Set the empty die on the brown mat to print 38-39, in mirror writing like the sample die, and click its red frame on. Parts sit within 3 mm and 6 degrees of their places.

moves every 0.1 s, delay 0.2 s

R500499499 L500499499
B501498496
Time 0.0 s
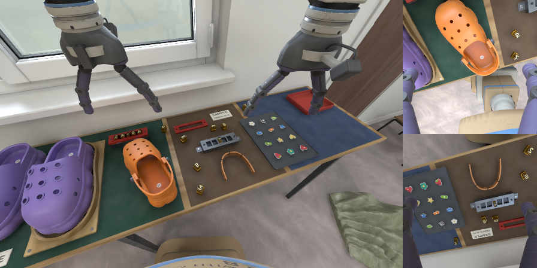C548 R544553315500600500400500496126t500426646i500574647e583479274 L457552315500600500600500505126t500575646i500426647e422479269

B504494484
B507487468
B510480452
B513475440
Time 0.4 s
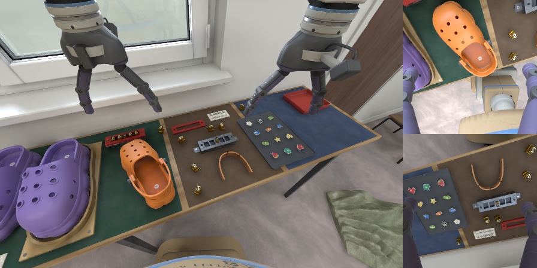C548 R544553316500600500400500496126t500426646i500574647e582479275 L457552315500600500600500505126t500575646i500426647e422479267

B515472432
B516469427
B516468426
B515469427
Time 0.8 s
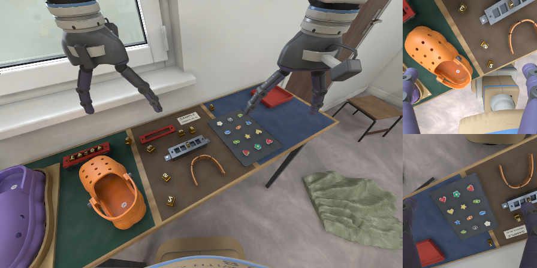C548 R544553315500600499400500496126t500426646i500574647e583479273 L457552315500600500600500505126t500575646i500426647e423479268

R501499498 B513473436
B512477445
B509483459
B505490475
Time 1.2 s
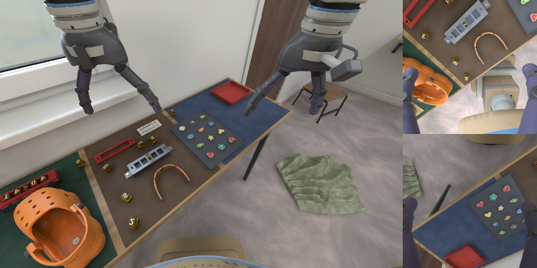C548 R544553315500600500400500496126t500426646i500574647e583479273 L456552315500600500600500505126t500575646i500426647e422479268

hold
hold
L498499498
hold
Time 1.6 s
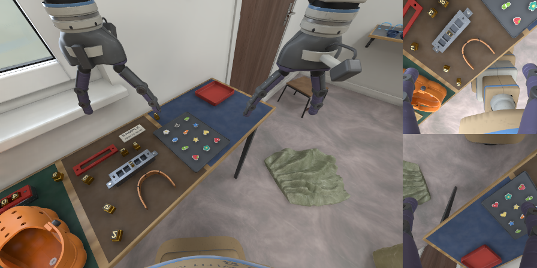C548 R544553315500600500400500496126t500426646i500574647e583479273 L456552315500600500600500505126t500575646i500426647e422479268

hold
hold
hold
L493505497500496500500t500497500i500504500
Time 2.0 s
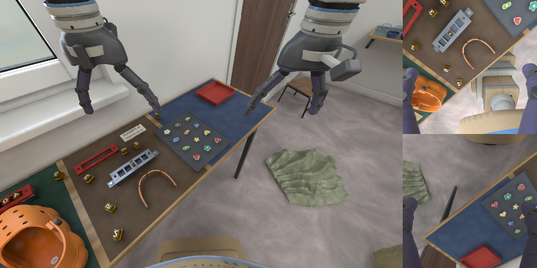C548 R544553315500600500400500496126t500426646i500574647e583479274 L456552315500600500600500505126t500575646i500426647e422479269

L487512496500492500500t500488500i500512500
L480519495500487500500t500488500i500512500
L476522494500485500500t500490500i500511500
L474524494500484500500t500493500i500511500
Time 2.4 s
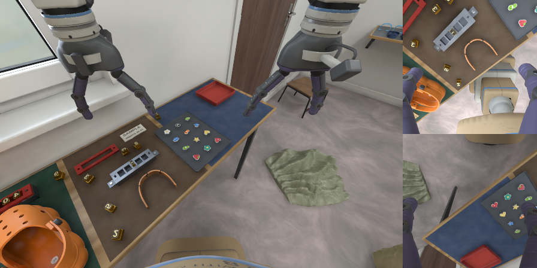C548 R544553315500600500400500496126t500426646i500574647e583479274 L451558314500600500598500518108t500563646i500438647e416481270

L474525494501483500500t500495500i500511500
L475524493500484500500t500495500i500511500
L475524493500484500500t500494500i500511500
L474525494500483500500t500493500i500511500
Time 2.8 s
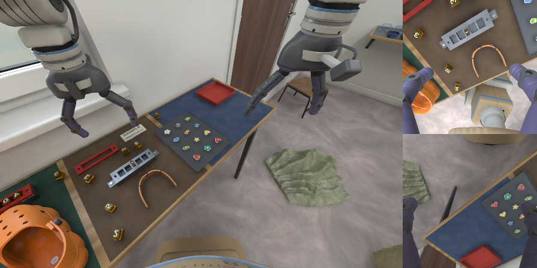C548 R544553315500600500400500496126t500426646i500574647e583479274 L442567312500600500593500537091t500557646i500449647e404487271

L474525494500483500500t500492500i500511500
L475524494500483500500t500492500i500512500
L476523494500484501500t500492500i500512500
L475524494501484501500t500492500i500512500
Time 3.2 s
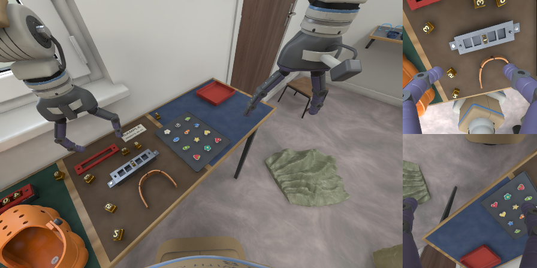C548 R544553315500600500400500496126t500426646i500574647e583479274 L431578310501600500581500558069t500547646i500462647e394494271

L475524494501484500500t500492500i500511500
L474525493500483500500t500489500i500506500e481516496
L475524493500483500500t500488500i500505500e484515496
L476524494500484501500t500487500
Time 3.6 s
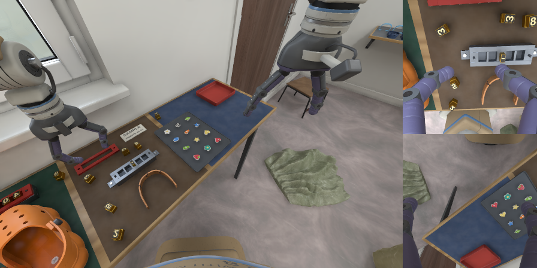C548 R544553315500600500400500496126t500426646i500574647e583479274 L419590308501600500563500578043t500535647i500475647e385501270

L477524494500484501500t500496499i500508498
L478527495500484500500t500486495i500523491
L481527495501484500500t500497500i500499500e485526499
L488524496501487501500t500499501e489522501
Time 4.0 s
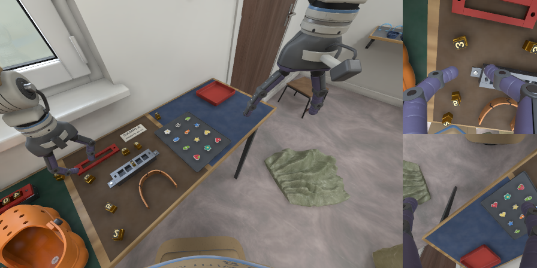C548 R544553315500600500400500496126t500426646i500574647e583479274 L411599306501600500546500589024t500525645i500484645e378508268

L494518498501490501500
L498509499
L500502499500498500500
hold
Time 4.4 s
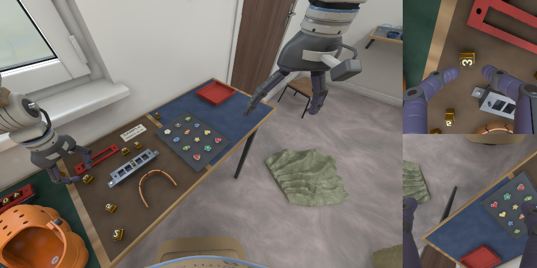C548 R544553315500600500400500496126t500426646i500574647e584479274 L407607305500600500533500595029t500523646i500478647e375514268

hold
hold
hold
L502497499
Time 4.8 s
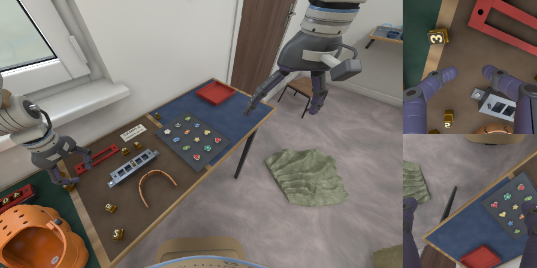C548 R544553315500600500400500496126t500426646i500574647e583479274 L407608305500600500532500595029t500523646i500477647e375515268

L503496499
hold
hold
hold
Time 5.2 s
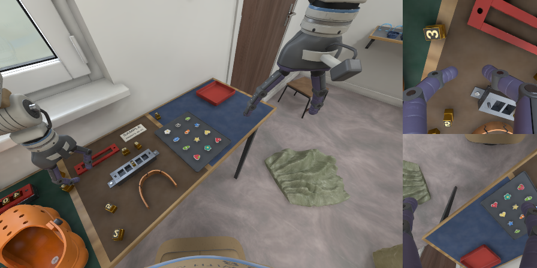C548 R544553315500600500400500496126t500426646i500574647e583479274 L408607305500600500533500595029t500523646i500477647e375514268

L495489496
L487481491500499500500
L474484484500498500500
L465496480500498500500
L470508483500498500500
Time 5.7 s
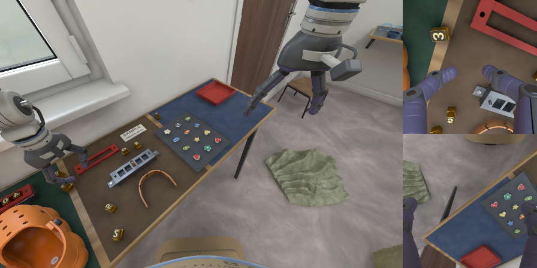C548 R544553315500600500400500496126t500426646i500574647e583479274 L402602302500600500531499595030t500523646i500477647e371514262

L482515490
L494511496
L499503498
hold
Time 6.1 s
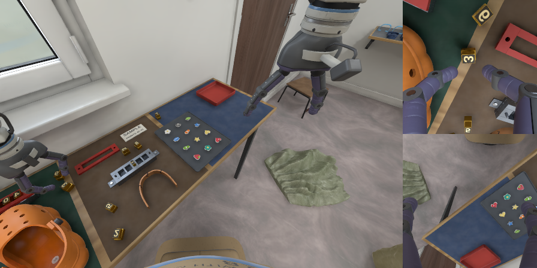C548 R544553315500600500400500496126t500426646i500574647e584479274 L394607298501600500530499595030t500523646i500477647e366519255

hold
L501506500500499501500
L501513500
L501516500
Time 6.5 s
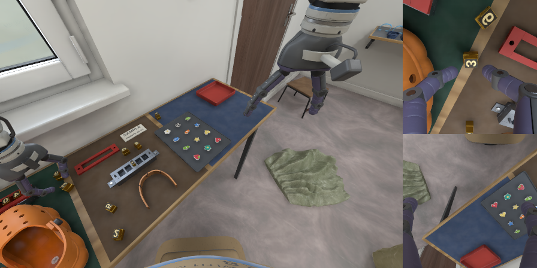C548 R544553315500600500400500496126t500426646i500574647e583479274 L393608298500600500529500596030t500523646i500477647e366519256

L501513499t500495500i500505500
L501508499
L501503499t500495500i500505500
Lt500495500i500505500
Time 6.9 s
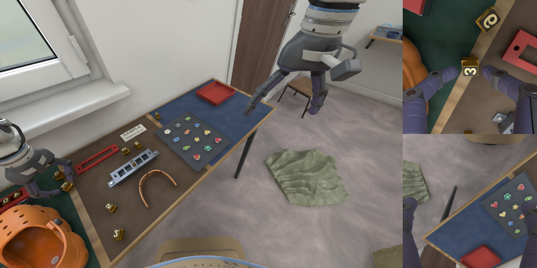C548 R544553315500600500400500496126t500426646i500574647e584479274 L393614297500600500529500596025t500521646i500479647e366522257

Lt500495500i500505500
Lt500501500i500505500
Lt500496498i500507497
L501497499t500491496i500514494
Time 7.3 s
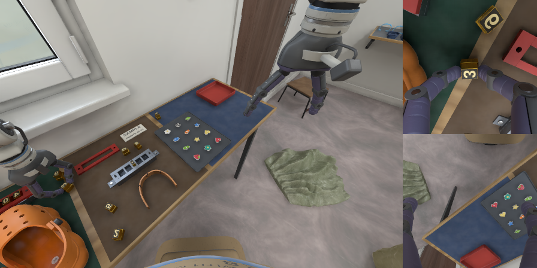C548 R544553315500600500400500496126t500426646i500574647e583479274 L393614298500600500529500596017t500517647i500483647e366522257

L501490499t500485494i500518491
L501481499500499500500i500517492
L505473501500494500500i500518492
L511470504500488500500
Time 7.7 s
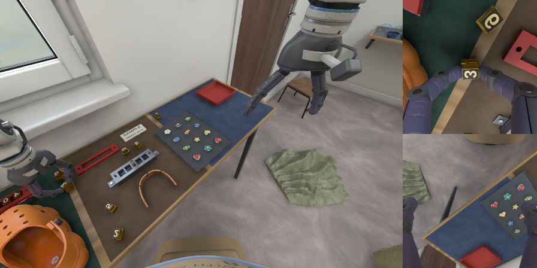C548 R544553315500600500400500496126t500426646i500574647e584479274 L393612297500600500529500596015t500516646i500485646e366521256

L526475511500482500500
L540482518500478500500
L549490521499475500500
L551496523500475500500
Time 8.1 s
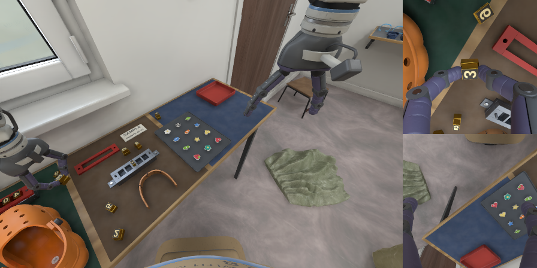C548 R544553315500600500400500496126t500426646i500574647e584479274 L400602301500600501510499599014t500516646i500485646e371515263

L550499522500475499500e537492537
L550498522501475499500
L550498522501475499500
L551498522501474499500
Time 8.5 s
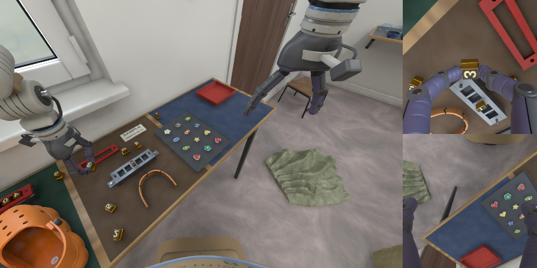C548 R544553315500600500400500496126t500426646i500574647e583479273 L423601312500600500471500596014t500516646i500485646e386511278

L550499522500475499500
L547501521500476500500
L537506516501480500500
L524510510501485500500
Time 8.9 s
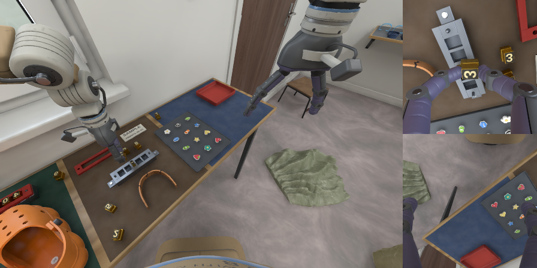C548 R544553315500600500400500496126t500426646i500574647e583479273 L440601320500600500443500582014t500516646i500485646e404512289

L511507505501492499500
L503502501
hold
hold
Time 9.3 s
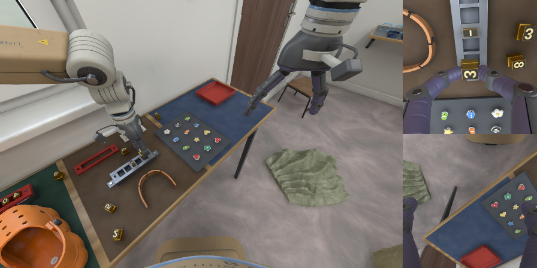C548 R544553315500600500400500496126t500426646i500574647e583479273 L449604324500600500429500570014t500516646i500485646e410515293

hold
hold
L499499499
L498499498
hold
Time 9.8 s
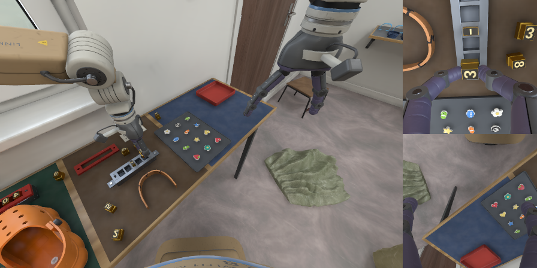C548 R544553315500600500400500496126t500426646i500574647e583479273 L449604324500600500429500571014t500516646i500485646e409515293

hold
hold
L500503500500499501500
L499508501
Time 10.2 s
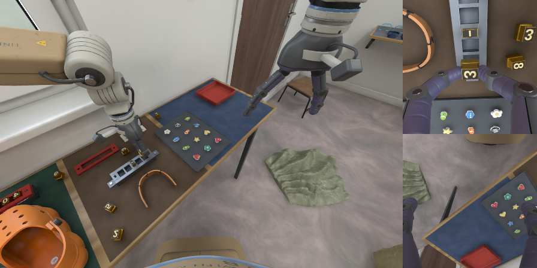C548 R544553315500600500400500496126t500426646i500574647e583479273 L449605324500600500429500571014t500516646i500485646e409515293

L499510501
L500508500
L500507499
L500507498
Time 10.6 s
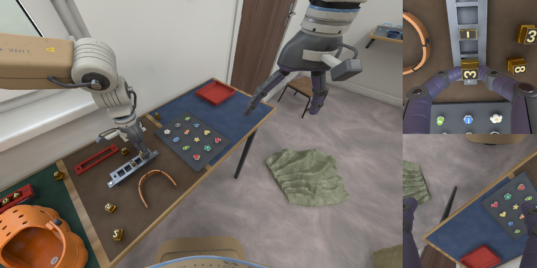C548 R544553315500600500400500496126t500426646i500574647e583479273 L448609325499600500429499570014t500516646i500485646e410518294

L500506499
L500505499
L500503499
hold
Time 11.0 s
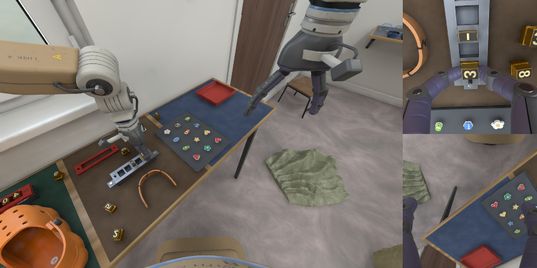C548 R544553315500600500400500496126t500426646i500574647e583479273 L448612325499600500429499570014t500516646i500485646e410520294

hold
Lt500493498i500509497
Lt500499500i500501500
Lt500502500i500498500
Lt500504500i500496500
Lt500506500i500494500
Lt500507500i500493500
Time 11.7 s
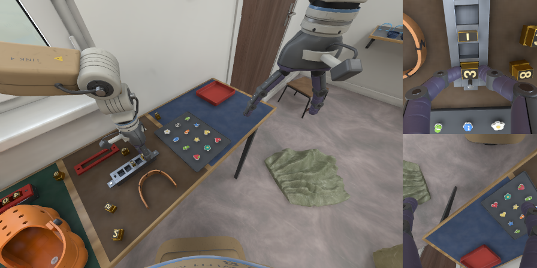C548 R544553315500600500400500496126t500426646i500574647e583479273 L448612325499600500429499570018t500518646i500483646e410520294

Lt500507500i500493500
Lt500504500i500494501
L500494499t500500501i500494501
L500486499t500498500e502490498
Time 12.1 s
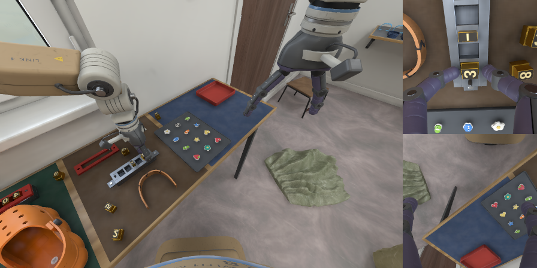C548 R544553315500600500400500496126t500426646i500574647e583479273 L448612325499600500429499570031t500526646i500478646e410520294

L498478502500498500500i500499501e501485496
L494473507500496500500i500502500
L485477518500494500500i500503500
L475487531500493499500i500503500
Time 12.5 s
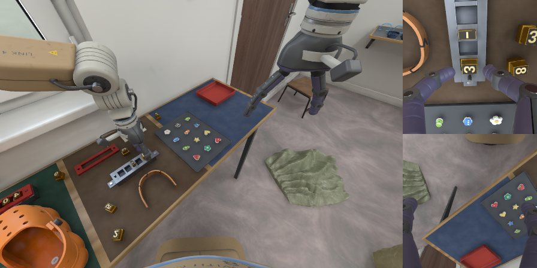C548 R544553315500600500400500496126t500426646i500574647e583479274 L448607326499600500427499569033t500524646i500474647e410515293

L473500533500493500500
L479512524501494500500
L489514512501496500500
L495508504
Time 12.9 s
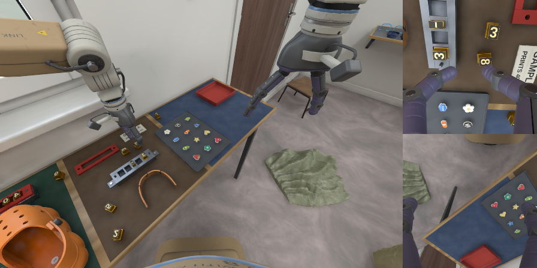C548 R544553315500600500400500496126t500426646i500574647e583479273 L438604338500600500421500561030t500524646i500477647e411517293

hold
hold
L501499498
L501504499
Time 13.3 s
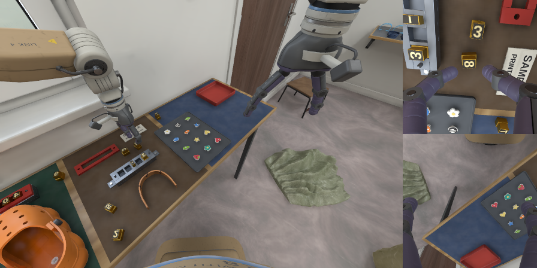C548 R544553315500600500400500496126t500426646i500574647e583479273 L437607339500600500420500560030t500524646i500477647e411518294

L502511499500501501500
L502516499
L501516499
L500511499t500496500i500505500
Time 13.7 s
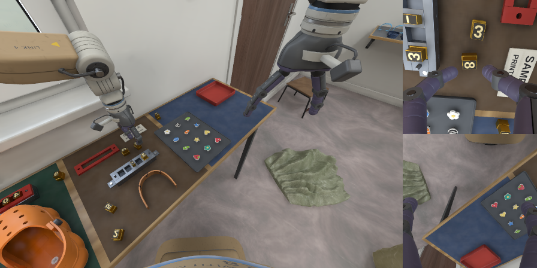C548 R544553315500600500400500496126t500426646i500574647e583479273 L437611339500600500420500560030t500524646i500477647e412521295

L500506499
Lt500496500i500506500
Lt500496500i500506500
Lt500496500i500506500
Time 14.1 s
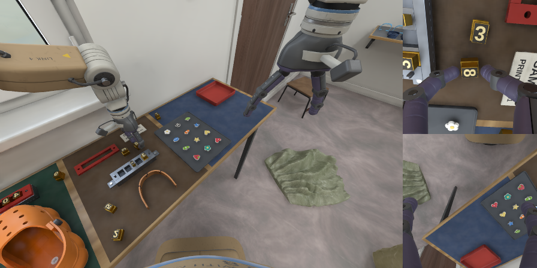C548 R544553315500600500400500496126t500426646i500574647e583479273 L437614340500600500420500560023t500520646i500481647e412523296

Lt500496500i500506499
Lt500498499i500505498
L500494498t500493497i500512495
L500486498t500488495i500519492
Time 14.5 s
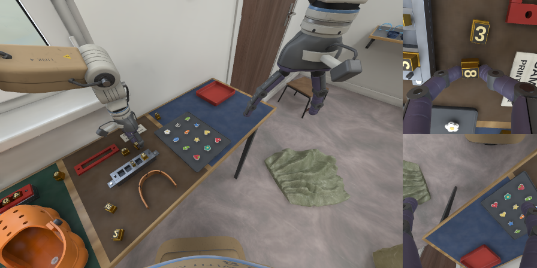C548 R544553315500600500400500496126t500426646i500574647e583479273 L437614340500600500420499560017t500518646i500484647e412523296

L501478497t500487494i500519491
L502474495500502500500t500487495
L504474488500504500500t500487495i500519492
L507476477500505500500
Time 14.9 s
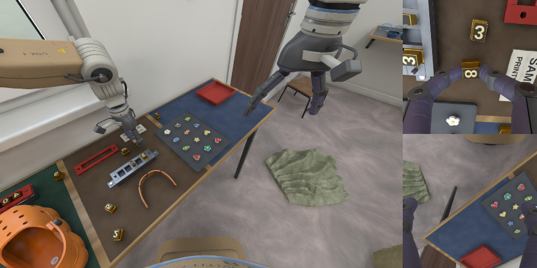C548 R544553315500600500400500496126t500426646i500574647e583479273 L438607339500600500421499561014t500517645i500486646e411519294

L511483466500505500500e487484490
L513493460500506500500
L512502464499505500500
L509509474499504499500
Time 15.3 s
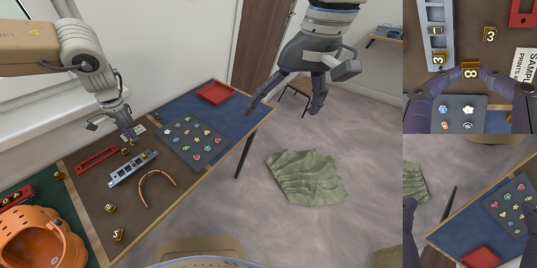C548 R544553315500600500400500496126t500426646i500574647e583479273 L442601327500600501426499567014t500517645i500486647e406513290

L505510485
L502505493
hold
hold
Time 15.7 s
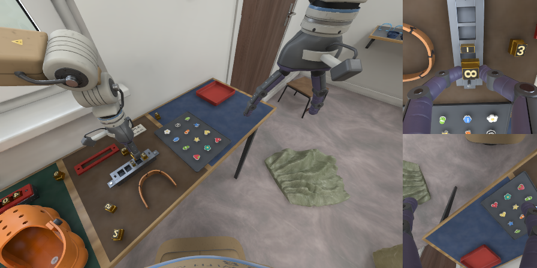C548 R544553315500600500400500496126t500426646i500574647e583479273 L444604320500600501428500570014t500517645i500486647e403514290

hold
L502505499499501501500
L503510500498501501500
L502511500
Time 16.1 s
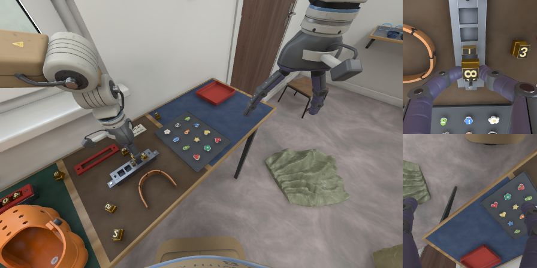C548 R544553315500600500400500496126t500426646i500574647e583479273 L444605320500600500428500570014t500517645i500486647e404515291

L500509499
L500508499
L500507499
L500506499
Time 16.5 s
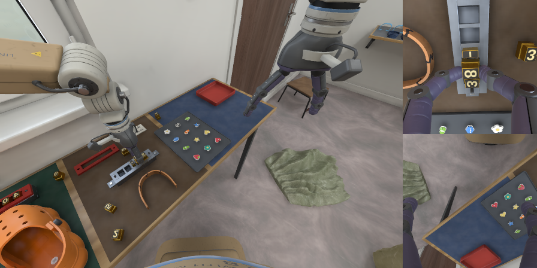C548 R544553315500600500400500496126t500426646i500574647e583479273 L445610320500600498429501570014t500517645i500486647e405518292

L500505499
hold
hold
L500500499t500490496i500514494
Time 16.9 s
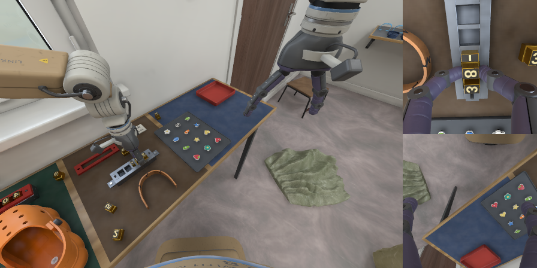C548 R544553315500600500400500496126t500426646i500574647e583479274 L445612321500600499429501570014t500517645i500486646e405519293

Lt500497499i500505498
Lt500501500i500499500
Lt500503500i500497500
Lt500505500i500495500
Lt500507500i500491500
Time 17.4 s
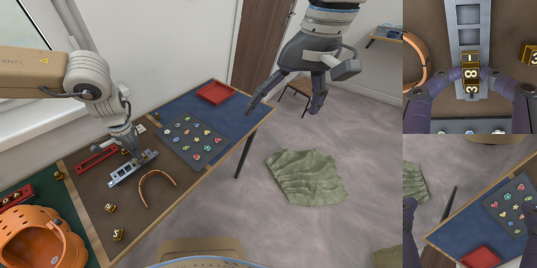C548 R544553315500600500400500496126t500426646i500574647e583479274 L445612321500600499429501570017t500519645i500485646e405519293

Lt500508501i500490501
Lt500507501i500491501
L500498498t500503501i500493501
L501491498t500498500
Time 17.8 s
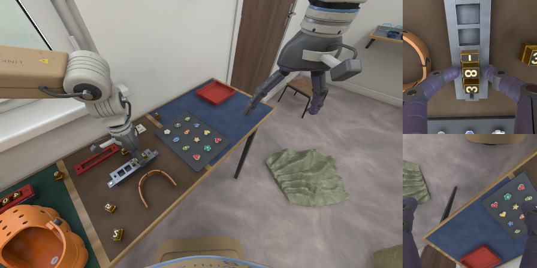C548 R544553315500600500400500496126t500426646i500574647e583479273 L445612321500600499429501570032t500526646i500478646e405519293

L500483499500502500500t500496500
L499480500500511500500t500497500i500502500
L497482501500522500500i500504500
L492483504501533500500
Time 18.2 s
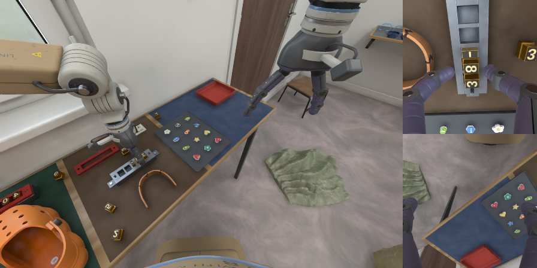C548 R544553315500600500400500496126t500426646i500574647e583479273 L444607321500600499433501574034t500524646i500473647e405516291

L486484508501540500500e498484493
L482489511500544500500
L480493513500546500500
L479498513500545500500
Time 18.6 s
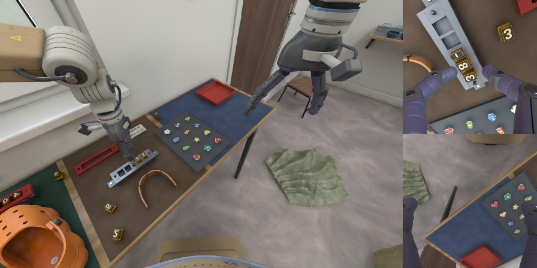C548 R544553315500600500400500496126t500426646i500574647e583479274 L439602324499600500480500598030t500524646i500477647e404510289

L478500514501546500500
L480504513501546500500e497505501
L482508511501545500500e494513503
L488511507500537500500
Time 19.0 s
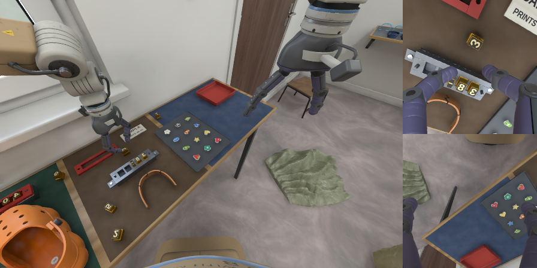C548 R544553315500600500400500496126t500426646i500574647e583479273 L430603330500600500549500587030t500524646i500477647e402510288

L494511503500528500500
L498506500501516500500e500507503
L500501499e499506502
hold
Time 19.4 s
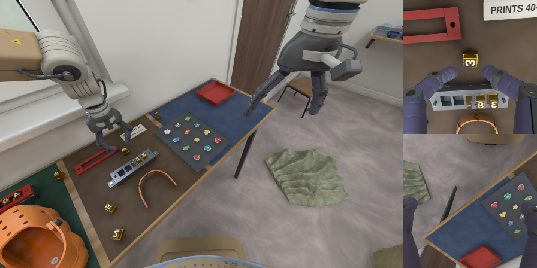C548 R544553315500600500400500496126t500426646i500574647e583479273 L427606332500600500575500567030t500524646i500477647e401514289

hold
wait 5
L502507498500499500500
L502515498
L502518498
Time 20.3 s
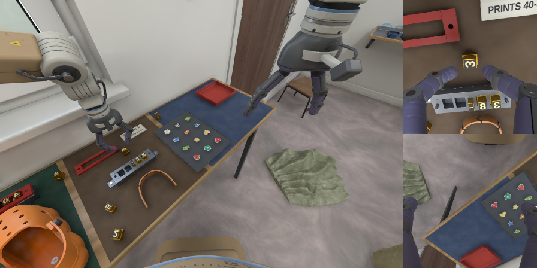C548 R544553315500600500400500496126t500426646i500574647e583479273 L428607332500600501575499567030t500524646i500477647e401515289

L500514499t500495500i500505500
L500508499
L500503499t500495500i500505500
L501500499t500495500i500505500
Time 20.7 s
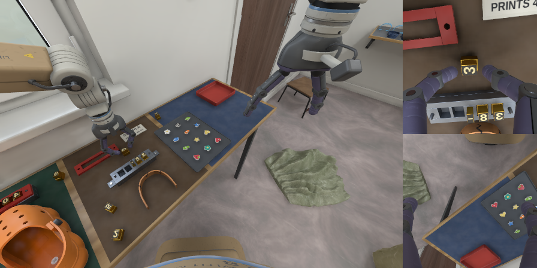C548 R544553315500600500400500496126t500426646i500574647e583479273 L428614332500600500574500567024t500520646i500480647e401519290

Lt500495500i500505500
Lt500497500i500505500
Lt500497499i500505498
L500497499t500492496i500513494
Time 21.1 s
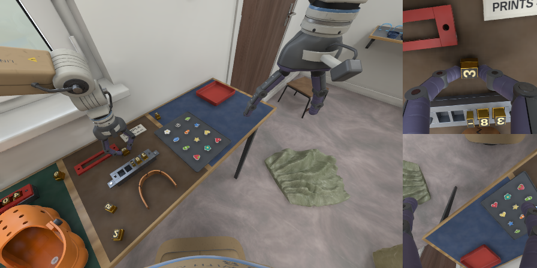C548 R544553315500600500400500496126t500426646i500574647e583479273 L428614332500600500574500567017t500516647i500483647e401519291

L500490499t500487494i500519491
L500482499500498501500t500487494
L501479498500489500500t500487495i500519492
L502480496499478500500
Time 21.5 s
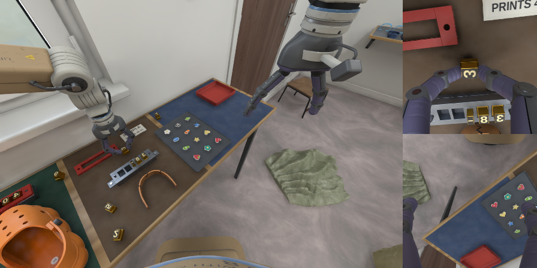C548 R544553315500600500400500496126t500426646i500574647e583479273 L428611332500600501574500568014t500516646i500484646e401517290

L504479492500467500500
L506479487500459500500
L508483481500456500500
L510489478500455500500e496492495
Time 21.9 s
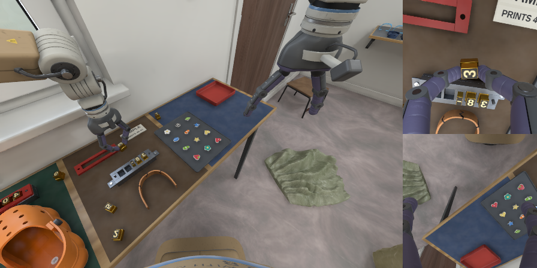C548 R544553315500600500400500496126t500426646i500574647e583479273 L429603329500600501540499592014t500515646i500484646e399515288

L512494476500454500500e498493496
L513498475499454499500e499495497
L513502474499454499500e498498498
L511504476499455500500e499501500
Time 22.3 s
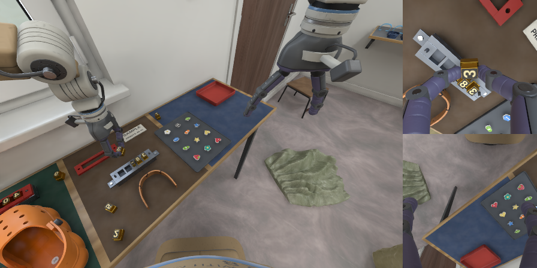C548 R544553315500600500400500496126t500426646i500574647e583479274 L434601319500600501470499595014t500515646i500484646e396512286

L508507482500462500500e499506502
L505508489500473500500e500508503
L503505494500485499500
hold
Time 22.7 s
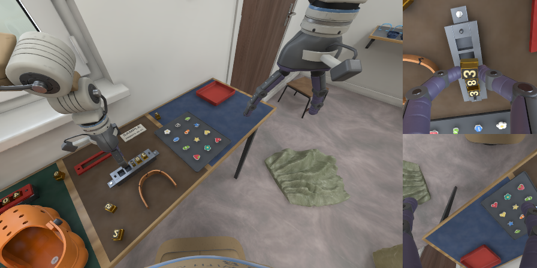C548 R544553315500600500400500496126t500426646i500574647e583479274 L437604313500600501432499573014t500515646i500484646e396513286

L501499499499499500500
hold
L500498499500500500500
L500498499
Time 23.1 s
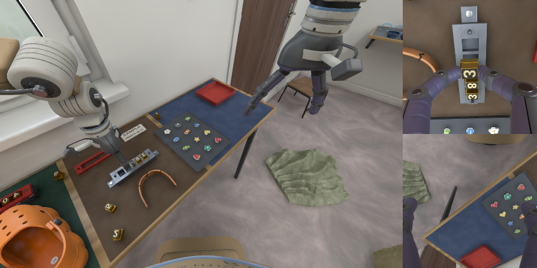C548 R544553315500600500400500496126t500426646i500574647e583479273 L438604313500600500428500570014t500515646i500484646e396514286

hold
L500500499
L500504500500500501500
L501509501
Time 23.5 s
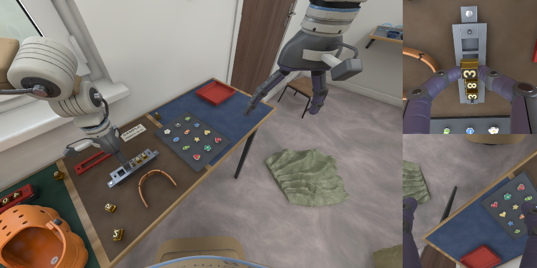C548 R544553315500600500400500496126t500426646i500574647e583479273 L437604313500600500428500570014t500515646i500484646e395514286

L501510501500500501500
L501508500
L500507499
L500507499
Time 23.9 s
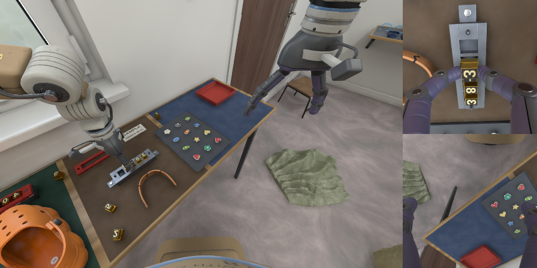C548 R544553315500600500400500496126t500426646i500574647e583479273 L438609314499600500428499570014t500515646i500484646e397516288

L500507499
L501505499
L501502498
L500500499
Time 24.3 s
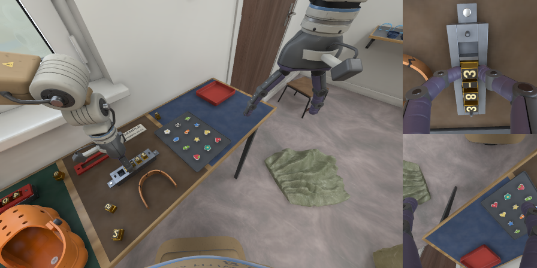C548 R544553315500600500400500496126t500426646i500574647e583479273 L438612314499600500428499570014t500515646i500484646e397518288

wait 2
Lt500490496i500514494
Lt500497499i500505499
Lt500501500i500499500
Lt500503500i500497500
Lt500505500i500495500
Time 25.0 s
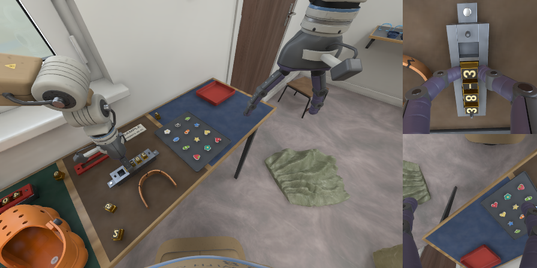C548 R544553315500600500400500496126t500426646i500574647e583479274 L437612314499600500428499570016t500516646i500484646e397519289

Lt500507500i500493500
Lt500507500i500492500
Lt500506500i500493501
L500498498t500502500i500494501
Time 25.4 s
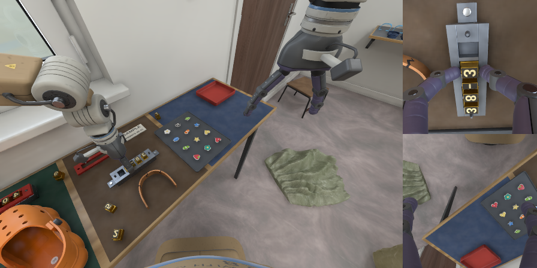C548 R544553315500600500400500496126t500426646i500574647e583479273 L437612314499600500428499570029t500524646i500478645e397519289

L500490498t500499500
L500482498500501501500i500496501
L496475497498503502500i500501500
L489475495497505503500i500503500e504478493
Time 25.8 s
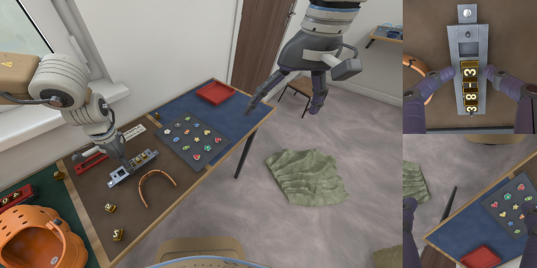C548 R544553315500600500400500496126t500426646i500574647e583479273 L437608313498600500429499571034t500524646i500473647e397517288

L473481492495507505500e499478490
L460487488494509507500e493483488
L453494485493509508500e488492489
L451497484494509508500i500501500
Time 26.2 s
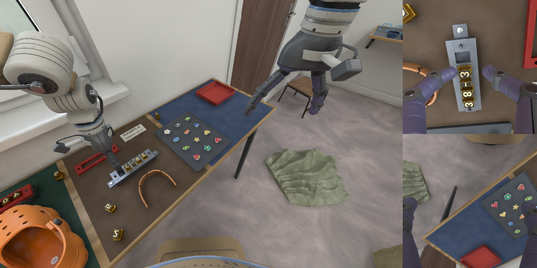C548 R544553315500600500400500496126t500426646i500574647e583479274 L427601311492600494436499576031t500524646i500476646e395509283

L451499484494509509500
L451500483494510509500
L451500485494510509500e494493491
L452501489495510509500e497492493
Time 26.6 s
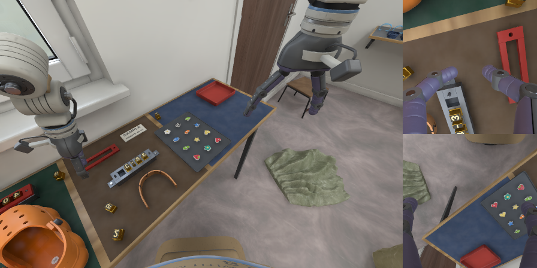C548 R544553315500600500400500496126t500426646i500574647e583479274 L405601303479597487448500585030t500524646i500477646e389508278

L453505499496510510500e501499500
L458510509496509509500
L467512515497508508500
L479509515498506507500
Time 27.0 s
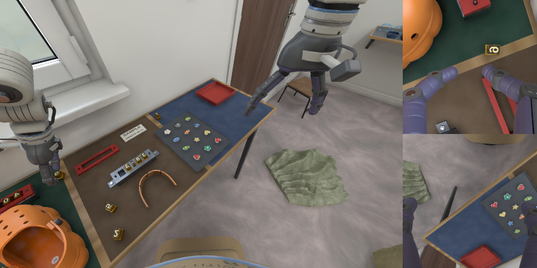C548 R544553315500600500400500496126t500426646i500574647e583479274 L386604304466593484460501591030t500524646i500477646e388508277

L490505510
hold
hold
hold
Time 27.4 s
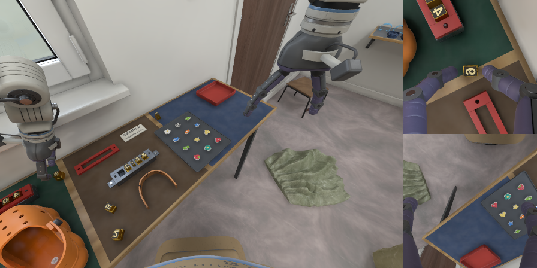C548 R544553315500600500400500496126t500426646i500574647e583479273 L381607307461591484463500593030t500524646i500477646e390510281

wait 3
L502499499
hold
hold
L501498499
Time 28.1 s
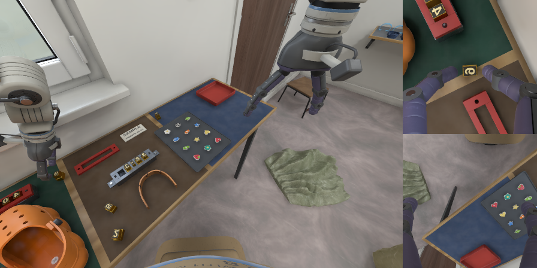C548 R544553315500600500400500496126t500426646i500574647e583479273 L382607308461591485463500593030t500524646i500477646e390510281

hold
L501502499
L501510499500498500500
L501516499
L501516499
L501511499t500496500i500505500
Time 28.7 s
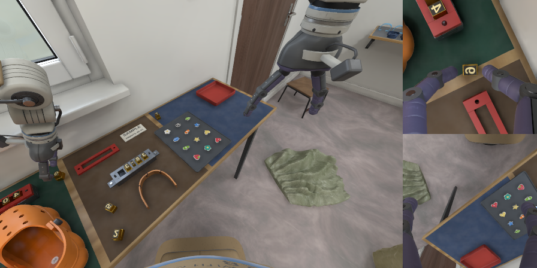C548 R544553315500600500400500496126t500426646i500574647e583479274 L382611308461591484462500592030t500524646i500477646e390513282

L501506499
Lt500496500
Lt500496500i500505500
Lt500496500i500505500
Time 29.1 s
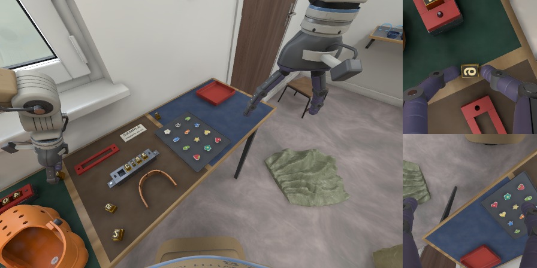C548 R544553315500600500400500496126t500426646i500574647e583479273 L382615308461591484462500592022t500520646i500481646e391515283

Lt500496500
Lt500499500i500503499
Lt500494498i500510496
Lt500490496i500517493
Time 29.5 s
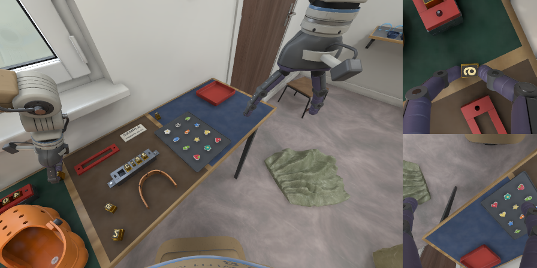C548 R544553315500600500400500496126t500426646i500574647e583479273 L382614308461591484462500592017t500517646i500484647e390515283

L500499499t500488495i500519492
L499498498t500487495i500519492
hold
hold
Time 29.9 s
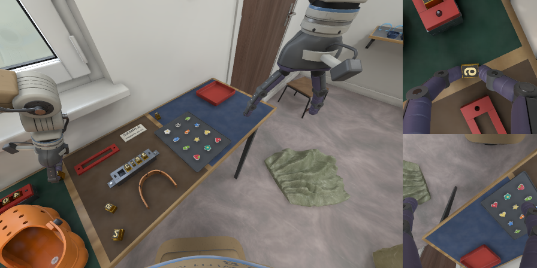C548 R544553315500600500400500496126t500426646i500574647e583479273 L381615308461591484462500592015t500516646i500485646e390515283

hold
L501490499
L502480499500499500500
L506471499500497500500
L512469497500494500500
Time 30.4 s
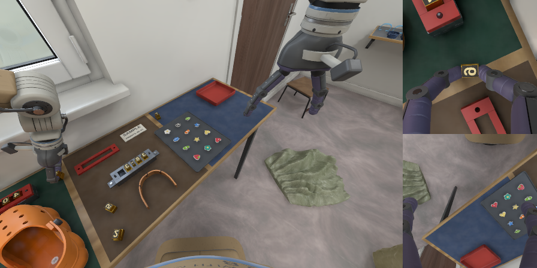C548 R544553315500600500400500496126t500426646i500574647e583479273 L381611307461591484461500592014t500516646i500485646e390513282

L529473494500492501500
L546481491500490500500e526487510
L555490489500489500500e533489514
L557496490500489500500e538491515
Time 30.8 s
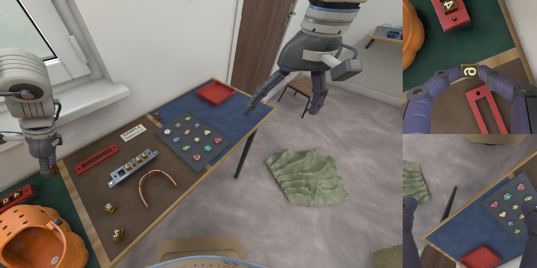C548 R544553315500600500400500496126t500426646i500574647e584479274 L392601306463591480452499588014t500516646i500485646e395507282

L558499493499489500500e540496516
L559499499499488499500e542502517
L559500508500488499500e544508517
L555502515500489499500e549507514
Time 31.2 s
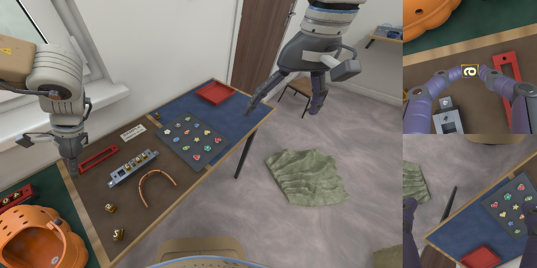C548 R544553315500600500400500496126t500426646i500574647e583479274 L415601304466591475439499579014t500516646i500485646e410505288

L542507514500491499500e542511512
L527511510500493499500e528513509
L512509504e512511506
hold
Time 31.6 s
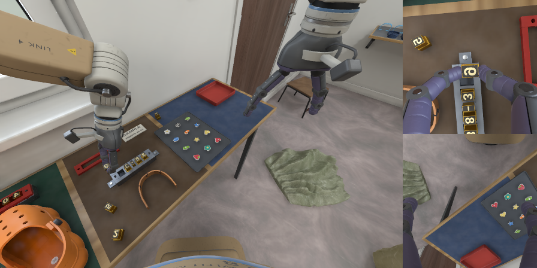C548 R544553315500600500400500496126t500426646i500574647e583479273 L432603309470591470429500571014t500516646i500485646e425508293

hold
hold
hold
hold
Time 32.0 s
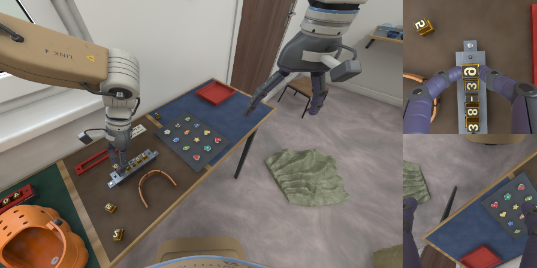C548 R544553315500600500400500496126t500426646i500574647e583479274 L434605309471591470428500570014t500516646i500485646e426510294

hold
L498499499
hold
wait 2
L501504499
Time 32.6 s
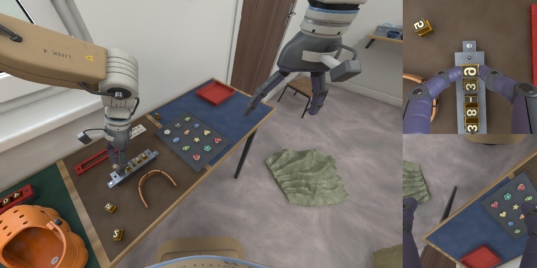C548 R544554315500600500400500496126t500426646i500574647e583479274 L433605310471591470429500570014t500516646i500485646e426510294

L502510499500501500500
L501512499
L500509499
L500507499
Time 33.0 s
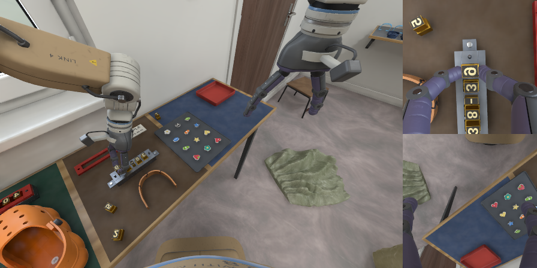C548 R544554315500600500400500496126t500426646i500574647e583479273 L434608310470591470429500570014t500516646i500485646e427512295

L500507499
L500507499
L500506499
hold
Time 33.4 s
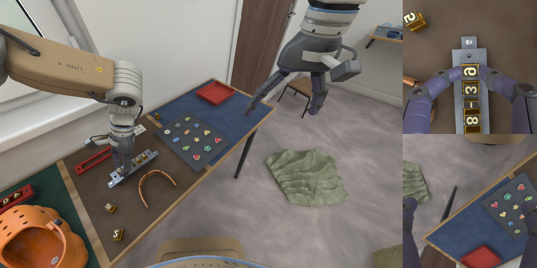C548 R544554315500600500400500496126t500426646i500574647e583479274 L434612310471591470429500571014t500516646i500485646e427515296

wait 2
Lt500490496i500514495
Lt500497499i500505499
Lt500501500i500499500
Lt500503500i500497500
Lt500505500i500495500
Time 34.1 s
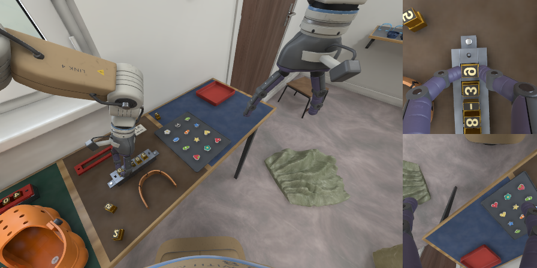C548 R544554315500600500400500496126t500426646i500574647e583479274 L434612310470591470429500570016t500517645i500485646e427515296

Lt500507500i500492500
Lt500508501i500492501
Lt500508502i500491502
L499499498t500513502i500487502
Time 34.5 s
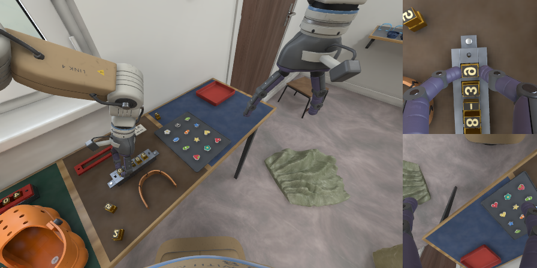C548 R544554315500600500400500496126t500426646i500574647e583479274 L434612310470591470429500571022t500520645i500481645e427515296

L499490498t500521501i500475501
L500480498t500513500i500473500
L500475498t500505499i500487499
L500476498i500501500
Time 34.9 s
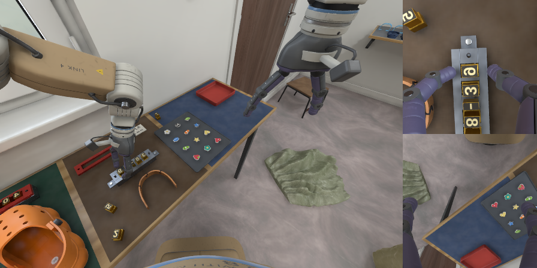C548 R544554315500600500400500496126t500426646i500574647e583479273 L434610310471591470429500571056t500537647i500464647e426513295

L500485499t500499500i500506500
L500494499
Li500503500
hold
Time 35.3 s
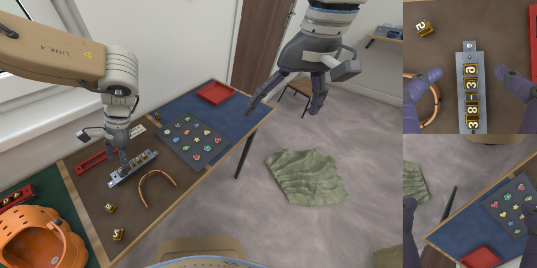C548 R544553315500600500400500496126t500426646i500574647e583479274 L434603310471591470429500571062t500539646i500460646e426509293

hold
Lt500505502i500495502
Lt500517503i500484503
Lt500525502i500472502
Lt500528498i500471498
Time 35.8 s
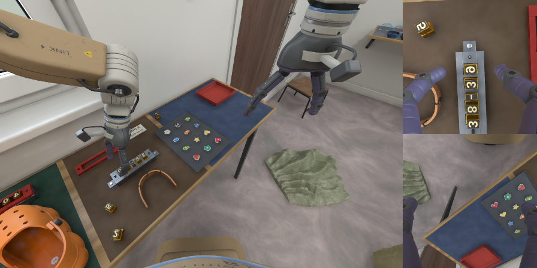C548 R544554315500600500400500496126t500426646i500574647e583479274 L434603310471591470429500571073t500545648i500456648e426509293

Lt500519497i500480497
Lt500512497
Lt500505499i500496499
Lt500501500
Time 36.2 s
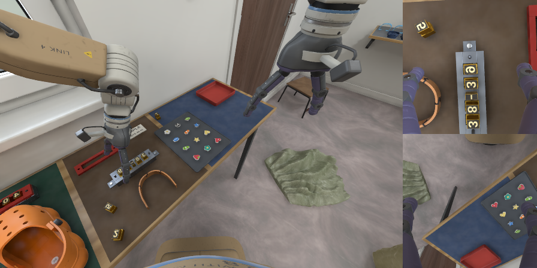C548 R544553315500600500400500496126t500426646i500574647e583479274 L434603310471591470429500571126t500572647i500429647e426509293

L499498499t500494501i500505500
L494497500502500499500t500487500i500512500
L489495502503500497500
L482495504505500495500t500491499i500510499
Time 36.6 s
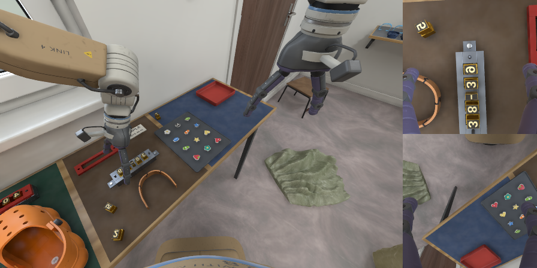C548 R544554315500600500400500496126t500426646i500574647e583479274 L433603310471591470429500571125t500572647i500430647e425508293

L478497506506499495500t500493499i500510499
L475498506506499494500t500494500i500511500
L476498506506500494500t500494500i500512500
L475499507506500494500t500494500i500513497
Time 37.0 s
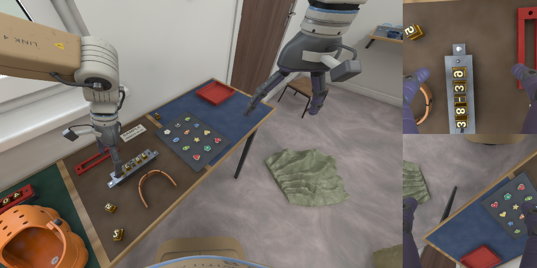C548 R544553315500600500400500496126t500426646i500574647e583479274 L426602312477594477429500570098t500558646i500444646e413506290

L476500508506500494500t500493500i500512493e468505490
L476502509506499494500t500492500i500513487e469509490
L477504510507499494500t500492499i500505493e471512491
L479507511507500495500t500492495i500504493e474514492
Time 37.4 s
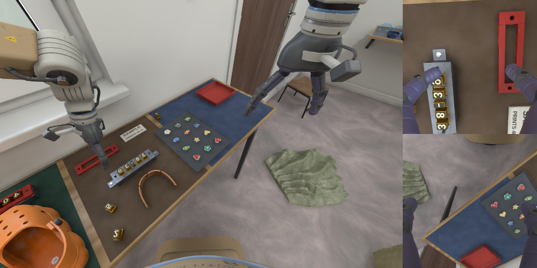C548 R544553315500600500400500496126t500426646i500574647e583479274 L416602316486598485429500570074t500551646i500460642e400507285

L481508511507500494500t500492492i500502496e476514492
L483509512506500494500t500491489e479516493
L483510512506499494500t500495494e480519494
L487509511506499496500t500497496e485517496
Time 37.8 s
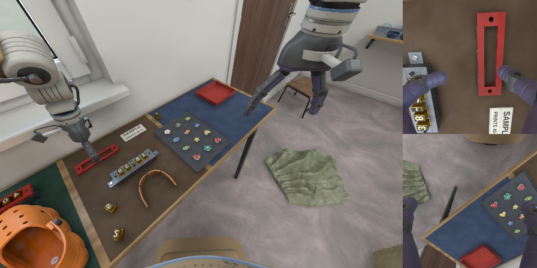C548 R544553315500600500400500496126t500426646i500574647e583479273 L408605321494600493428500569056t500540640i500467633e389512281

L491507508505500497500t500499498e489514497
L496503503t500498498i500501500e495508499
L499500500t500499502i500505499e500503501
Lt500501501i500500499
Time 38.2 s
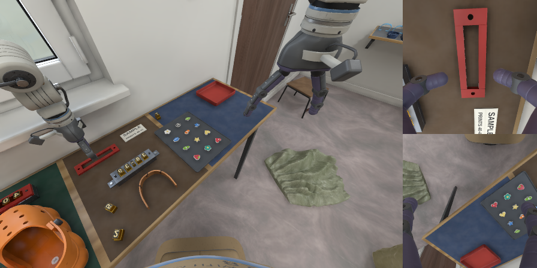C548 R544553315500600500400500496126t500426646i500574647e584479274 L403609326500600500428500569051t500535634i500467632e384518279

Lt500499499i500500499
L501498499t500499497i500497501
Lt500499497
L502498499
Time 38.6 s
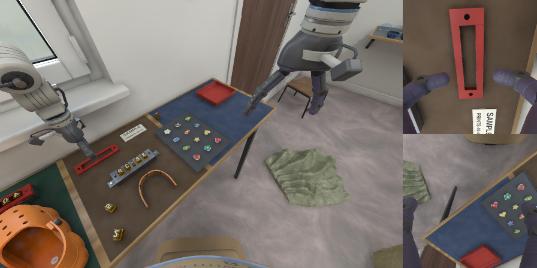C548 R544553315500600500400500496126t500426646i500574647e583479273 L403609326500600500428500569049t500534633i500468632e384517279

L503498499
hold
hold
hold
L501512499
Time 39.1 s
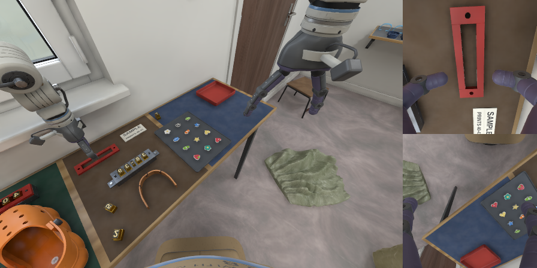C548 R544553315500600500400500496126t500426646i500574647e583479273 L404609326500600500428500569050t500534632i500467632e384517279

L502525500e502522509
L501527500
L501520499
L501512499
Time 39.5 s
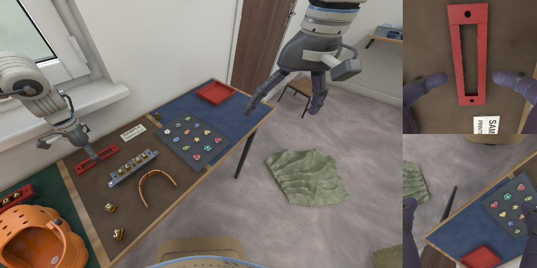C548 R544553315500600500400500496126t500426646i500574647e583479273 L404617326500600500428500569050t500534632i500467632e384523281

L501508499
L501505499
L501503499
L500503499
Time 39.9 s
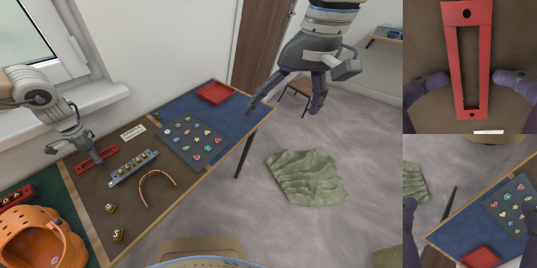C548 R544553315500600500400500496126t500426646i500574647e583479274 L404621326500600500428500569050t500534631i500467632e384526282

Lt500495499i500505499
hold
Li500506500
hold
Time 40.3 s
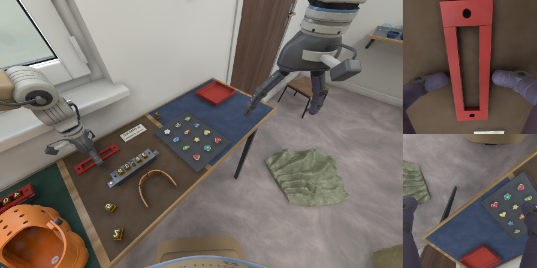C548 R544553315500600500400500496126t500426646i500574647e583479274 L404622327500600500428500569045t500530630i500469630e384526282

Lt500492500i500505501
Lt500497500
Lt500498500i500502500
Lt500497499i500505499
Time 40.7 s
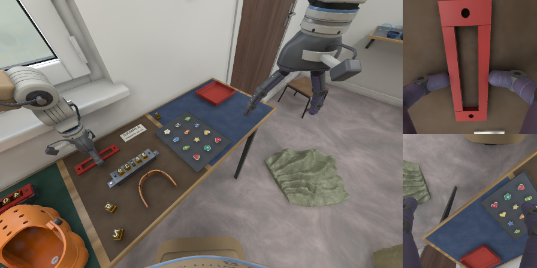C548 R544553315500600500400500496126t500426646i500574647e583479274 L404622326500600500428500569041t500527630i500470630e384526282

Lt500495498i500509498
Li500509498
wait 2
L500496498
L500491498
L501484499
L501478499
L501475499
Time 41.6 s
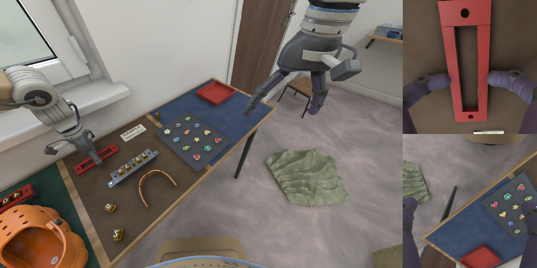C548 R544553315500600500400500496126t500426646i500574647e583479273 L404620326500600500428500569039t500527630i500471630e384525281

L501475499
L502476499
L503477497
L510479490
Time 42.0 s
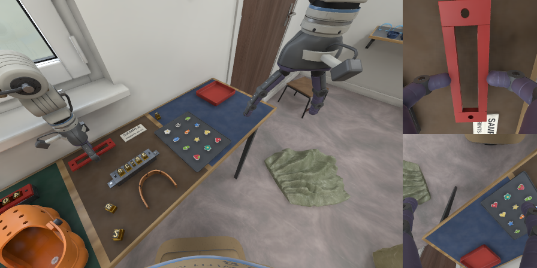C548 R544553315500600500400500496126t500426646i500574647e583479273 L404611326500600501428499569039t500527630i500471630e384520280

L520483482
L533485478
L544486479e514486506
L553490485e526483514
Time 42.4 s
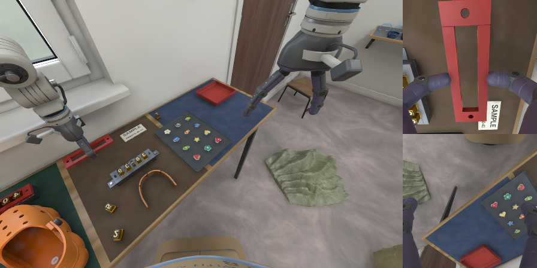C548 R544553315500600500400500496126t500426646i500574647e584479273 L411603321500600501428499569039t500527630i500471630e383516278

L556497492e533489520
L554507496499501499500e535500523
L548516498
L532522498
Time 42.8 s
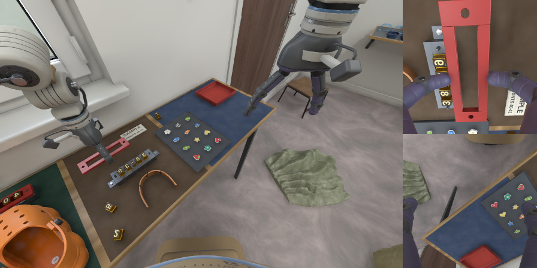C548 R544553315500600500400500496126t500426646i500574647e583479274 L432602317499600500428499570039t500527630i500471630e394512285

L515522498
L505514499
L501505499
hold
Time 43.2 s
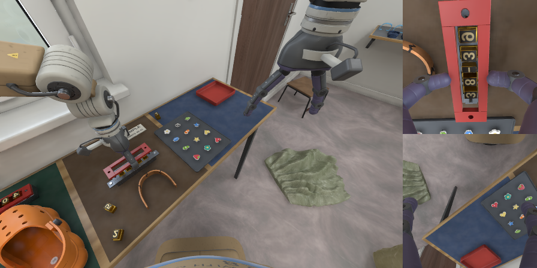C548 R544553315500600500400500496126t500426646i500574647e583479273 L441611317500600500428500570039t500527630i500471630e401517290

hold
hold
hold
hold
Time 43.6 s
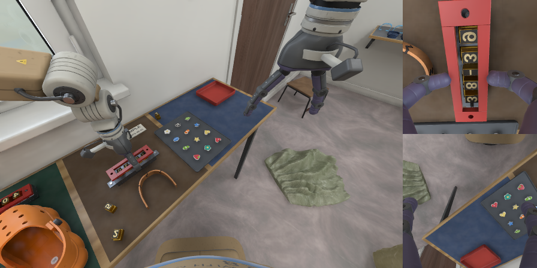C548 R544553315500600500400500496126t500426646i500574647e583479273 L441611317500600500428500570039t500527630i500471630e401517290

L499499499
hold
hold
L500498499
hold
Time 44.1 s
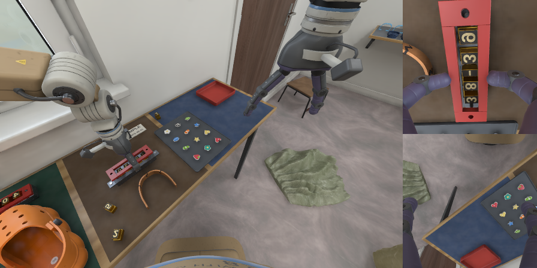C548 R544553315500600500400500496126t500426646i500574647e583479273 L441611317500600500428500570039t500527630i500471630e400517290

L501499500
L502501501499500501500
L502502502
L501502501499500501500
L500502500
L500502499
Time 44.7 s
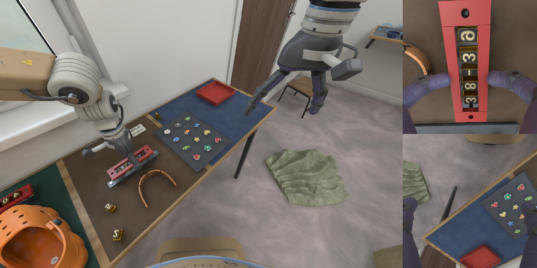C548 R544553315500600500400500496126t500426646i500574647e583479273 L441612318499600499428500570039t500527630i500471630e402518291

L500502499
hold
hold
hold
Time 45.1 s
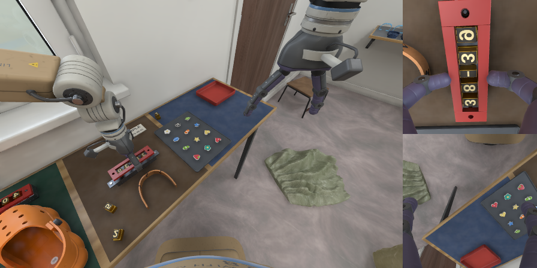C548 R544553315500600500400500496126t500426646i500574647e583479273 L441614318499600499428500570039t500527630i500471630e402519291

L500501499
L500503499
L500504499
L500504499t500496499i500506498
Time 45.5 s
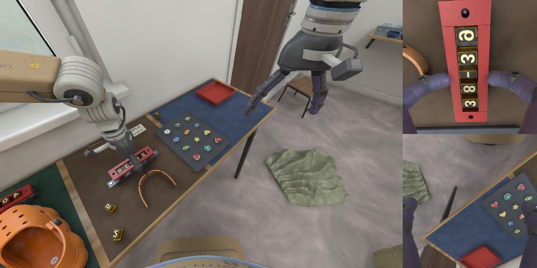C548 R544553315500600500400500496126t500426646i500574647e583479273 L441614318499600499428500570039t500527630i500471630e402519291

Lt500499500i500502500
Lt500501500i500499500
Lt500503500i500497501
Lt500504500i500497502
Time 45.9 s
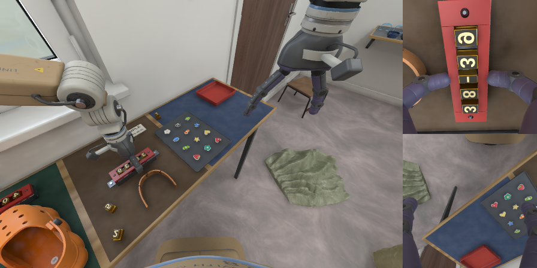C548 R544553315500600500400500496126t500426646i500574647e583479273 L441616318499600499428500570041t500527630i500470630e402520292

hold
Li500499501
Lt500502501i500500499
hold
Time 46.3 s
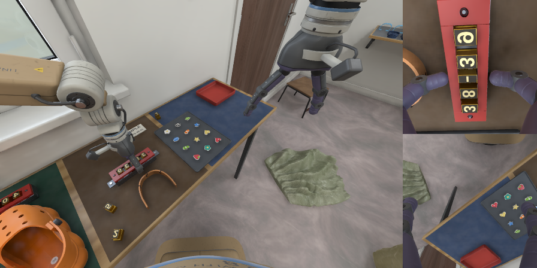C548 R544553315500600500400500496126t500426646i500574647e583479273 L441616318499600499428500570048t500532630i500467632e402520292

hold
L501494498501500500500
L500489497502500499500t500496499i500505499
L500490497
hold
Lt500494500i500505500
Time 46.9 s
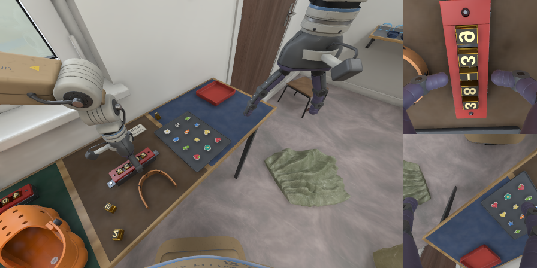C548 R544553315500600500400500496126t500426646i500574647e583479273 L441613317500600501428500570043t500530630i500470630e401519290

Li500505500
Lt500498500i500502500
Lt500496498i500508497
Lt500499500i500502500
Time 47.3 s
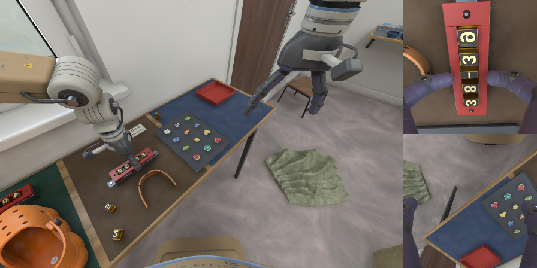C548 R544553315500600500400500496126t500426646i500574647e583479273 L441613317500600500428500570033t500525630i500475630e401519290

Lt500496498i500510497
Lt500502501i500499502
L500499499t500501501i500497502
L500502499i500495502
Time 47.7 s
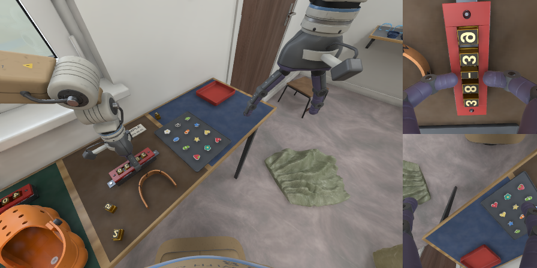C548 R544553315500600500400500496126t500426646i500574647e583479273 L441613317500600500428500570024t500522629i500481629e401519290

L500505499
L500508499
L501510499
L501512499
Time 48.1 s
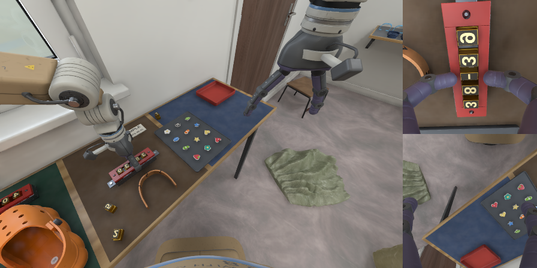C548 R544553315500600500400500496126t500426646i500574647e583479274 L441614317500600501428500570029t500523629i500477630e401519291

L500514499
L500514499t500499503i500499503
L501515499t500496502i500504502
Lt500492500i500511499
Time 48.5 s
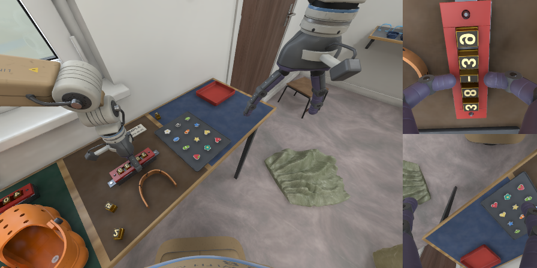C548 R544553316500600500400500496126t500426646i500574647e583479275 L441615318500600501428499570030t500523627i500477627e401521292

Lt500486498i500520495
Lt500480493i500528487
Lt500483496i500523491
L500510499t500489497i500519493
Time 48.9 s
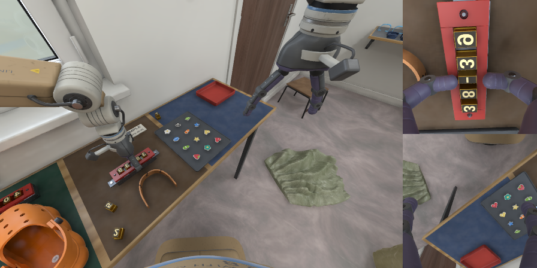C548 R544553316500600500400500496126t500426646i500574647e583479275 L441616318500600501428500570017t500516623i500483623e401521292

L500505499t500494500i500513498
L501498499t500505505i500499504
L501494498t500516507i500487507
L500492499t500512506i500489506
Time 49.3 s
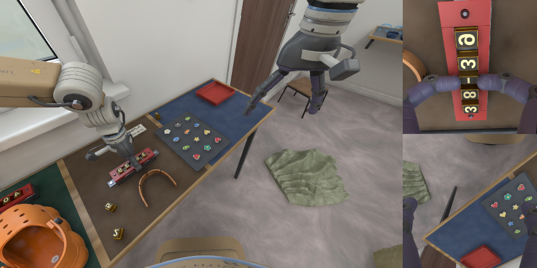C548 R544553316500600499400500496126t500426646i500574647e583479274 L441615318500600500429500570016t500516625i500483625e401520292

L500493498t500518506i500482506
Li500489503
Lt500505501i500495501
Lt500499499
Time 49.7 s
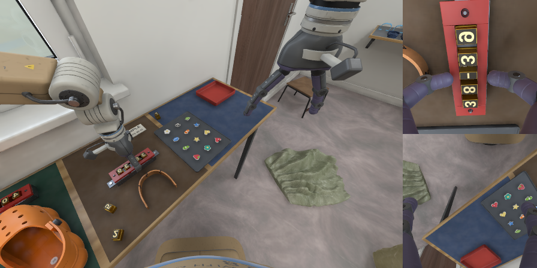C548 R544553315500600500400500496126t500426646i500574647e583479273 L441613317500600500428500570047t500533632i500469632e401519291

L500504499t500497499
L500509499t500493498i500506498
L500508499t500495498
Lt500497499
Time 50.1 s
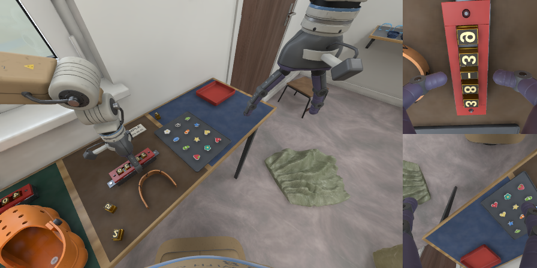C548 R544553315500600500400500496126t500426646i500574647e583479273 L441615317500600500428500570049t500533631i500467632e401520291

Lt500499500
Lt500497500i500501500
Lt500492500
Lt500499500
Lt500498499i500505499
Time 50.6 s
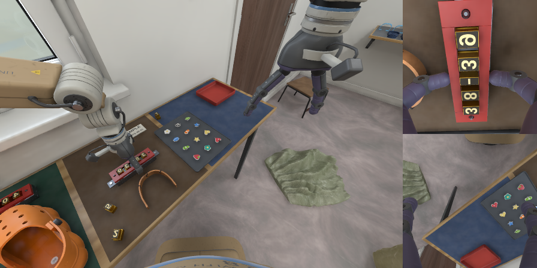C548 R544553315500600500400500496126t500426646i500574647e583479273 L441616317500600500428500570041t500528631i500470631e401521291

L501499498i500505498
L501498498
L500497499
L500496499
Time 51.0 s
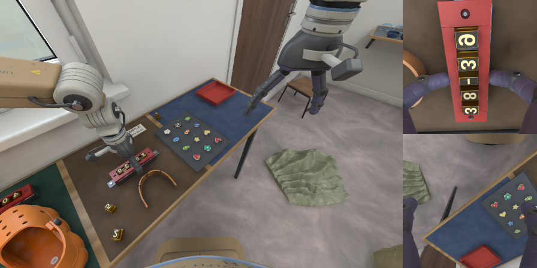C548 R544553315500600500400500496126t500426646i500574647e583479273 L441616317500600500428500570041t500529631i500471631e401521291

hold
hold
hold
Li500502499
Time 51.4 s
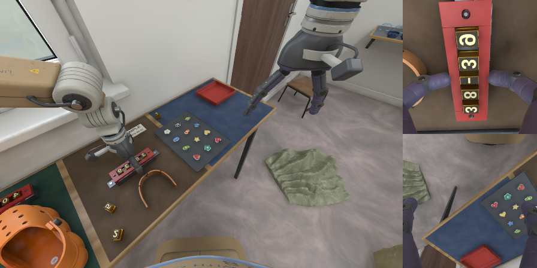C548 R544553315500600500400500496126t500426646i500574647e583479273 L441616317500600500428500570042t500529631i500470631e401521291

Lt500499500i500501500
Lt500501500i500499500
Lt500504500i500497501
Lt500504500i500496502
hold
Lt500502501i500499500
hold
L501497499t500503504i500494508e504497501
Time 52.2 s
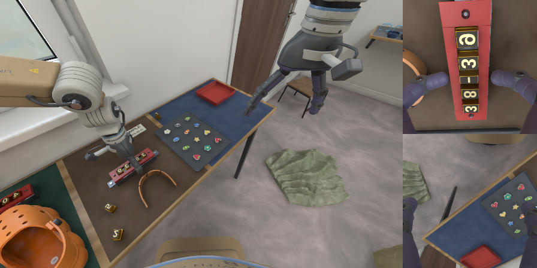C548 R544553315500600500400500496126t500426646i500574647e583479273 L441616317500600500428500570049t500533631i500467632e401521291

L501489499t500506509i500492510e503491499
L500478499t500507509i500494508
L500467498
L500459498
L500455498
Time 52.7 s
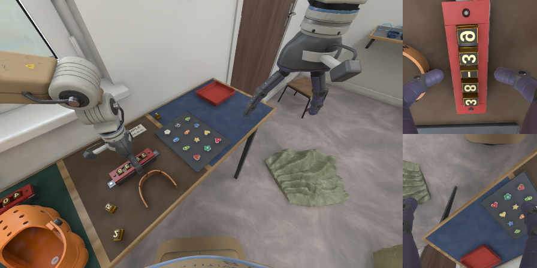C548 R544554315500600500400500496126t500426646i500574647e583479274 L441611317500600501428500570064t500540640i500459641e401516289

L500456499e505471488
L501463499e508471488
L500474499
L500486499
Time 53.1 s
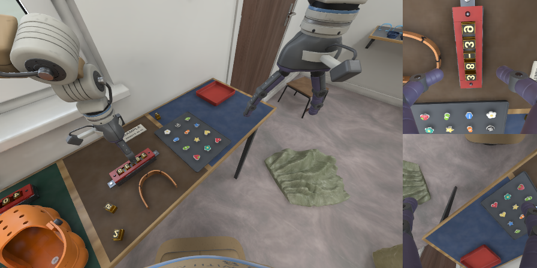C548 R544553315500600500400500496126t500426646i500574647e583479274 L441592317500600501428500570064t500541641i500460642e401504284

hold
hold
hold
hold
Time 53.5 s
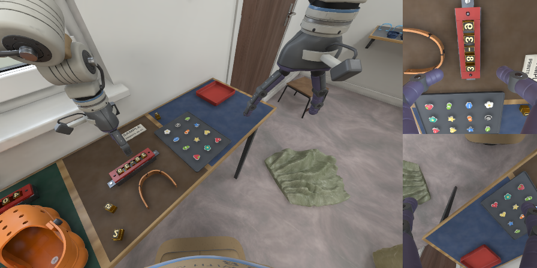C548 R544553315500600500400500496126t500426646i500574647e583479274 L441588317500600500428500570064t500541641i500460642e402502283

hold
hold
hold
hold
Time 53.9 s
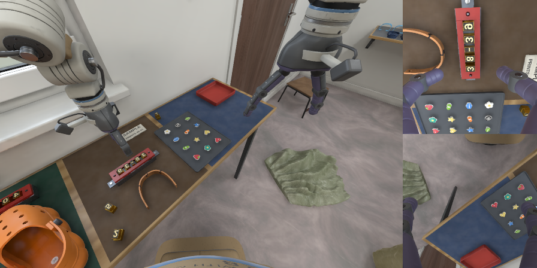C548 R544553315500600500400500496126t500426646i500574647e583479274 L441588317500600500428500570064t500541641i500460642e402502283

hold
hold
hold
hold
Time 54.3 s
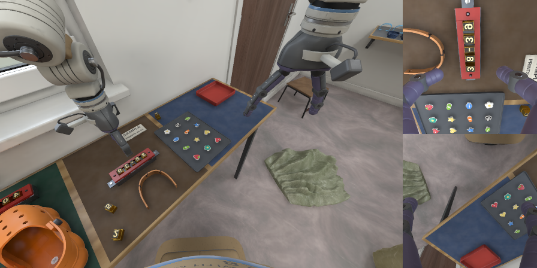C548 R544553315500600500400500496126t500426646i500574647e583479274 L441588317500600500428500570064t500541641i500460642e402502283

done
